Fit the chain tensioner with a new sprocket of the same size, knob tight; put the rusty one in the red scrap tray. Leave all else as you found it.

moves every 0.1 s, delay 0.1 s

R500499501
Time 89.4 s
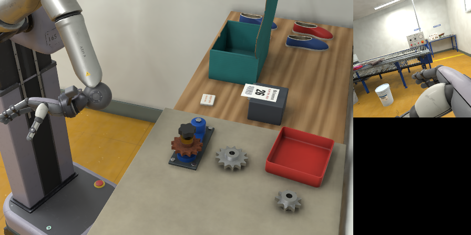C538 R406678470440535428421487560080t513490603i518589604m503590605r489590602e423613527

R499500502500500499500
R497504503499502496500
R494510507497506490500
R491519511494510483500e494494498
R490527517490516474500e491492498
R491535523486523467500e488489497
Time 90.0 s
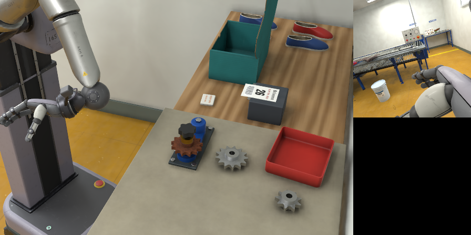C538 R405681471439539431423495564080t513490603i518589604m503590605r489590602e421612526

R495541530482532461500e483486495
R502545535478542456500e479485494
R512545538474553453500e475483494
R524542537472565452500e472482494
R536536533472576454500e469482493
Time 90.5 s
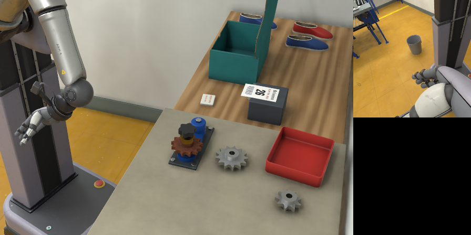C538 R403698483437556447471546584080t513490603i518589604m503590605r489590602e415607525

R544527524473587456500e467483493
R548517512475596459500
R545506498479602463500
R536498485483606467500
R523492475488606470500
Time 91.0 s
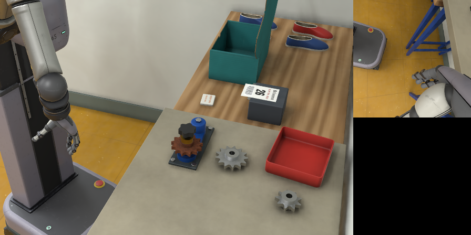C538 R420710494446584497582554521080t513490603i518589604m503590605r489590602e403600522

R506489469491605474500
R489489468494600478500
R474490472496593482500e469493498
R463493478497585486500e471495497
R458495486498575490500e474496498
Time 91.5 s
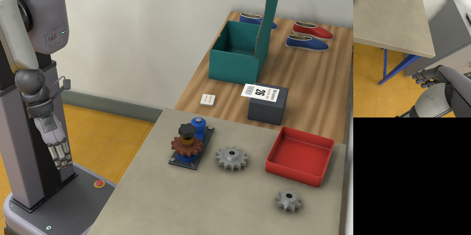C538 R425707483504597526536523410080t513490603i518589604m503590605r489590602e389595521

R458498494498563494500e479498498
R462499500499551496500e484499499
R470500503499538498500e489499499
R480499503499525499500e493500500
Re497500500
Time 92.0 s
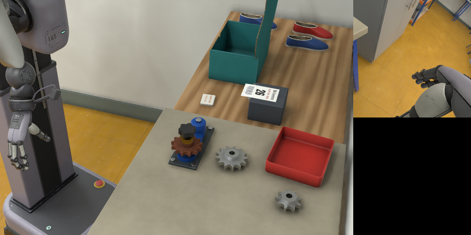C538 R410706479530595507455521413080t513490603i518589604m503590605r489590602e380594520

hold
R499500501
hold
hold
hold
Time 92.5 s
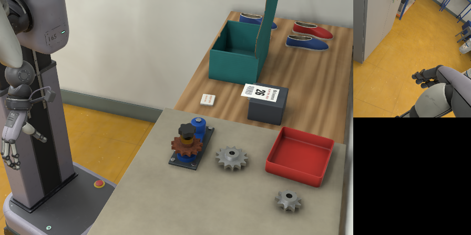C538 R407706479531595503446520419080t513490603i518589604m503590605r489590602e379594520

hold
R501499501
R501499502
hold
hold
R501499501
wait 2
R509493504500504503500t500503501i500497501m500497500r500497500
R519486507501508505500t500511501i500489501m500488500r500488500
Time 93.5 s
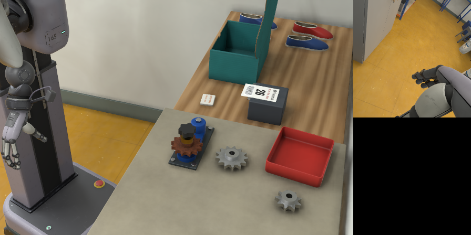C538 R407706480531595503446520418080t513490603i518589604m503590605r489590602e379594520

R531477511501513508500t500512501i500488501m500488500r500488500
R539471515502516510500t500511500i500490500m500489500r500489500
R544467517503518511500t500509501i500497500m500499500r500496500
R546466519503519511500t500502500i500498500m500497500r500498500
R547466520503520511500t500511500i500494500m500496500r500499500
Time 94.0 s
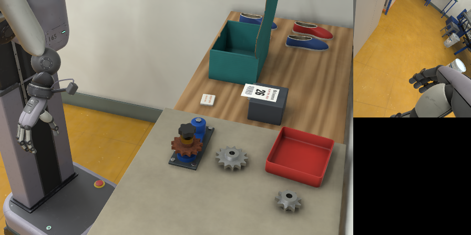C538 R418698483520598499431514429060t513504605i518576605m503577605r490576602e387592526

R547466520503520511500t501521497i500487499m500492499
R545470519503519511500t500503500i500498500m500498500
R541475517503517510500t500491500i500505500m500502500
R533486514502513508500
R524495510501509506500i500504500m500502500
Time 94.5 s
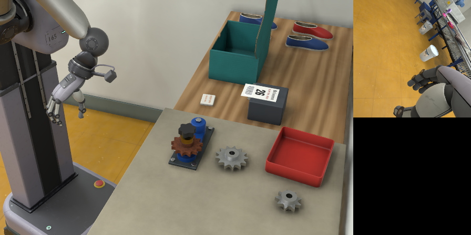C538 R436685490505600499413504451046t513513605i518571606m503573605r490575602e400595528

R513500506501506503500
hold
R502500502500501500500
R500500501
hold
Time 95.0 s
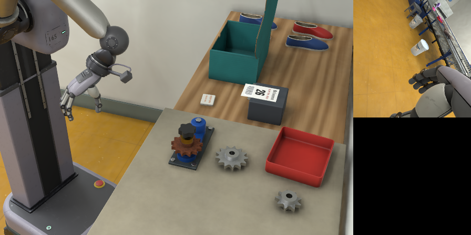C538 R442684492500600501409500459058t513504605i518575606m503575605r490575602e406598528

hold
hold
hold
R499499501
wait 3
B501500501
B508501509
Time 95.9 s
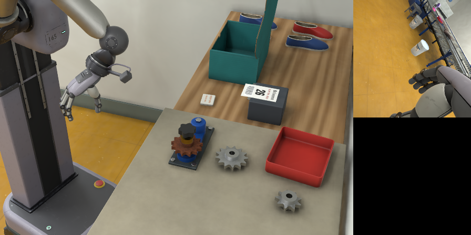C538 R442684492500600500409500458058t513504605i518575606m503575605r490575602e406598528

B522502524
B538503540
B550505553
B556506559
B556507560
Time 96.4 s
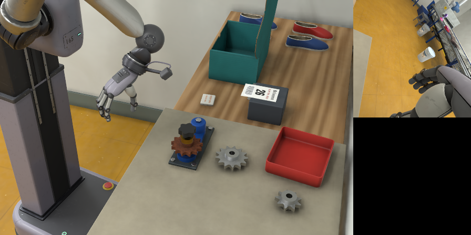C538 R470684492500600500415500447058t513504605i518575606m503575605r490575602e427599524

B550506555
B540505545
B527503530
hold
hold
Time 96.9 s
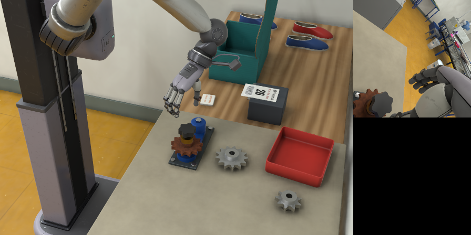C538 R507684499499600500425499434058t513504605i518575606m503575605r490575602e461598523

hold
hold
hold
hold
hold
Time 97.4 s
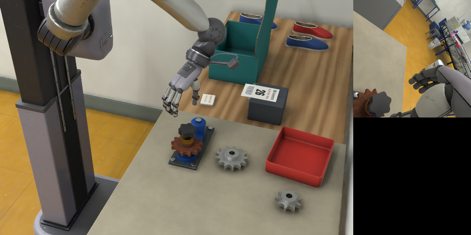C538 R506684498500600500425500434058t513504605i518575606m503575605r490575602e461598523

hold
hold
Rt500498500i499502500m500496499r500499500
Rt500494500i498507500m500482492r500486497
Rt500489499i496511499m501465474r501469484
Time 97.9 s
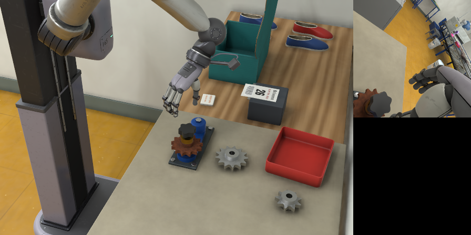C538 R506684498500600500425500434058t513503605i517576606m503572604r490575602e461598523

Rt500488498i496512498m502468463r502462465
Rt500491498m502481467r502474460
Rr501488472
Rm500499493
Rt500499500r500499495
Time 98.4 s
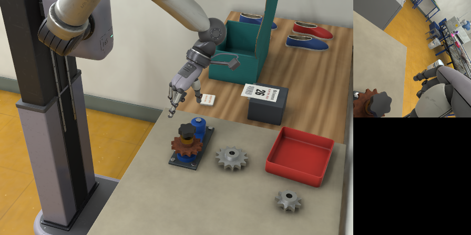C538 R506684498500600500425500434060t513490603i513589604m505537564r492534560e462598523

Rm500500499r500500496
hold
hold
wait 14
R502513500t500507502i500493502
R505527500t500510502i500490502
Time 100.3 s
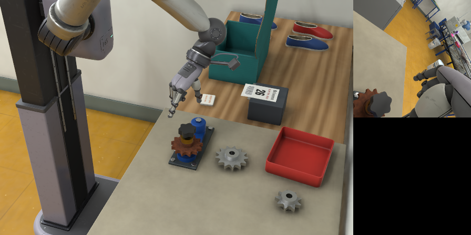C538 R506684498500600500425500434060t513490603i513589604m505537563r491533556e462598523

R505539500t500509501
R505541500i500495500
R502536500t500503500i500496500
R501528501t500504500i500496500
R500517501t500504500
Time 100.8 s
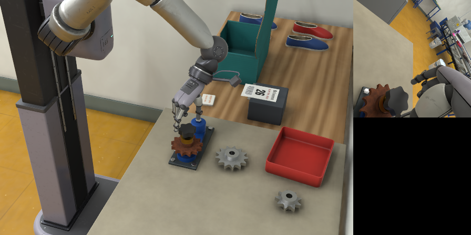C538 R507697498499600500425500434045t513500604i513578606m505537563r491533556e469605521

Rt500517500i500486500m500500498r500501498
Rt500504500i500496500m500500499r500501500
Rt501514499i501486499m500500498r500501498
Rt500500499i500499500m500500501r500500501
R499499501t500502500i500495500
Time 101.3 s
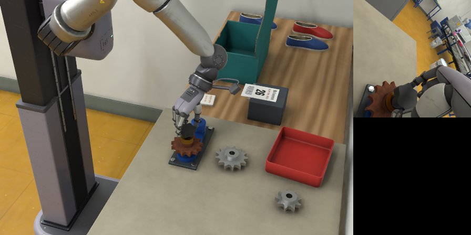C538 R508702498500600500425500434028t513511605i513567606m505537561r491534555e471607520

Rt500506499i500491498m500500501
Rt501522496i502476494m500500498r500500498
Rt503534489i504466487
R500499502500497499500t503536488i505465486m500500497
R500499502500485499500t504538486i505463484m500500497r500500498e496493507
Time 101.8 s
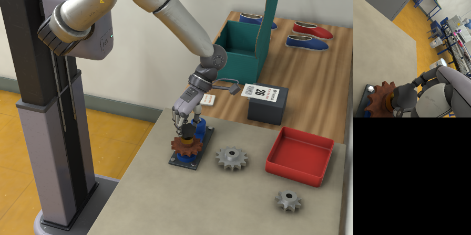C538 R507702498500600500425500434023t513514604i514563605m505537560r491534553e471607520

R500499501500471499500r500500498
R500499501500461500500m500500497r500500498
R500499501499456500500t503537486r500500498
R500499501500454500500
R500499501500453500500m500500498r500500498e481483506
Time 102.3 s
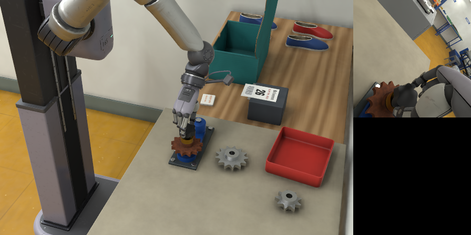C538 R508702498500600500460500409023t513514604i513563605m505537556r491534551e467603523

R499499501500453500500
R499499501499454500500m500500498r500501498
R500499501499454500500
R500499501500454500500
R499499501500454500500m500501499r500501499
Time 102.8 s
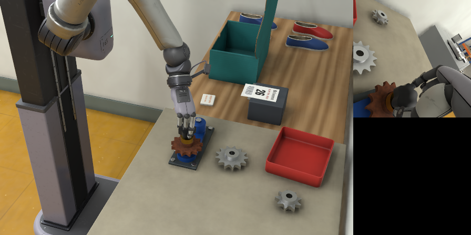C538 R508702498500600500524500403023t513514604i513563605m505537554r491535548e460596524

R499499501500456500500t502529491i504471490
R499499501500468500500t500510498i501490498m500500499
R499499501500482500500t500499500i499501500m500499501r500499501
Rt500498500i498502500m500499501
Rt500497500i499503500
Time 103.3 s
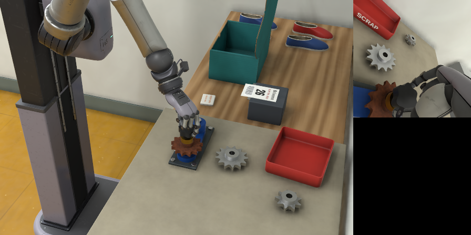C538 R507702498500600500565500424026t513512604i513565605m505537554r491535548e452594519

Rt500496500i500503500
Rt500490500i500511500m500500504r500499503
Rt499492500m500500505r500499505
Rt499495500i499505500m500500505
Rm500500505r500500504
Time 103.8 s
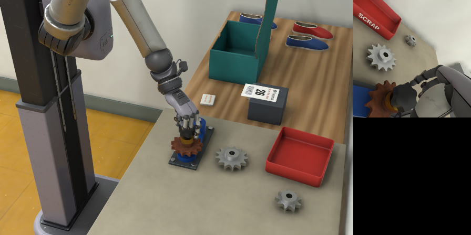C538 R507702498500600500566500425040t513504605i513576606m505536558r491534552e452594518

Rt500501500i500499500
Rt500501500r500500502
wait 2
R497499503
R495499507
R498499518500503500500
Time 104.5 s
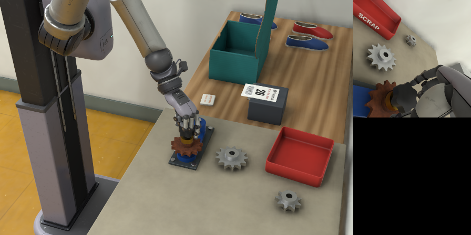C538 R507702498500600500566500425039t513504604i513575606m505536562r491534555e452594518

R502499528500505500500
R499499534500508500500
R490500534500508500500
R477500524500509500500i500493501
R468499510500509500500i498490501
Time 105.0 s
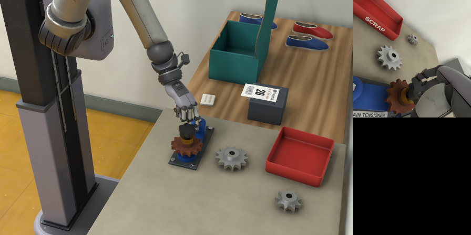C538 R506702509500600500560500420043t513504604i515582605m505536562r491534555e454593525

R468499492500510501500i496489500
R474500476500511501500i493490500
R492500467500511500500i495500499
R511501469500510500500i496505500e507506490
R526501480500510500500i497507500
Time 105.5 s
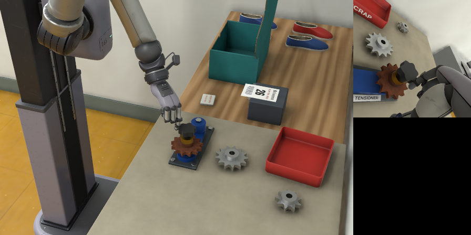C538 R497701504500600500549500413034t513504605i512565605m505536562r491534555e450591525

R534500494500509501500i499509500
R534500511500509500500i500507499
R527500526500508500500i501503500
R512499534500508500500i502499500
R496499534501508500500i503494501
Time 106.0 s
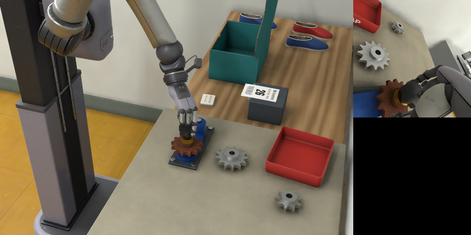C538 R509701504500600500537500407043t513504604i510583604m505536562r491534555e457594527

R480499525501509500500i502490502
R469499512500510500500i499486502
R466499494500511501500i495485502
R471500478500511501500i492489500
R489500468500511500500i495500499e499502489
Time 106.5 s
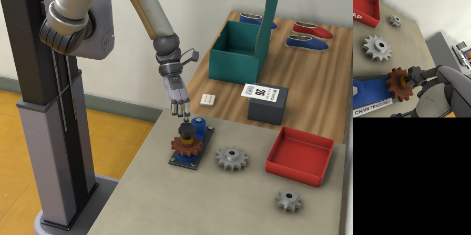C538 R502701511500600500527500404035t513504604i515567606m505536562r491534555e457593532

R508501467500510500500i496504499e506506487
R525501478500510500500i497508500
R534500490500509500500i499509500
R536499508500509500500i500507500
R530500522500509500500i501501500
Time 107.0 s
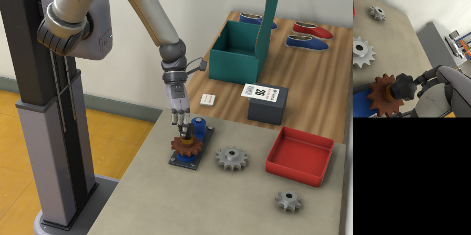C538 R506701501500600500513500401040t513504605i510577605m505536562r491534555e458595527

R515499532500509500500i502497501
R498499534501508500500i502492501
R481499527501509500500i501487502
R469499515500509500500i498484502e492492510
R465499497500511501500i494485501e491493503
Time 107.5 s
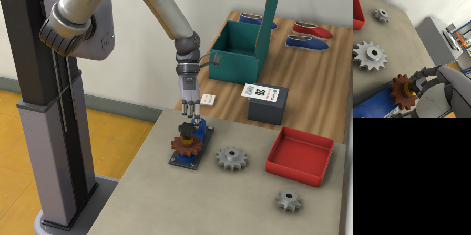C538 R511701512501600500503500400041t513504604i520579605m505536562r491534555e463597530

R471500480500511501500i493495499
R490500469501511500500i496502499
R507501467501510500500i497505500
R522501475500510500500i498508500
R533500486500509500500i499509500
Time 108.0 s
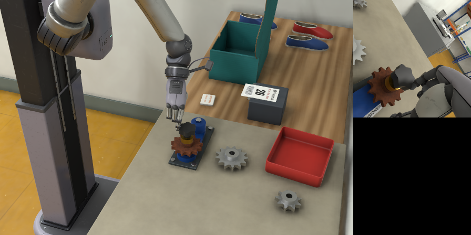C538 R503701504500600500488500401036t513504605i511569605m505536562r491534555e461596528

R537500504500508500500i501504500
R532500519500508500500
R517499530500508500500i502495501
R501499534500509500500i502490501
R484499528500509500500i499486502e499495515
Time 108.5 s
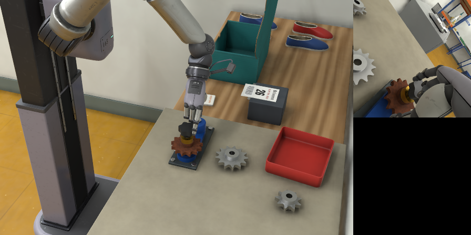C538 R515701506500600500476500403044t513504604i515586604m505536562r491534555e468602527

R470499518500510500500i496484502
R464499500500511500500i493487500
R470499482500511500500i495498499
R488500470501511500500i496503499
R504501466501510500500i497507500
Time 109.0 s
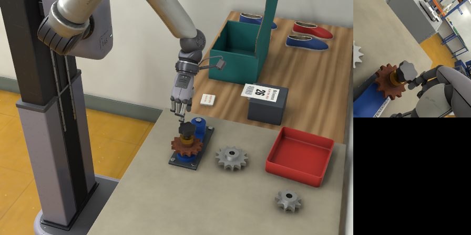C538 R505700509500600500464500407033t513504605i513563605m505536562r491534555e465599530

R520501472500510500500i498509500
R533500482500509500500i500507500
R536500499500508500500i501502500
R532500515500508500500i502498501
R518500528500508500500i502494501e514510514
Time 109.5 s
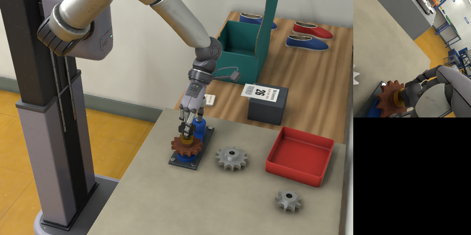C538 R514700501500600500452500412043t513504604i511582604m505536562r491534555e469604524

R503500534500509500500i500490502e508503516
R485500530500510500500i498486502e499495513
R471500521501511500500i494483502e493490506
R465500502501511500500i494493500e489490497
R471499483501511499500i496501499
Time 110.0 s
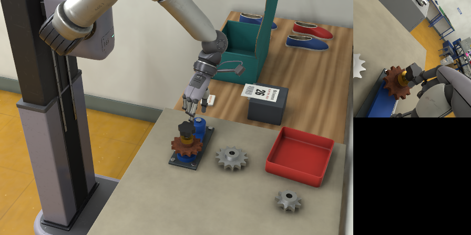C538 R513700512500600499442499418035t513504604i514568606m505536562r491534555e472605529

R487500470501510500500i497503499
R499500467500509500500i497504499
R503500471500506500500i499504500
R502500478i501500500
R499500487
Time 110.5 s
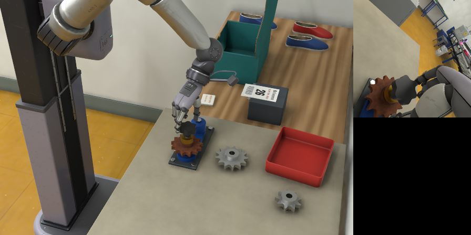C538 R508700501500600500433500426038t513504605i510574605m505536562r491534555e469604524

Ri502501500
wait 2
R500499501
hold
R500499501500493500500
R500499501500480500500
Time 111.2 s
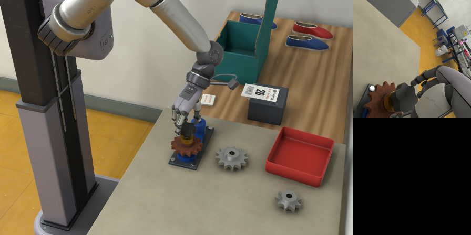C538 R507700498500600500432500426039t513504604i512574605m505536562r491534555e469605522

R500500502500467500500
R499500502499459500500e485485508
R499499502499464500500
R499499502500477500500
R500499501500489500500
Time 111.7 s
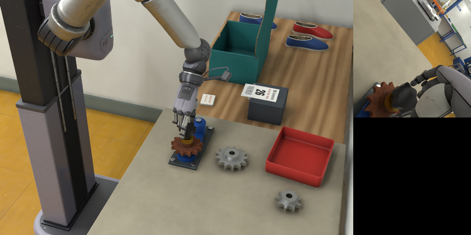C538 R508700498500600500467500406039t513504604i512574605m505536562r491534555e465600524

hold
Rt500505500i500494500
hold
hold
Rt500504500i500495500
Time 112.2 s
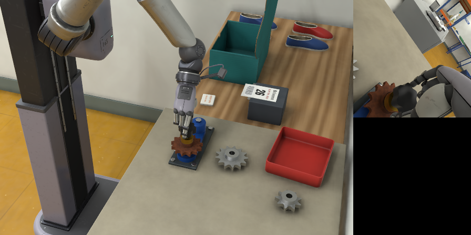C538 R508700498500600500476500403034t513507605i512570605m505536562r491534555e463599524

Ri500495500
Rt500503500i500495500
Rt500504500i500495500
Rt500504500i501500500
Rt500499500i500499500
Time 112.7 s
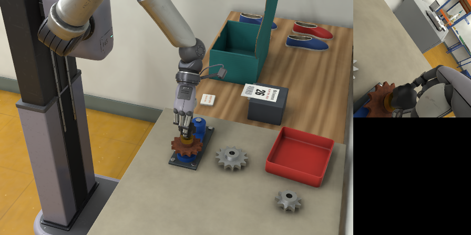C538 R508700498500600500476500403027t513511605i512565605m505536562r491534555e463599524

Rt500507499i501491499m500500499r500500499
Rt501515498i502483497m500500497r500500497
Rt502522496i503478495
R500500502500494500500m500500497
R500499502500483500500t502522495i503478494m500500497r500500498
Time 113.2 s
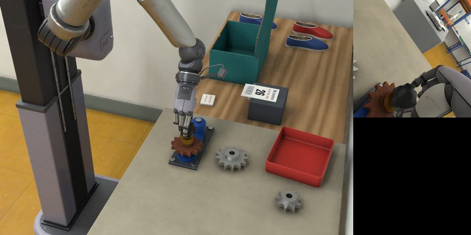C538 R507700498500600500476500403024t513513604i513563605m505536560r491534553e464599524

R500499501500473500500i502477494r500500498
R500499501500468500500m500500497r500500498e487489503
R500499501500466500500r500500498
R500499501500465500500
R499499501500464500500m500500498r500501498
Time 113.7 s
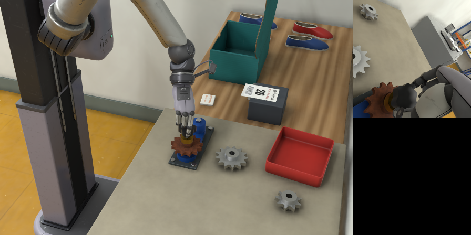C538 R508700498500600500509500400023t513514604i512563605m505537556r492534550e460596524

R499499501500464500500
R499498501500470500500
R499496502t501522495m500501499r500501498
R500494502
R500493502500497500500
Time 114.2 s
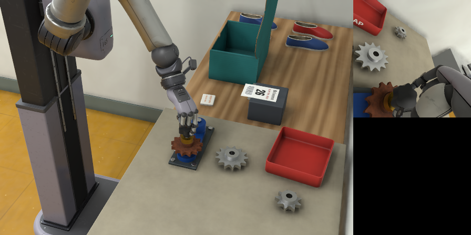C538 R507700498500600500551500414024t513514604i512563605m506537554r491535548e454593523

R500493501
hold
hold
hold
hold
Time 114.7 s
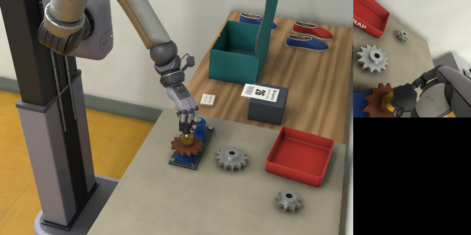C538 R507698498500600500553500415024t513514604i512563605m505537553r491536547e452592523

R501493497500501500500
R501488491
R502488476500502500500
R503494462500503500500
R505504449500504500500
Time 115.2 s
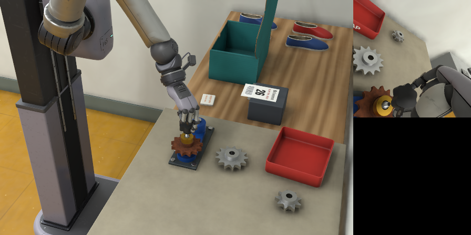C538 R508695494500600500552500415024t513514604i512563605m505537553r491536547e450592522

R506514443500505500500
R506526443499505500500
R505536448499505500500
R503545458499505500500
R502549470499504500500
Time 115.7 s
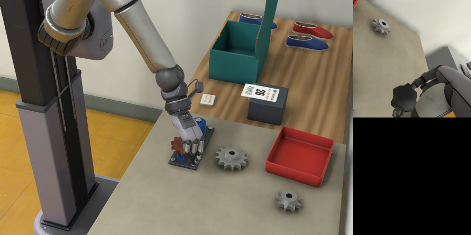C538 R510704472500600501546501411024t513514604i512563605m505537553r491536547e455599511

R501545482499504499500t500522495r500501500
R501536491
R500526497500502499500
R500517500
R500509501
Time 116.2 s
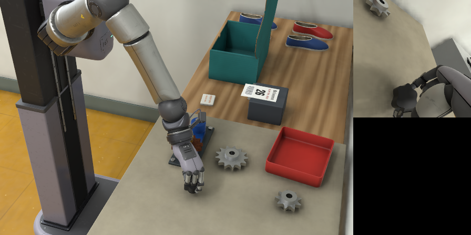C538 R511720465500600500542500409024t512514604i512563605m505537553r491536547e462612501

hold
hold
hold
hold
hold
Rt500511498i502488498
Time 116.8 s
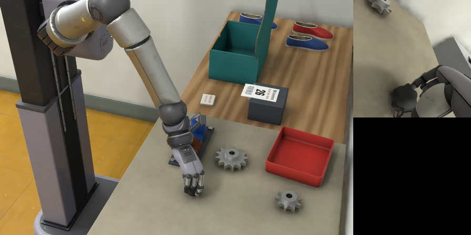C538 R511722465500600500542500409024t512514604i512563605m505537553r491536547e463614500

Rt501500500i500499500
Rt500499500i500501500
Rt500498500i500503500
Rt500497500i500504500
Rt500495500i500506500m500499502r500499502
Rt500497500i500504500m500500505r500499504
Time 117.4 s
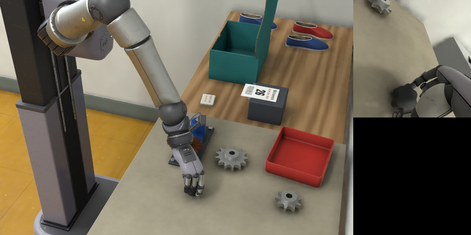C538 R511722465500600500542500409030t512510604i512567605m505537553r491536547e463614500

Rt501499500i501502500m500499506r500499504
R499495501i501501500m500499506r500499505
R499486501500501500500m500500504r500499504
R499477502500505498500m500500503r500499504
R499471504499510496500
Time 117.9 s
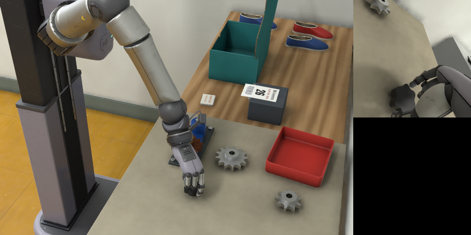C538 R511719465500600501542500409033t513508604i513571605m505536561r492534553e462613500

R498470508499515494500
R497469512499519492500
R497470517499520492500
R497472521499521491500
R496475526499521492500
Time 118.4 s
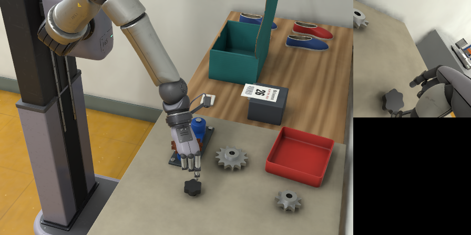C538 R510708469510600498520496402033t513508604i513571605m505536562r492534555e459605506

R496477529500522491500
R496480531500522491500
R495483532500522491500
R495487533499521492500
R496489535499521492500
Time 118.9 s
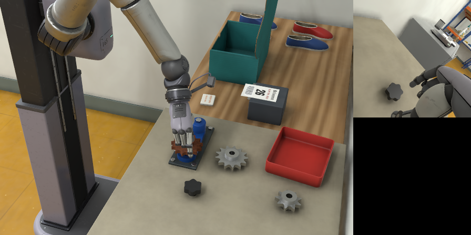C538 R509699480521597493489496401033t513508604i513571605m505536562r492534555e457599514

R496493536499521492500
R495497536499521492500
R495503535499521491500
R496510532500521491500
R497517525500518493500
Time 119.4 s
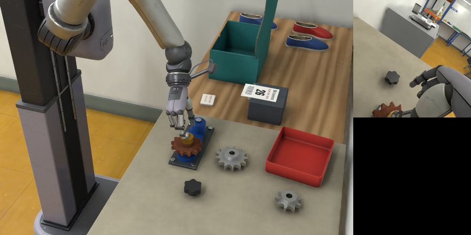C538 R508698494530594484460497409033t513508604i513571605m505536562r492534555e460597523

R498521515500513495500
R499523507500508497500
R500522503
R500518502
hold
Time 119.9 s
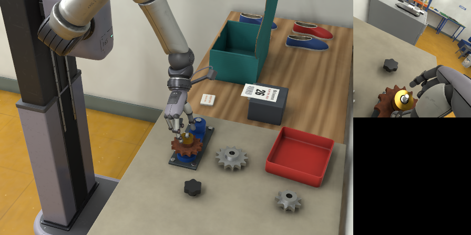C538 R507706498532592479446500416033t513508604i513571605m505536562r492534555e468601527

hold
hold
hold
Rt500504500i500496500
Rt500505500i500495500
Rt500505500
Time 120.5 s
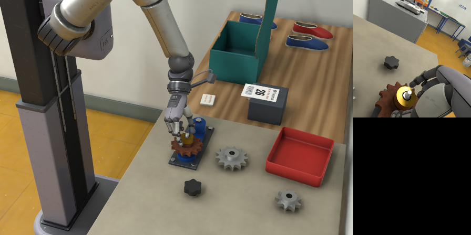C538 R507708499533592480446500416030t513510604i513569605m505536562r492534555e470603527

Rt500504500i500495500
Rt500504500i500495500
Rt500504500i500495500
Rt500504500i500495500
Rt500504500i500495500
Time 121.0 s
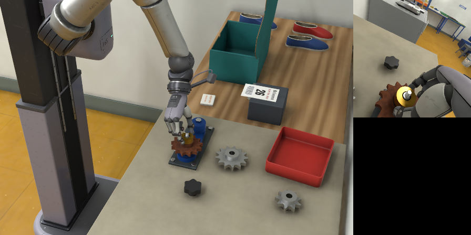C538 R507708499533592480446500416020t513516605i513562605m505536562r492534555e470603527

Rt500504500i500494500
Rt500501500i500498500
Rt500508498i501491497m500500499r500500499
Rt501517496i502483495m500500497r500500497
R500498501t501521494i503478493
R500491501m500500497
R500483501t502521494m500500497r500500498
R499475501r500500498
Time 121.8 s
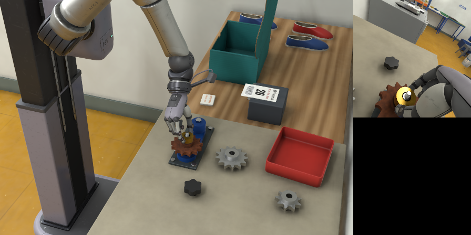C538 R507707498532592480446500416016t512519604i512558605m506536559r492534552e469603527

R498473499m500500497r500500498
R492476490500502500500
R484482478500503500500m500500497r500501498
R474494464500505500500
R467508455500506500500e491500483
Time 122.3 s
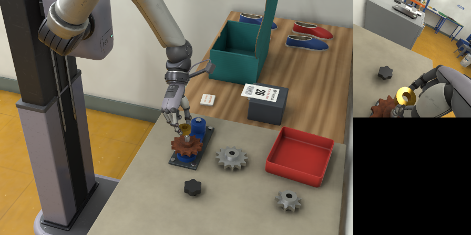C538 R504698494532592479444500417016t513519604i512558605m506536555r492535549e461597525

R465522452499507500500m500501499r500501498
R466534454499508500500
R471544460500508500500
R477550468500507501500
R485548479500506501500
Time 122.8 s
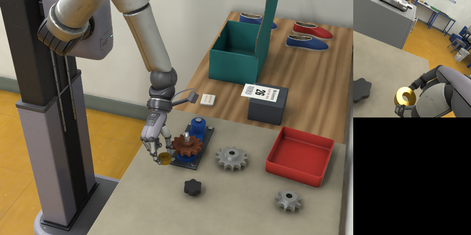C538 R491710476530592476436501423016t513519604i512558605m506537553r492536547e462601517

R491541489
R496529496499503500500
R498519500
R499511501
hold
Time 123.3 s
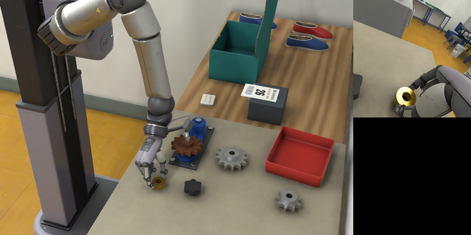C538 R488724471528592474433500426016t513519604i512558605m506537553r492536547e471613511

hold
hold
Rt501516496i503484496
Rt500505499i501494499
Rt500499500i500501500
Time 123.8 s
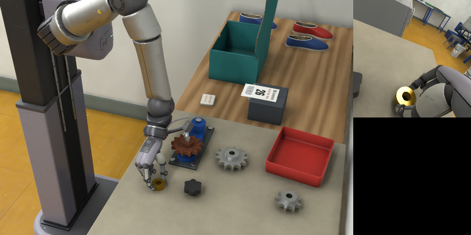C538 R488725471528592474432500426016t513519604i513559605m506537553r492536547e472614511

Rt500498500i499502500
Rt500497500i500503500
Rt500496500i500504500
Rt500496500i500504500m500499504r500499504
Rm500499506
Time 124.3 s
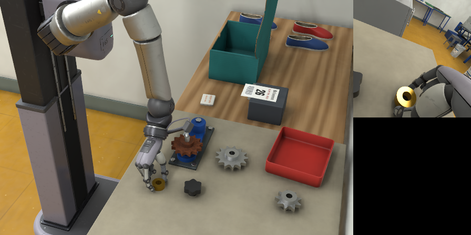C538 R488725471528592474433500426023t513515604i512563605m506537553r492536547e472614511

Rm500499507r500499504
Rm500500505r500499504
R499497501t500497500i501504500m500500503r500499504
R500488501t500495500i501506500m500501502
R500477502500499499500i500505500r500500502
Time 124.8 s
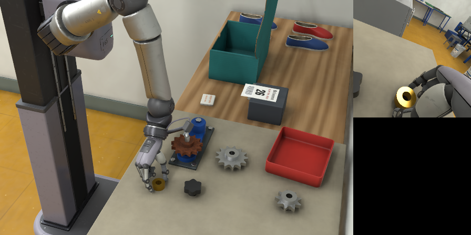C538 R488725471528592474433500426027t513512604i513567605m506536561r492534554e472614511

R504463507500497499500
R507454513499495499500
R514449523499494499500
R520451532499494499500
R527458541499494498500
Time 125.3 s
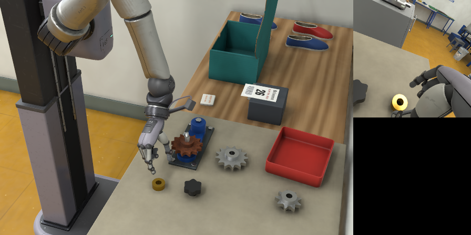C538 R491709476531592475437500423033t513508604i512570605m506537562r492534555e464604515

R531466546499493498500
R533479549499493499500
R532491547499493499500
R525506538499495499500
R517518526499496499500e523513517
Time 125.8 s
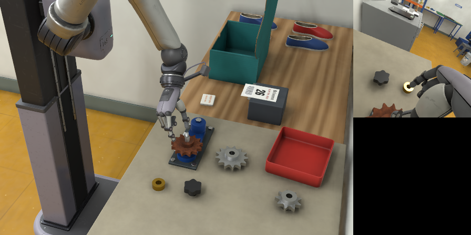C538 R504699494535591477444500417033t513508604i512570605m506537562r492534555e461597525

R509525514e523516513
R504527506
R501526502
R500523501
R499516501
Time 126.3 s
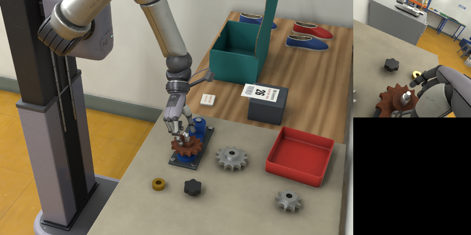C538 R507708498536590477446500416033t513508604i512570605m506537562r492534555e470603530

hold
hold
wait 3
Rt499506500i500495500
hold
hold
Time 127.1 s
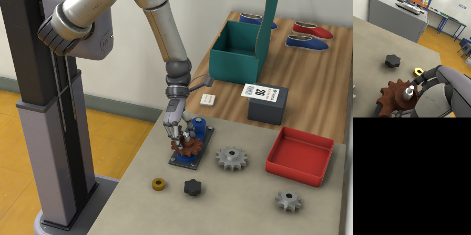C538 R507711499536590477446500416032t513509604i512570605m506537562r492534555e472606530

R500500500t500505500i500495500
Ri500495500
Rt499504500i500495500
Rt499504500i500494500
Rt499499500i500494500
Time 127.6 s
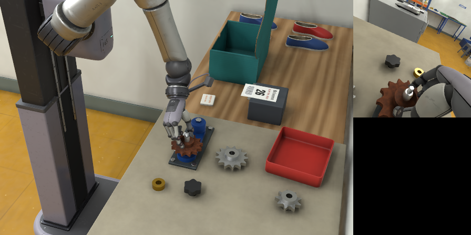C538 R507711498536590477446500416022t513515605i513562606m506537562r492534555e472605530

Rt500506499i501493499
Rt502521495i503480494m500500498r500500498
Rt503535488i505469487m500500497
Rt503535487i505469486r500500497
Rt502526492i503477491m500500497
R500499501t502524493i504478493r500500498
R500494501t502528491i504475491m500500497r500500498
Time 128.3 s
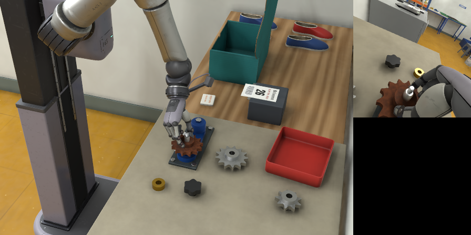C538 R507711498536590477446500416019t513517604i512559605m506537559r492534552e472605530

R500485501t501520495i503481495r500500498
R500476501t501518496i503482495m500500497r500500498
R499470501t503522494i504478493r500500498
R498466501t504525492i504474491m500500498r500501498
R499467501t504529490i504471489m500500498r500501498
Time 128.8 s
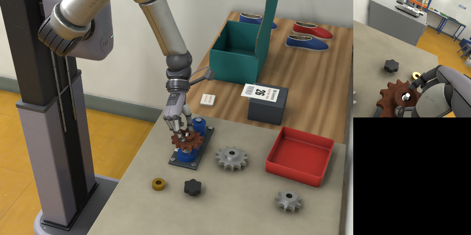C538 R507705498536590477446500416019t512517604i513560605m506537555r492534549e468602529

R501468501500499500500t504532488i505468486m500501498
R504471501500498500500t505535486i506466484r500501499
R514474501500494500500r500501499
R528478501500490500500
R545483500500485499500e505503497
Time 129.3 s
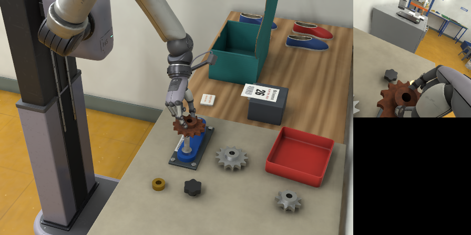C538 R510694498537590479449500414019t512517604i512560605m506538553r492536547e460596528

R557487500500481500500
R565491500499479499500
R567494500499478499500
R568497499500478499500
R569500499500477499500
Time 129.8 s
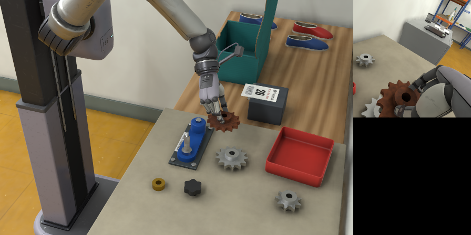C538 R534690498541590489474500404019t512517604i512560605m506538553r492536547e465600525

R569503499500477499500
R568506499500477499500
R568510499500478499500
R567514499500478499500
R562520499500478499500
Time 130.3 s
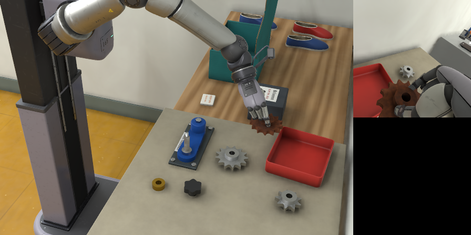C538 R562693498542591503505501400019t513517604i512560605m506538553r492536547e476613520

R556526499500479499500
R543530499499482499500
R528529499499485499500
R514522500499490499500
R505511501500494499500
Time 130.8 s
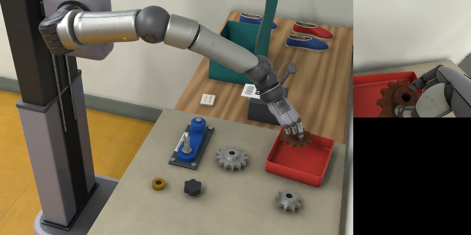C538 R581705498540591513530500405019t513517604i512560605m506538553r492536547e485635517

hold
hold
R499498501500500499500
hold
hold
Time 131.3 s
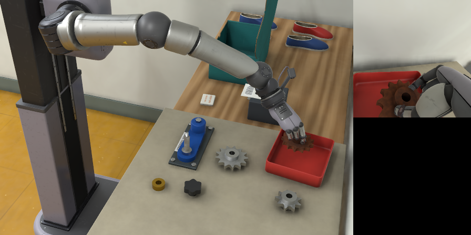C538 R582707498540590515534500406019t513517604i512560605m506538553r492536547e486638516

hold
hold
hold
R498496502
R498496503
hold
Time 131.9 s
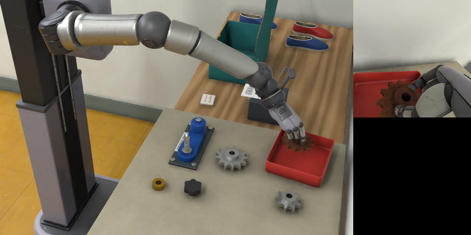C538 R582707498541590515534500406019t513517604i512560605m506538553r492536547e486638517

hold
hold
R499505501
R499513501
R499520501
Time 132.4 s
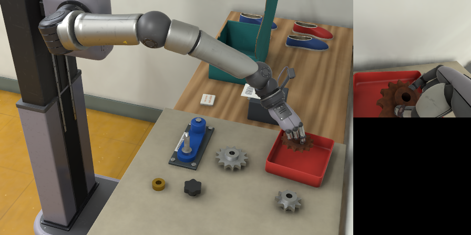C538 R582708498541590515534500406019t513517604i512560605m506538553r492536547e486638517

R499521501
R498519501
R498513501
R498509501
R499506501
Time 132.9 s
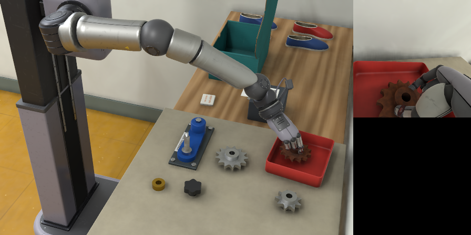C538 R582717498541590515534500406019t513517604i512560605m506538553r492536547e488644517

hold
R499500501
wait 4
R499499501
hold
hold
hold
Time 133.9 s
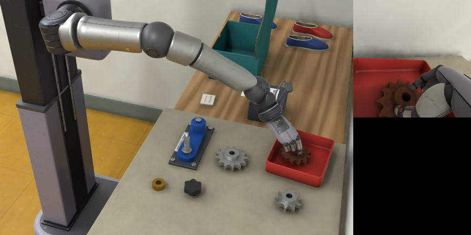C538 R582718498541590514534500406019t513517604i512560605m506538553r492536547e488646518

R499500501t502519495i503482495
Rt499500500i500500501
Rt500499500i500501500
Rt500498500i500502500
Rt500497499i500503499
Rt500493500i500507500m500499502r500499502
R499500501t500495500i500508500m500500505r500499504
Rt500498500i501508500m500500505r500499504
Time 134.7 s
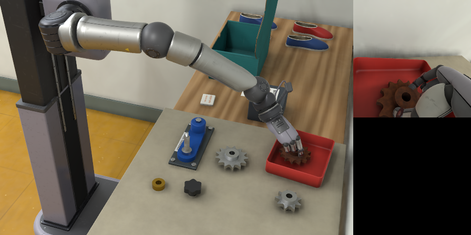C538 R582718498541590514534500406026t513512604i512564605m506538553r492536547e488646518

Rt500501500m500500505r500499505
Rm499500504r500499504
R499494501t500498500m499499504r500499504
R499485501500501500500i500499500m500499503e499488502
R494475501500504500500
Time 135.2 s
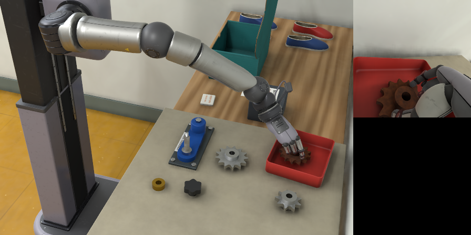C538 R582718498540590515534500406032t513510604i513572605m505537560r492534554e488646518

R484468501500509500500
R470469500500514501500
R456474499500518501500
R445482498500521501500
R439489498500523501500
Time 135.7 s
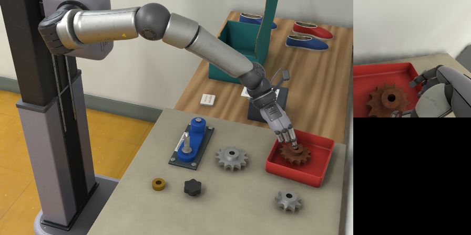C538 R574708498542590510521501402033t513508604i513571605m506536562r492534555e485631518

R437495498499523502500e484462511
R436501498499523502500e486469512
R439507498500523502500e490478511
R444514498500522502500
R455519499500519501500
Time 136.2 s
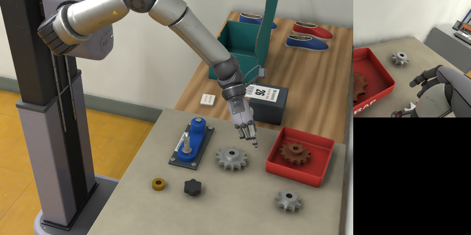C538 R550706496541591496490500401033t513508604i513571605m506536562r492534555e479616522

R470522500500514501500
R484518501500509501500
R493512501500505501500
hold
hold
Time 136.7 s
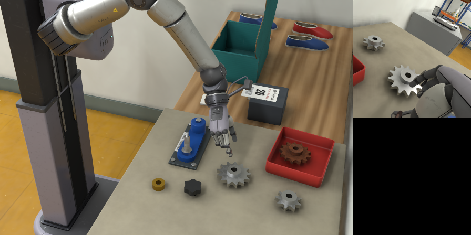C538 R538714495539592489471500404033t513508604i513571605m506536562r492534555e480617524

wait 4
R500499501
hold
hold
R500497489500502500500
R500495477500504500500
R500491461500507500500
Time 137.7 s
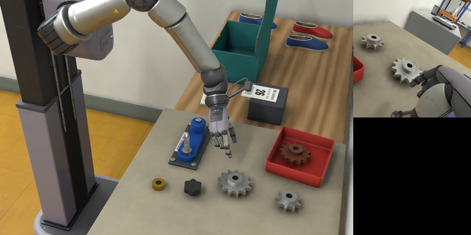C538 R538714495538592488470500405033t513508604i513571605m506536562r492534555e480617524

R499489452500509500500
R499491449500510500500
R499496453500509500500
R499504465499507500500
R499509478499505500500
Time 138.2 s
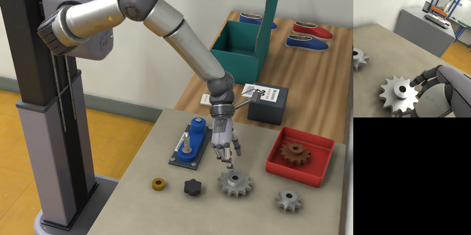C538 R538711476537592484459501409033t513508604i513571605m506536562r492534555e478620514

R499509490499503500500
hold
hold
hold
R500499501
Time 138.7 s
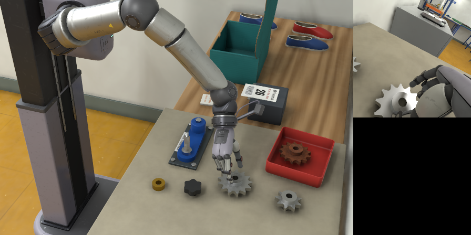C538 R538714470536592482455500411033t513508604i513571605m506536562r492534555e478624512

hold
R500500501
R499502501
R499504501
R499505502
R499505502
R499505502
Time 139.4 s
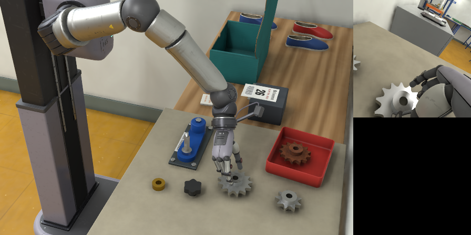C538 R538716470536592482455500411033t513508604i513571605m506536562r492534555e479625512

R499504501
R500504501
R500505501
R500505501
R499505501
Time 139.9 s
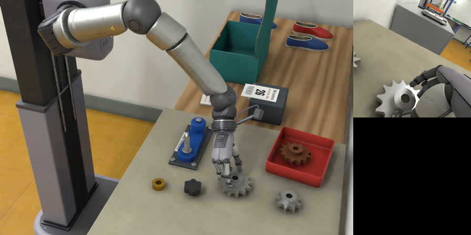C538 R538718470536592482455500411033t513508604i513571605m506536562r492534555e480626512

R499505501
R499504501
hold
R500499501
hold
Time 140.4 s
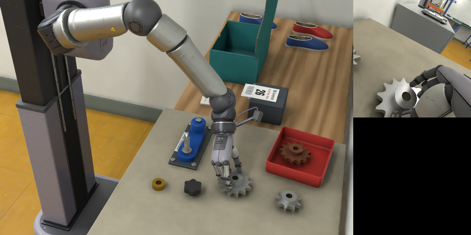C538 R537720471536591482455500411033t514508604i513571605m506536562r492534555e480627512

Rt499500500
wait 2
Rt499500501
R499499501t500506500i500495500
Rt500505500
Ri500495500
Rt500504500i500495500
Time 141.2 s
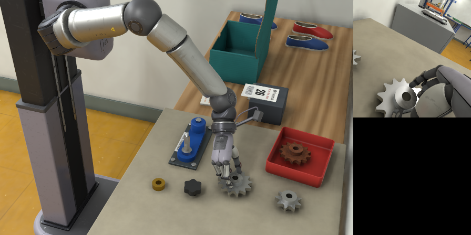C538 R537719471536592482455500411028t513511605i513567605m506536562r492534555e480627512

Rt499504500i499495500
Rt499504500i500495500
Rt499504500i500495500
Rt499504500i500501500
Ri501495499
Rt501518496i503481495m500500498r500500498
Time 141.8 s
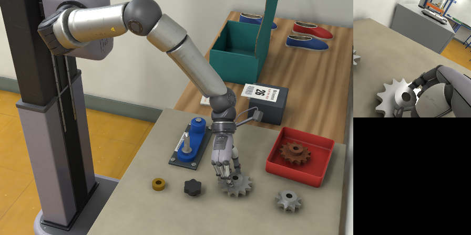C538 R537719471536592482455500411021t513515605i513562605m506536562r492534555e480627512

Rt503531489i505468488m500500497
Rt503536485i505465484r500500497
Rt502531489i504470488m500500497
R500498501t501523494i504477493m500500497r500500498
R499493501t501516496i502482495r500500498
R499484502500501500500m500500497r500500498
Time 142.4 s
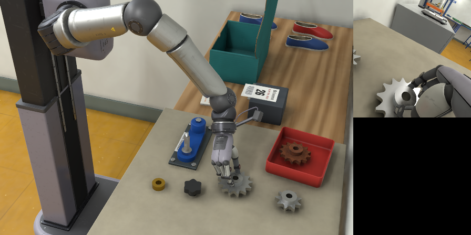C538 R537719470536592482455500411018t513518604i514560605m506536558r492534552e480627512

R496471505t502519495i502480494r500500498
R491457509500502499500t503523493i503476492m500500497r500500498
R483448516500503499500t503527492i503473491r500501498
R475448524t504530490i504470488m500501498
R468452531500503500500t504533487i506467486r500501499
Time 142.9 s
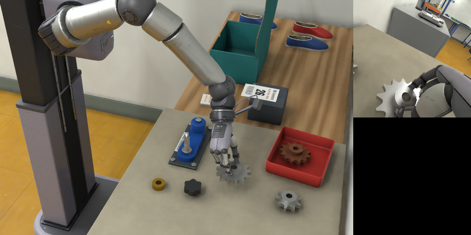C538 R535709472536592482453500412018t513517604i512560605m506537554r492534549e476618512

R462459537500503500500t505537485i507465484r500501499
R458467540500504500500i506465483e471461521
R455474543500504501500r500501499
R455481542
R457489540499503501500
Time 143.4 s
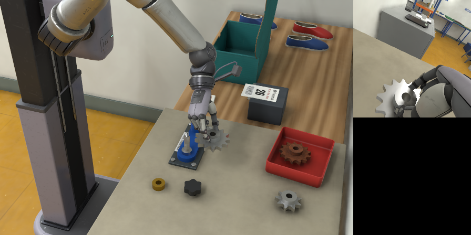C538 R521693486535591480449501414019t513517604i513560605m506537553r492535547e464601519

R464498533
R475506524500502500500
R486509514
hold
R497503503
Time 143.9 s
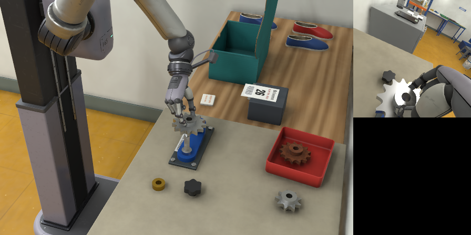C538 R508693498534591479447500415019t513517604i513560605m506537553r492536547e458596525

hold
hold
hold
hold
R499499502
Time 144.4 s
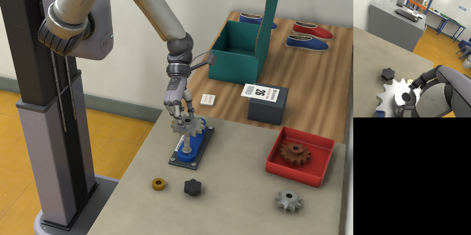C538 R507694498534592479447500415019t513517604i513560605m506537553r492536547e459596525

R499501502
R499503502
R499504501
R499505501
R499505501
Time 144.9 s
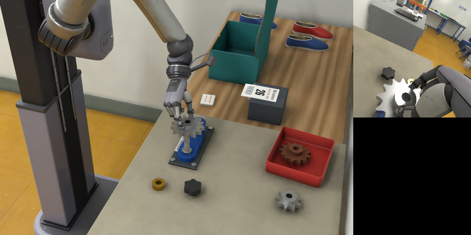C538 R507696498534592479447500415019t513517604i513560605m506537553r492536547e460597525

R499505502
R500505502
R500505502
R499505501
R499505501
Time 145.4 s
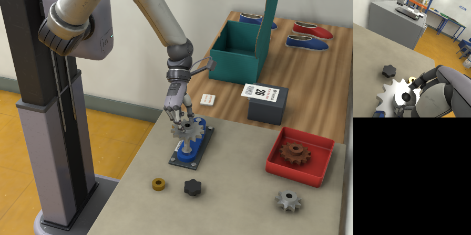C538 R507699498534592479447500415019t513517604i513560605m506537553r492536547e462598525

R499505501
R499505502
R499505502
R499505502
R499505501
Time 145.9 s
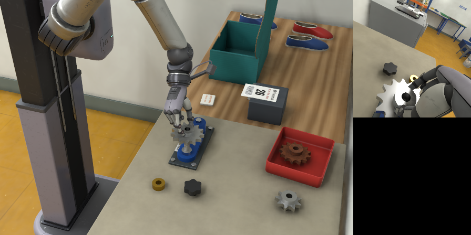C538 R507702498534592479447500415019t513517604i513560605m506537553r492536547e464600525

R499505501
R499505501
R499505502
R499504502t506537484
R499504501
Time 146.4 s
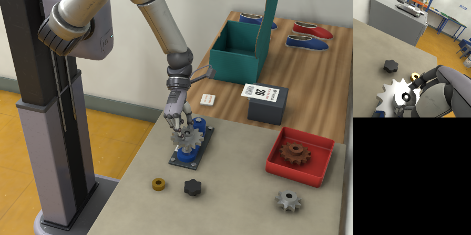C538 R507705498534592479447500415019t513517604i513560605m506537553r492536547e467601525

R499505501
R499505501
R500505501
R500505501
R500505501
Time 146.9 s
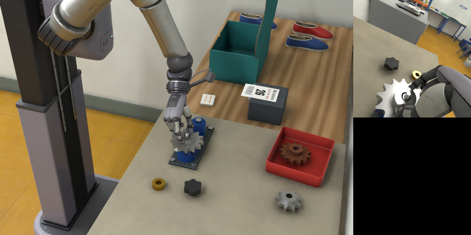C538 R507708498534592479447500415018t514518604i513560605m506537553r492536547e469603525

R500505501
R500506501
R500505501
R499505502e506505505
R499503501
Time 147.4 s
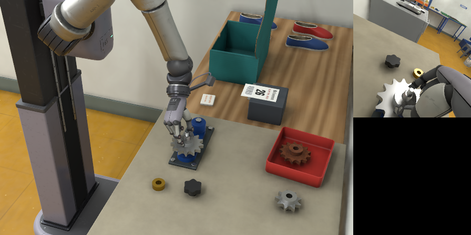C538 R507711498534592479447500415018t514518604i513560605m506537553r492536547e471605526

hold
hold
hold
R500498501
hold
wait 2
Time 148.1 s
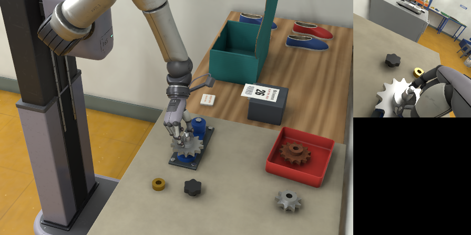C538 R507711498534592479447500415018t515517604i513560605m506537553r492536547e472605527

R499498501t503536485
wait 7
R500499501t502532488i505469487
Rt501514497i502486497
Rt500499500i500501500
Rt501498500i501502500
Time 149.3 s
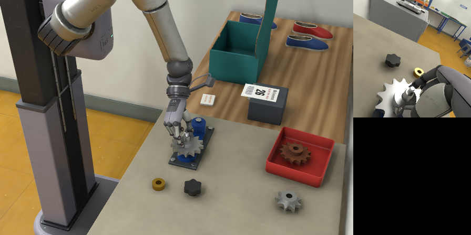C538 R507711498534592479447500415020t514517605i512560605m506537553r492536547e471605527

Rt500498500i500503500
Rt500497500i500503500
Rt499493499i500507500m500499503r500499503
Rt499495500i500505500m500499506r500499504
Rt499498500i500502500m500499506r500500505
Rt499501500m500500505r500499505
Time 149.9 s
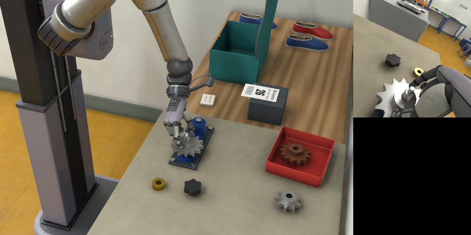C538 R507711498534592479447500415030t514510604i513568605m506537556r492535549e471605527

R499499501t499499500i500502500m500500504r500499504
R500492501i500503500r500499503
R500483501
R500474500500501500500
R498468499
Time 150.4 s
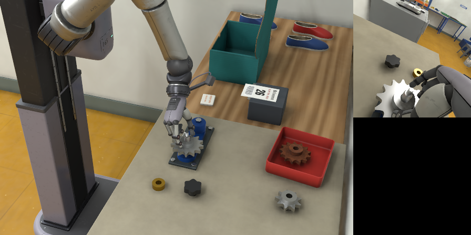C538 R507709498534592479447500415032t513509604i513570605m506536562r492534555e470604526

R491469489500503500500
R483473477500504501500
R474484463500505501500
R468497454500506501500
R465513451500507501500
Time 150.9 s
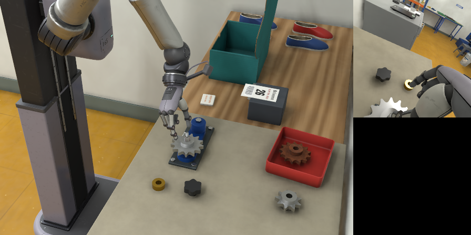C538 R503698492533592478443500418032t513508604i513570605m506536562r492534555e460597522

R466527452500507501500
R471539460500507501500
R478546470500507500500
R486544481500506500500
R493537490500504500500e524527491
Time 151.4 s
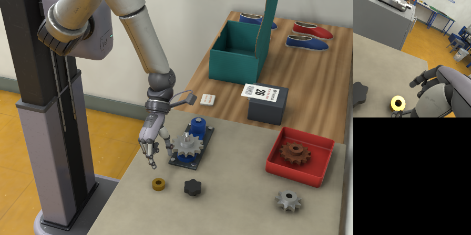C538 R490709474530592475436500423032t513508604i513570605m506536562r492534555e461603512

R497524497
hold
hold
R499500501
hold
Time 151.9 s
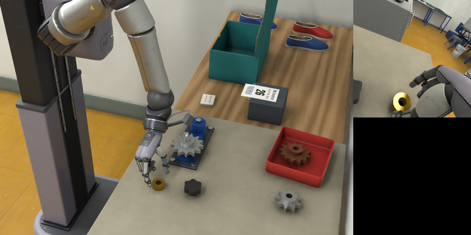C538 R488719471529592475433500426032t513508604i513570605m506536562r492534555e467610510

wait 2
R500501501
R500503501
R500505501
R500505501
R500506501
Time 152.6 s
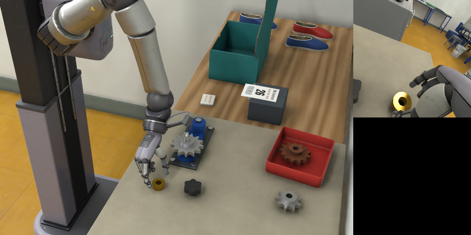C538 R488720471529592474433500426032t513508604i513570605m506536562r492534555e468611510

R500506501
R500506501
R499506502
R500506502
R500505501
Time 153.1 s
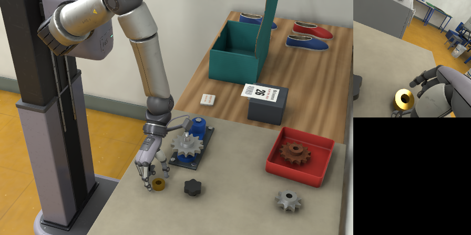C538 R488723471529592474433500426032t513508604i513570605m506536562r492534555e470613509

R500503501
hold
hold
hold
Rt500506500i500495500
hold
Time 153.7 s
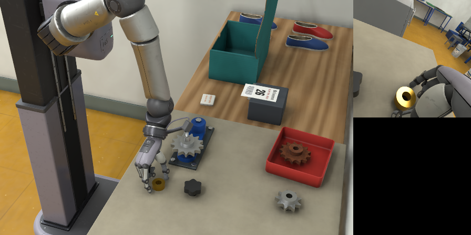C538 R488725471529592475433500426032t513508604i513570605m506536562r492534555e471614509

Ri500495500
Rt500504500i500495500
Rt500504500i500495500
Ri500495500
Rt500504500i500495500
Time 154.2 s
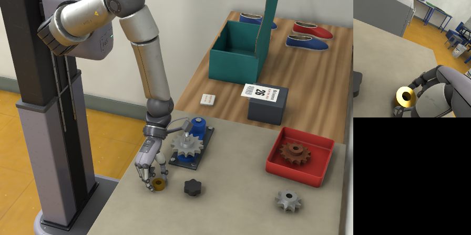C538 R488725471529592475433500426020t513516604i513562605m506536562r492534555e471614509

Rt500504500i500495500
Rt500501500i500498500
Rt500509498i501490498m500500499r500500499
Rt501517496i502483495m500500497r500500497
Rt502521494i503479493
R500495501m500500497
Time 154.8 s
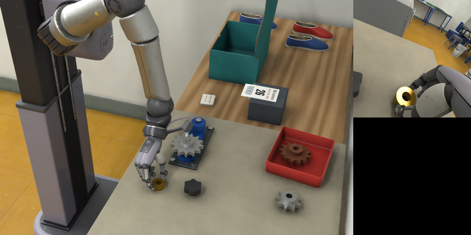C538 R488725471529592475433500426016t513518604i512559605m506536560r492534553e471614509

R500485502t502522494i503479493m500500497r500500498
R502472504500498500500r500500498
R505458510500496500500m500500497r500500498
R510450518500495500500
R517448527500494500500m500500497r500500498
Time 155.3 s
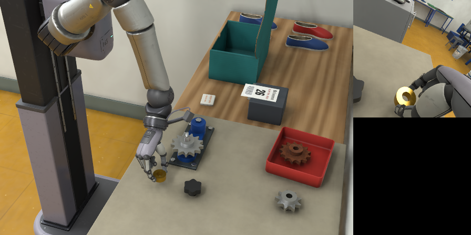C538 R489716473529592475435500424016t513519604i512558605m506536556r492534550e467609511

R524452536500494500500
R530459544500493501500
R532468548500493501500m500501499r500501498
R532480548500493500500
R528492542500494500500
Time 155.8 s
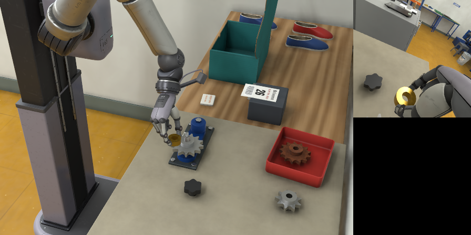C538 R500699488531592478442500418016t513519604i512558605m506537553r492535548e458597519

R521503531
R513509519500498500500r500501499
R506508509
hold
R500501502
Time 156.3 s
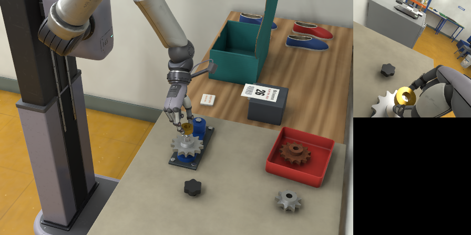C538 R507700498532592479446500416016t513519604i512558605m506537553r492536546e463599525

hold
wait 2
R500501501
R500503501
R501504501
R500505501
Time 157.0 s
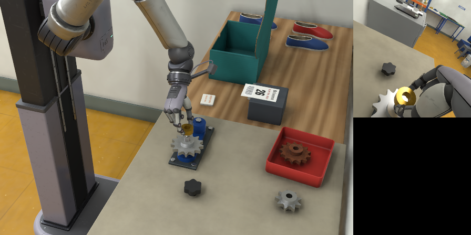C538 R507701498532592479446500416016t513519604i512558605m506537553r492536546e464599525

R500506501
R500506501
R500506501
R500506501
R499507501
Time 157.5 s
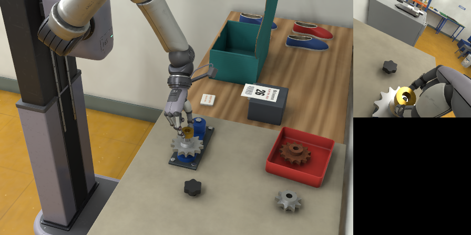C538 R507704498532592479446500416016t513519604i512558605m506537553r492536546e466601525

R499507501
R499507501
R500506501
R500506501t501522493
R500506501
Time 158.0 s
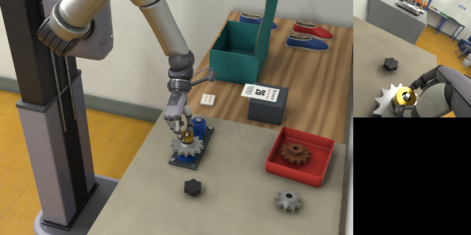C538 R507707498532592479446500416016t513519604i512558605m506537553r492536546e468603525

R499506501
R499506501
hold
R500499501
hold
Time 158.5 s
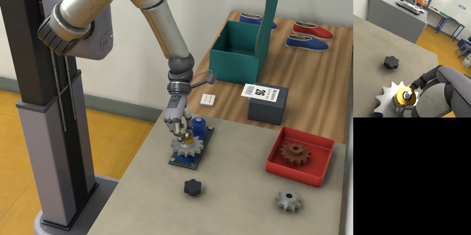C538 R507708498532592479446500416016t513519604i512558605m506537553r492536546e469604525

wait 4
Rt501518495i503481494
Rt500508499i501492499
Rt500499500i500501500
Rt500498500i500502500
Rt500497500i500503500
Rt500496500i500503500
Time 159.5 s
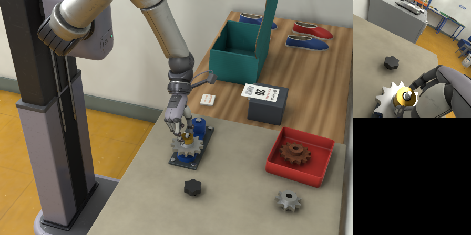C538 R507708498532592479446500416020t512517604i512561605m506537553r492536546e469604525

Ri500504500m500499503r500499503
Rm500500505r500499504
Rm500500505r500499506
Rm500500505
Rt500498500i500502500m500500505r500499504
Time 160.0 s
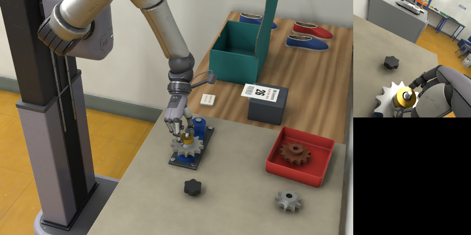C538 R507708498532592479446500416025t512513604i512565605m506537558r492535551e469604525

R499491501t500491500i500510500r500499503
R499480501i501509500
R500473494501500502500
R501472485503500504500r500500501
R505480467506500508500i500501500
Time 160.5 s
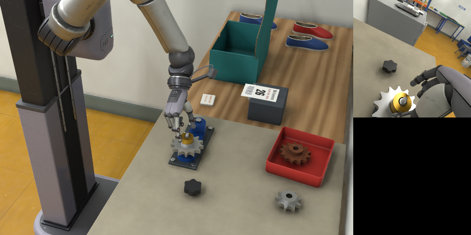C538 R507703497531593480446500416038t512505604i513574605m506537562r492534555e466601524

R507490451508501511500
R508503439509502514500
R508514434510502515500
R507527439510502515500
R505537449509501515500
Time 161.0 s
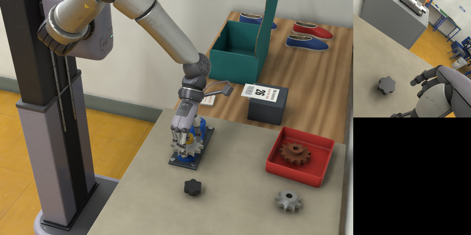C538 R510702477515598491444501417039t512504604i513575605m506537562r492534555e462605509

R503539465507501512500
R502535480505501509500
R501523492503500505500
R500512498
hold
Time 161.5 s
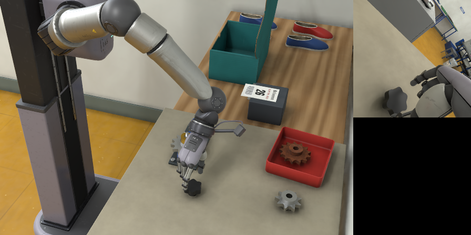C538 R511715465500600500443500418039t512504604i513575605m506537562r492534555e469621500

hold
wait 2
R500501502
R500502502
R500504502
R499505501
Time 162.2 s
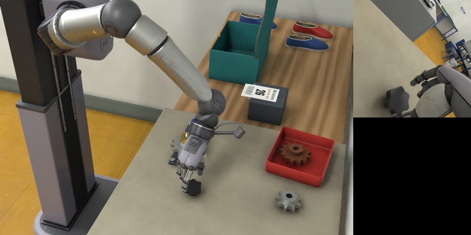C538 R511717465500600500443500418039t512504604i513575605m506537562r492534555e469622500

R499506501
R499506501
R500506501
R500506501
R500506501
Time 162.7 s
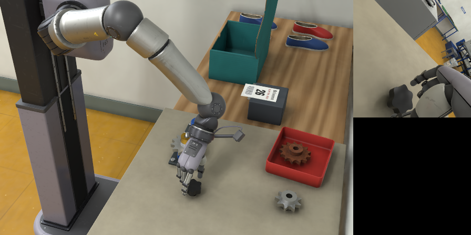C538 R511719465500600500443500418039t512504604i513575605m506537562r492534555e470624499

R499506501
R499504501
hold
R500500501
hold
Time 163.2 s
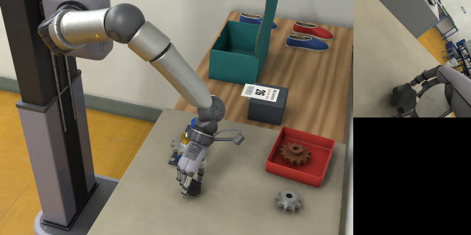C538 R510722465500600500443500418039t512504604i513575605m506537562r492534555e471626499

hold
Rt500505500i500495500
hold
Rt500505500
Rt500504500i500495500
Rt500504500i500495500
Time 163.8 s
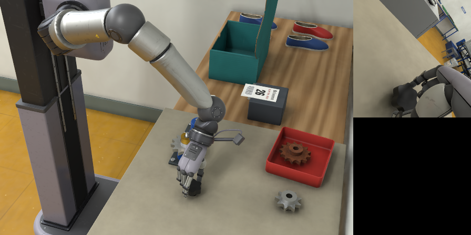C538 R511722465500600500443500418032t512509604i513570605m506537562r492534555e471626499

Rt500504500i500495500
Rt500504500i500495500
Rt500504500i500498500
Rt501505499i501494499
Rt501513498i501486497m500500498r500500498
Rt502521496i503479495m500500497
Ri502480495r500500497
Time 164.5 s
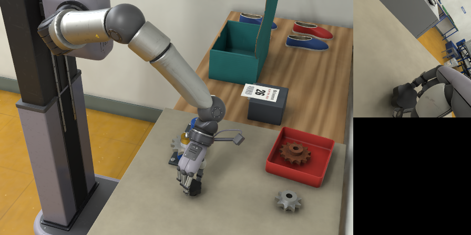C538 R511722465500600500443500418024t513513604i513564605m506537561r492534555e471626499

R499496502t501523495i502479495m500500497
R499488502500497500500m500500497r500500498e497491503
R499479503500494500500r500500498e492482504
R499469506500488500500t502522495m500500497r500500498
R499463510500484500500
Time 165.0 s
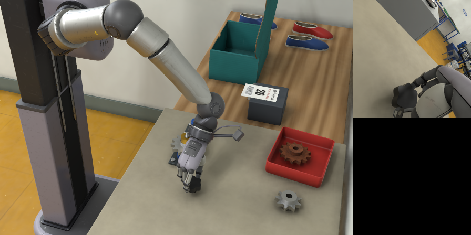C538 R511718465500600500447500415024t512514604i512564605m506537557r492534551e470623500

R498461516500480500500m500500498r500500498
R497461522500478500500m500500498r500500498
R497464528500477500500
R497467533500477500500
R497471537500477500500m500501499r500501499
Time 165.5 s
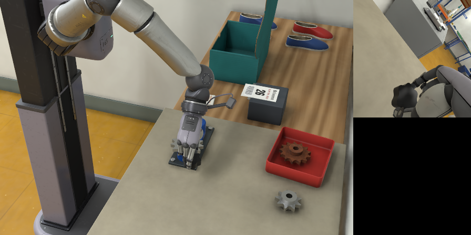C538 R510703473500600500473500404024t512514604i512564605m506537554r492534549e461610503

R496476540500477500500
R496480542500477500500
R496485543500478500500e484481516
R496491541500479500500i503478494r500501499
R496499537500482500500
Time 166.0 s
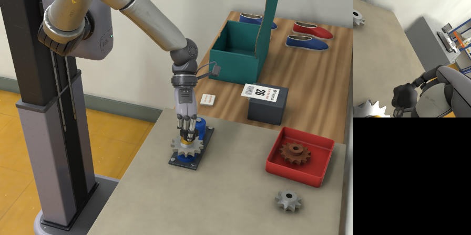C538 R508695489500600500505500400024t512514604i512564605m506538553r492535548e452600508

R497507527500486500500
R499510518500490500500
R500509509
R500504504
hold
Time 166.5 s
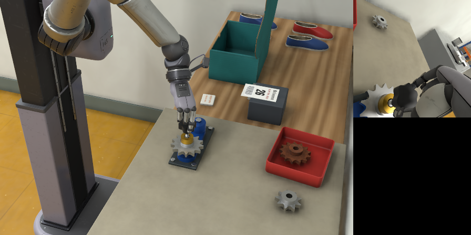C538 R508697497500600500521500402024t512514604i512563605m506538553r492536547e452597512

hold
hold
Rt501522495i504478495r500501500
R500501502
R500503503
R500505504
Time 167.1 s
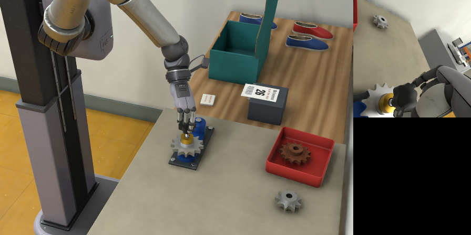C538 R507697498500600500521500402024t512514604i513564605m506538553r492536547e452597512

R500506503
R500506502
R500506501
R500506501
R500506501
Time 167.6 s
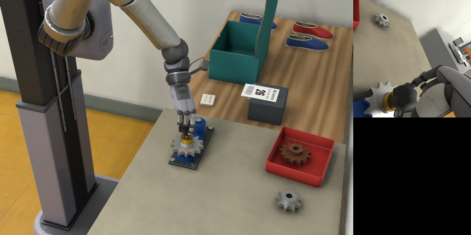C538 R507700498500600500521500402024t511514604i514564605m506538553r492537547e454598512

R500505501
R500499501
hold
hold
hold
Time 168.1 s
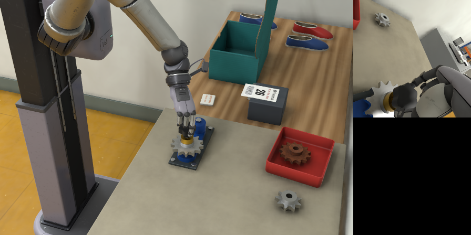C538 R508701498500600500521500402024t511514604i514564605m506538553r492537547e455599512

Rt504522495
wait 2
R500500501500507500500
R501500502500518500500
R501500502500528500500
R501500502500534501500
R501500502500536500500
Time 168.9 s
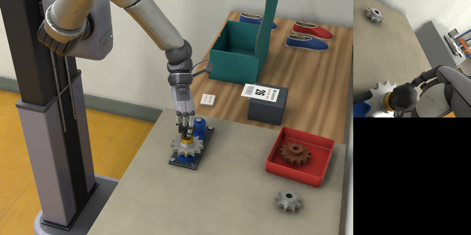C538 R507700498500600500506500400024t512514604i514564605m506538553r492537547e457600513

R500500502500536500500
R500500502500536500500
R500500501500536500500t505521496i501479495
R501500501500529500500t502510498i500490498
R501500502500518500500t499500500i501500500
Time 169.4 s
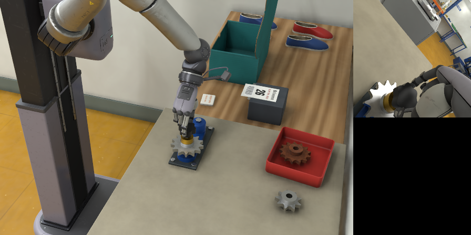C538 R507701498500600500457500410024t512514604i514564605m506538553r492537547e464604514

Rt499498500i501502500
R500500501t500497500i501502500
Rt500496500i500503500
Rt501492500i500508500m500499503r500499502
Rt501492500i499508500m500499506r500498505
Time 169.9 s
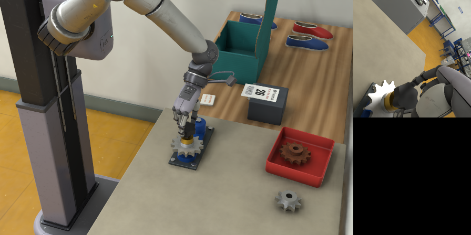C538 R508701498500600500444500417029t511511604i514567605m506538553r492537547e466606514

Ri499505500m500498506r500498505
Rm500500506r500498505
Rt501499500r500499504
R500499504m499500503
R501498508
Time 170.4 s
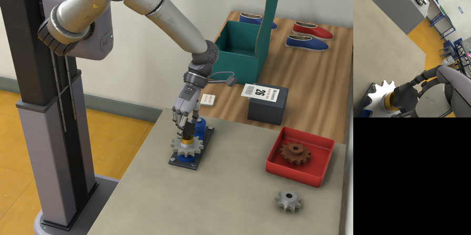C538 R508701498500600500444500417039t512504604i513575606m506537561r492534554e466606514

R499498516500499500500r500500501
R493499525500498500500
R494499531500496500500e502493516
R502500535500495500500
R514499529500495500500i500496500
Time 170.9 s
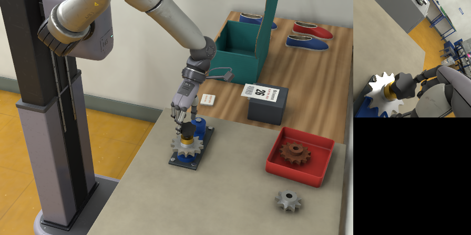C538 R506701504500600500445500416041t513503604i513578605m505536562r492534555e466605516

R526500519500495500500i500494500
R530500503500495500500i501494500
R529500487500494500500i503496500
R518501474500494500500i503500501
R502501467500494500500i503504501
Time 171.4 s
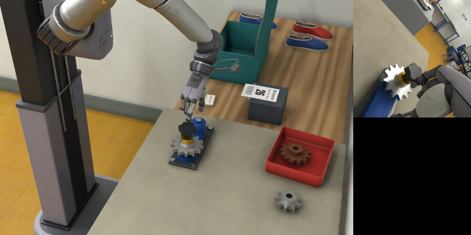C538 R514700511500600500451500413036t513503604i511569605m505536562r492534555e471607521

R486501470500494500500i502508501
R471501479500495500500i500512500
R464501494500495500500i500514499
R462501511500496501500i497514499
R474499526500496500500i496504499e491488510
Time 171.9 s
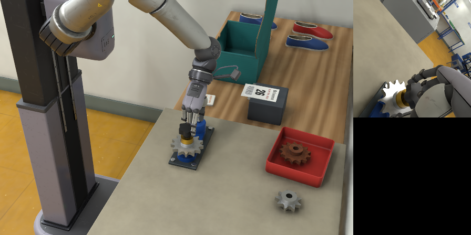C538 R511701501500600500459500409040t513504604i518577606m505536562r492534555e466605515

R491499533500496500500i496499500e501493516
R509500530500495500500i497496500
R521500522500495500500i497495500
R528500509501494500500i499492501
R531500494500494500500i502492501
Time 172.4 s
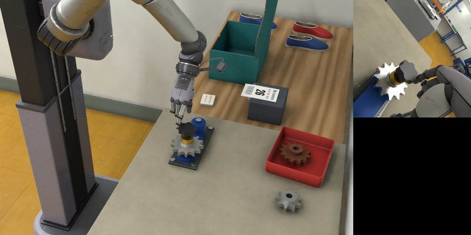C538 R507701511500600500464500407042t513503604i509581604m505536562r492534555e466602520

R527501478500494500500
R512502467500494500500i502502500
R493502467500494500500i502506500
R476501473501494500500i501510500
R465501486500495500500i499514500
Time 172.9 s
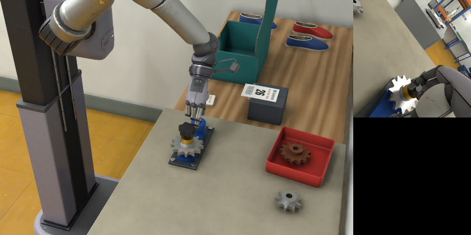C538 R515701506500600500472500404034t513504604i514564605m505536562r492534555e467605518

R459501502500496501500i496516500
R465500519500496501500i494507499
R482499530500496500500i496500500e497491514
R502500531500495500500i497497500
R517500526500495501500i500495500
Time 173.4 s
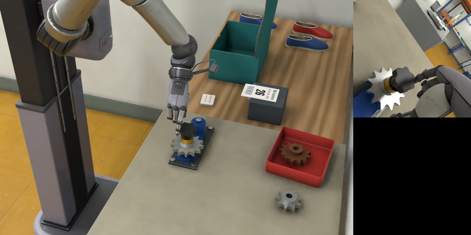C538 R503701506501600500479500402042t513504604i512581605m505536562r492534555e461600517

R526500514500495501500i502492501
R532499500500495500500i504492501
R529501484500494499500i504497501
R518501471500494500500
R500502467501494500500i502506500
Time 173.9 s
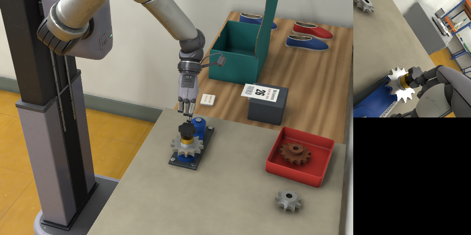C538 R512701512500600500485500401036t513503604i512568605m505536562r492534555e465602520

R483501469501494500500i500509500
R470501480500495500500i499512500
R461500495500496501500i497512499
R464500513500496500500i495504499
R477499526500496500500i496499500
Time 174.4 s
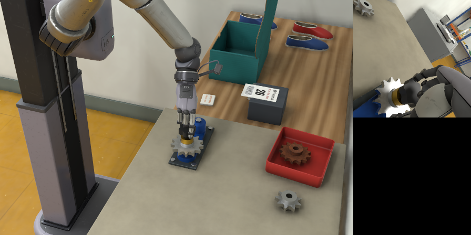C538 R507702502500600500494500400042t513504604i516580605m505536562r492534555e460601515

R495500531500495500500i497496500
R510500530500495500500i498493501e510500516
R523500520500494500500i501491501e514504513
R531500507500494500500i503492501
R532500491500494500500i503496500
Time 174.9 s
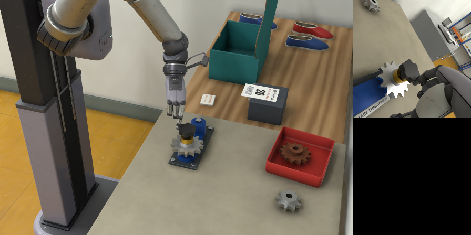C538 R503701512500600500500500400040t513503604i510576605m505536562r492534555e460599519

R524501476500494500500
R507501468500494500500i502505500
R490501466500495500500i501509501
R474501473500495500500i499513500
R462501485500496501500i497515500
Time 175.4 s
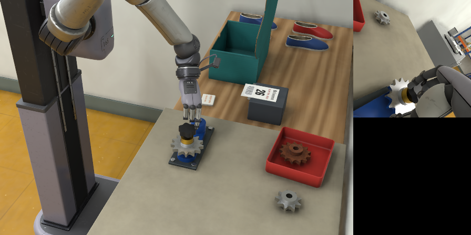C538 R512701506501600500509500400034t513504604i516564605m505536562r492534555e461601516

R461501492500497501500i494507499
R475499491
R498500490i498497500
R519500491i500495500
R524500495
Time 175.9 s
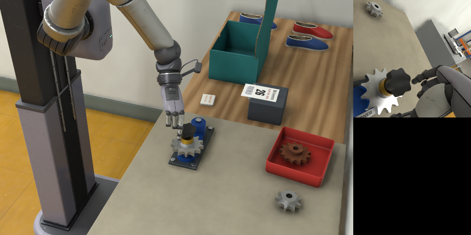C538 R501702500500600500513500401042t513503604i512580605m505536562r492534555e454598513

R518499498
hold
hold
hold
R500500501500498500500
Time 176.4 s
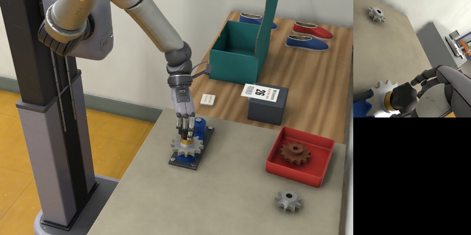C538 R507702498500600500513500401040t513503604i512575605m505536562r492534555e457600512

R500500501500487500500
R500499501500475500500
R500499501500466500500
R499499501500462500500
R499499502500460500500
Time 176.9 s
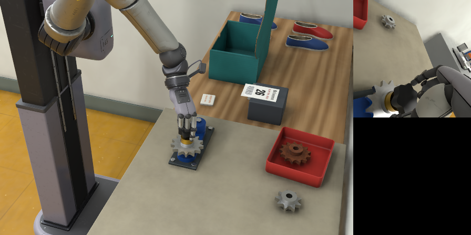C538 R508702498500600500534500406040t513503604i512575605m505536562r492534555e453599510

R500499502500460500500
R500499502500460500500
R500499502500460500500
R500499501500460500500
R500499501500462500500
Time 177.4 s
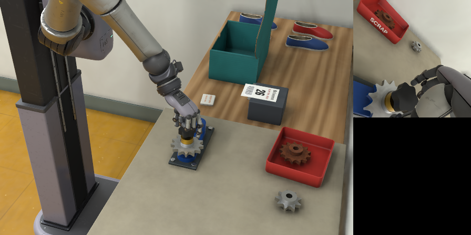C538 R507702498500600500579500438040t513503604i513575605m505536562r492534555e443599503

R500500501500472500500
hold
hold
R500499501t500504500i500494500
Ri500493500
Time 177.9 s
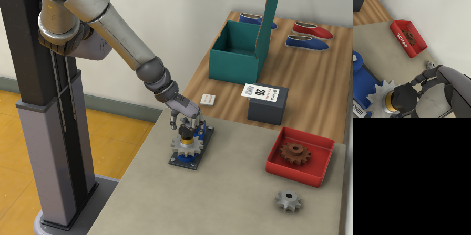C538 R507702498500600500595500470040t513503604i513575605m505536562r492534555e438600499

Rt500504500
Rt500504500i500494500
Rt500504500i500495500
Rt500504500i500495500
Rt500504500i500500501
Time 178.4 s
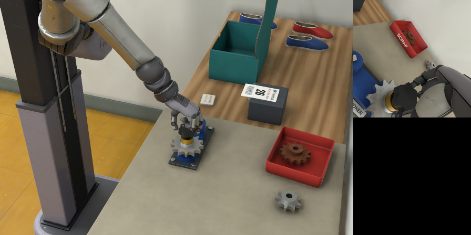C538 R507702498500600500595500470029t513509604i513566605m505536562r492534555e438600499

Rt500504500i500501500
Rt500504500
Rt500501500i500499500
Rt501514498i502485498m500500499r500500499
Rt502527493i503471492m501500497r500500497
R500499501500502500500t503537487i505463486
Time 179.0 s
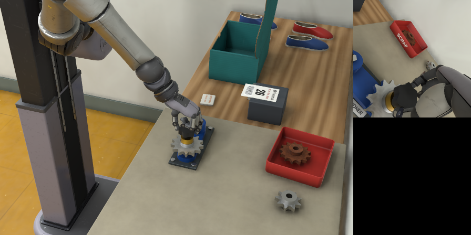C538 R507702498500600500595500470024t513514604i513565605m505536562r492534555e438600499

R500499501500514500500i505465486m500500497
R500499501500529500500t504538486i506463485m500500497r500500498e513497509
R500499501500540500500r500500498
R500500501500545500500t504538485m500500497r500500498
R500500501500546500500
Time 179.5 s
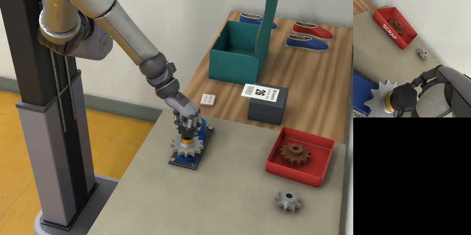C538 R507702498500600501582501442022t512514605i514563605m505536557r492534551e441599502

R499500501500546500500t505538485i504464485m500500497r500500498
R499500501499546500500
R499499501499547500500
R500499501500547500500t507538485m500501499r500501498
R500499501500547500500
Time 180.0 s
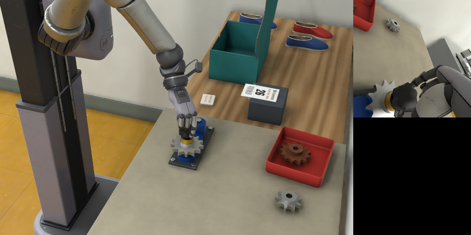C538 R507702498500600500530500404022t511515604i514563605m505536554r492534549e453598511

R500500501500546500500
R500500501500546501500
R500500501500546500500m500501499r500501499
R500499501500547500500
R500499501500546500500
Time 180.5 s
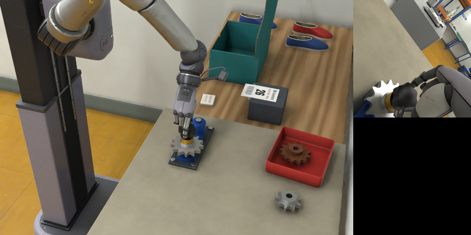C538 R507702498500600500465500406023t512515604i514563605m505538553r492535547e463603514

R500499501500546500500
R500499501500546500500
R500499501500547500500
R500499501500547500500t507538485r499501500
R500499501500546500500
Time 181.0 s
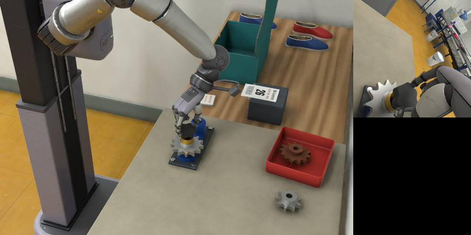C538 R507702498500600500415500447023t511515604i514563605m505538552r492536547e469610513

R500499502500546500500e503519482
R500499502500546500500e497522472
R500499502501547500500t511538485e490525463
R500499502501547500500e485526460
R500499502500547500500t514538485e481526460
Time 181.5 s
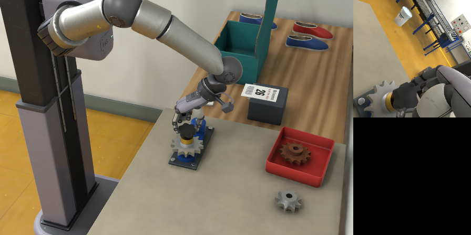C538 R507702498500600500400500509022t508516604i516563606m505538552r491536547e470618504

R500499502500547500500e477526462
R500499502500548500500e474524464
R500499501500548500500t516538484i502463484e471522467
R500499501500548500500e468520469
R500499501500546500500e466518472
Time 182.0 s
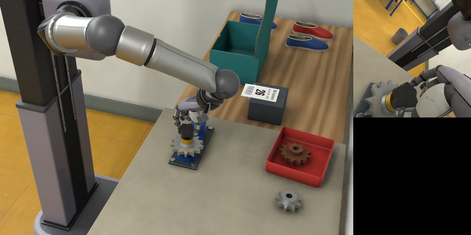C538 R508702498500600500426500568023t512515604i514563605m505538552r491536547e461628489

R499499501500534500500t511538484i505464485
hold
R500499501
hold
hold
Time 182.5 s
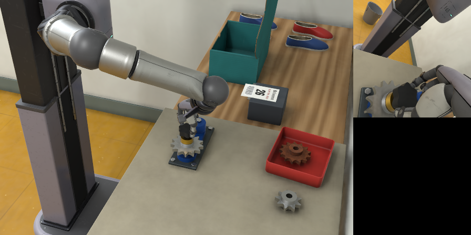C538 R507702498500600500454500589023t511515604i513563605m505538552r491536547e453632482

R500499501500487500500
R500499501500475500500t511530491i503472491
R500499501500475500500t504511498i501490498
Rt498499500i501501500
Rt495498500i501502500
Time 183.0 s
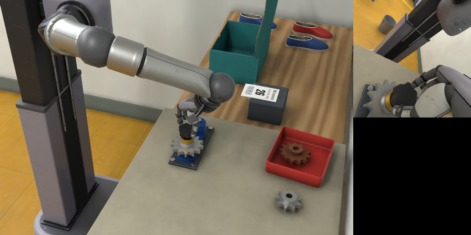C538 R508702498500600500435500576024t516514605i512564605m505538552r491536547e456632484

Rt496497500i501502500
Rt498496499i501503500
Rt499488499i500512500m500499504r500499504
Rt500491500i500511500m500499505r501497505
Rt500494500i499505500r501498506
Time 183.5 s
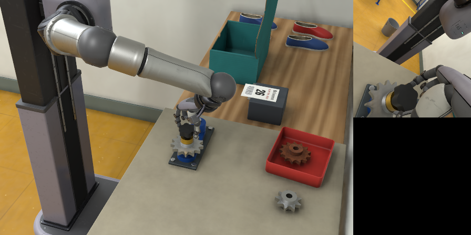C538 R507702498500600500433500575037t512506604i513573606m505537554r491536548e457632485

Rt501500500i500499500m500500505r500499505
R500499501500498500500m500500505r500500504
R500499501500487500500
R500499501500475500500i500499500m500500503
R500499502500465500500
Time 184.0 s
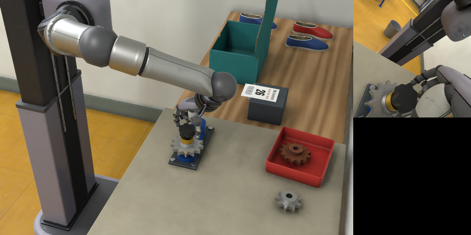C538 R507702498500600500428500570040t513504604i513575606m505537561r492534555e458632485

R500499502500460500500
R499499502500459500500
R499499501500459500500
R499499501500459500500
R500499501500461500500
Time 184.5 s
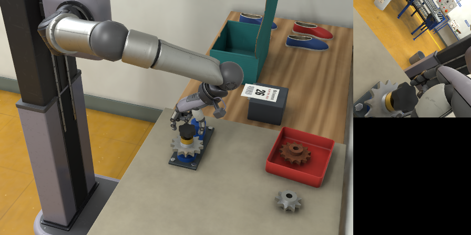C538 R507702498500600500402500522039t512504604i513575605m505537563r492534555e463631489

R500499501499472500500
hold
R499499501499494500500
hold
hold
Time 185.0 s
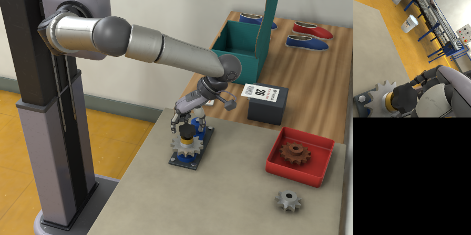C538 R507702498500600500400500491039t512504604i513575605m505537563r492534555e465630491

hold
Rt500506501i500496500
hold
Rt500505500i500496500
Ri500496500
Rt500502500i500495500
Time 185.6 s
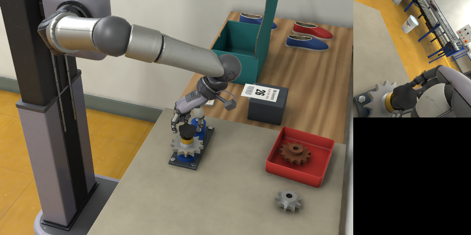C538 R507702498500600500400500491032t513509605i513570605m505537563r492534555e465629491

Rt500503500
Rt500504500i499495500
Rt500504500i499495500
Rt500504500i500498500
Rt501513498i502487498m500500499r500500499
Rt502527493i503474492m500500497r500500497
Rt503537487i505463485
R500499501500508500500i505464485m500500497
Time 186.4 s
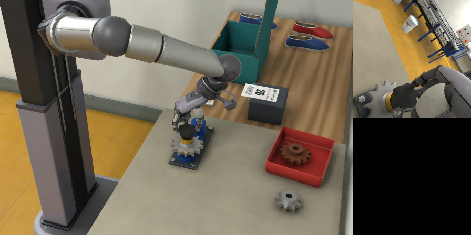C538 R507702498500600500400500491024t513514604i513564605m505537561r492534554e465629491

R500499502500521499500t504538486i506463485m500500497r500500498
R500499501500534499500i505463484r500500498
R500499501500541500500m500500497r500500498
R500499502501545500500
R500498503501546500500t514537486m500500498r500500498
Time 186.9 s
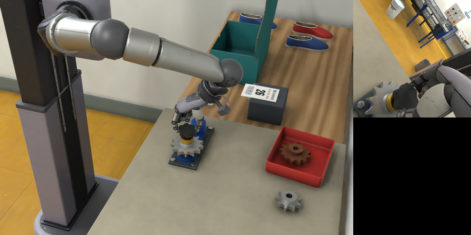C538 R507702498500600499402500520022t505515604i515563605m505537557r492534551e463631490

R501498504500547500500t518537486m500500498
R502498504500547500500t522537486m500500498r500501498
R502498504500540499500
R502498503500527499500t525537485m500501498r500501499
Rt527538485i500465484r500501499
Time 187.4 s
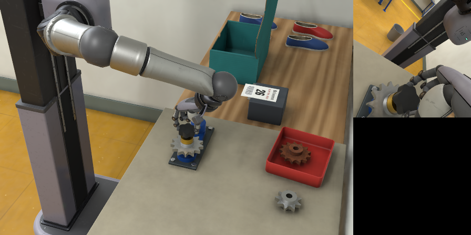C538 R507702498499600500431500572019t498517602i519561605m505537554r492535548e457632485

hold
hold
hold
R503498503500489498500
R503498503500476499500t520531491i499469487
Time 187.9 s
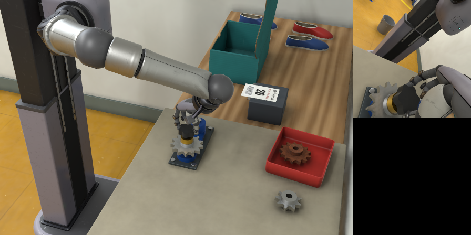C538 R507702498499600500438499579020t497517602i518561605m505538553r492536547e456632484

R503498503500477499500t508511500i498490498
R503498503500486499500t498500499i501500500
Rt496499499i501501500
Rt496498499i501502500
Rt498496499i501503500
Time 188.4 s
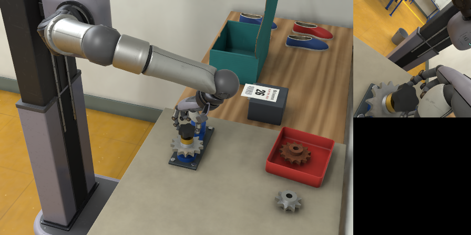C538 R507702498500600500422500562024t500515603i519564606m505538553r492536547e459632486

Rt506489500i498511500m500499504r500499504
Rt510492502i495512500m500498506r500498505
Rt511495502i495508500m500499507r500498506
Rt509500501i496500499m500500505r500499504
Ri498495500m500500504r500500503
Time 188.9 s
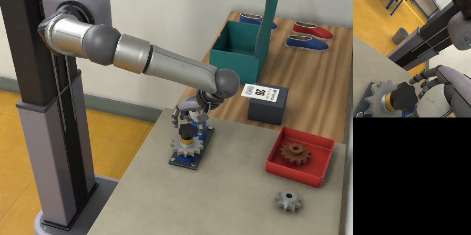C538 R508702498500600500422500562038t506505604i515576606m505536558r492534552e459632486

Rt503501500
R499498501t502495500i499503500
R499490501500499500500t501493501i499506500r500500501
R499481501499498501500t501494500
R499474502496494502500
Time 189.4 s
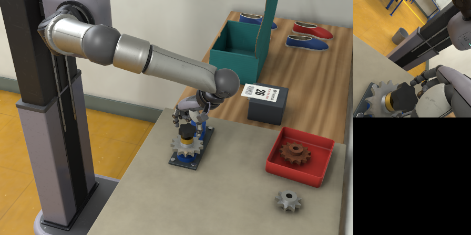C538 R507701498500600500422500562040t512503604i513576606m505536562r492534555e459632486

R498471504493490503500
R495470506490486505500
R492469508489483506500
R488469509488482506500
R485471510488482506500
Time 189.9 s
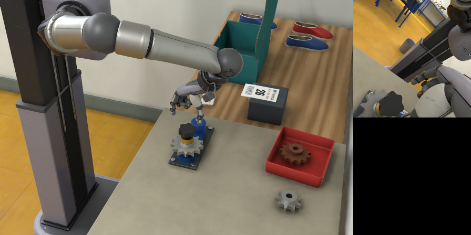C538 R506690499496599490414502551044t513500604i512578606m505536562r492534556e460626489

R483474511489483505500
R483479511490485505500
R484486511491487504500
R486492509493490504500e497485510
R491496507495493503500
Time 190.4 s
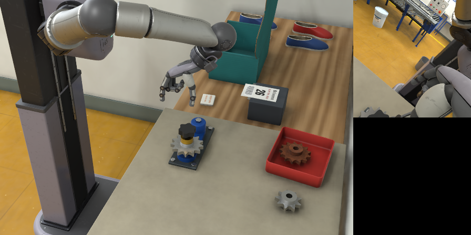C538 R500680502493596474404501529044t513500604i512578606m505536562r492534556e458618493

R495498504
hold
R499499501500500500500
hold
hold
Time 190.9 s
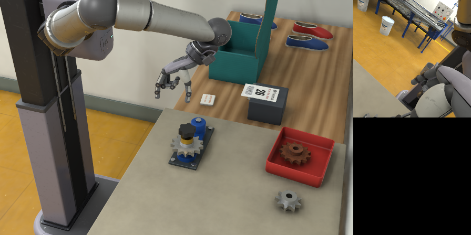C538 R498679503493595470403500523044t513500604i512578606m505536562r492534556e458615496

hold
hold
hold
hold
hold
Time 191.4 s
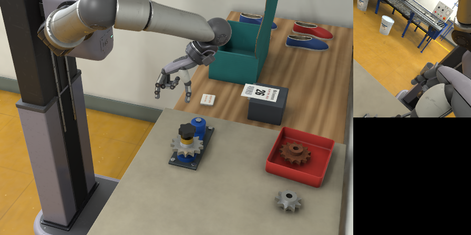C538 R497679503493595470403500523044t513500604i512578606m505536562r492534556e458615495

hold
hold
hold
hold
hold
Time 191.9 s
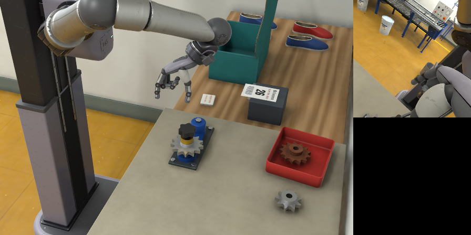C538 R497679503493595470403500523044t513500604i512578606m505536562r492534556e458615495

done
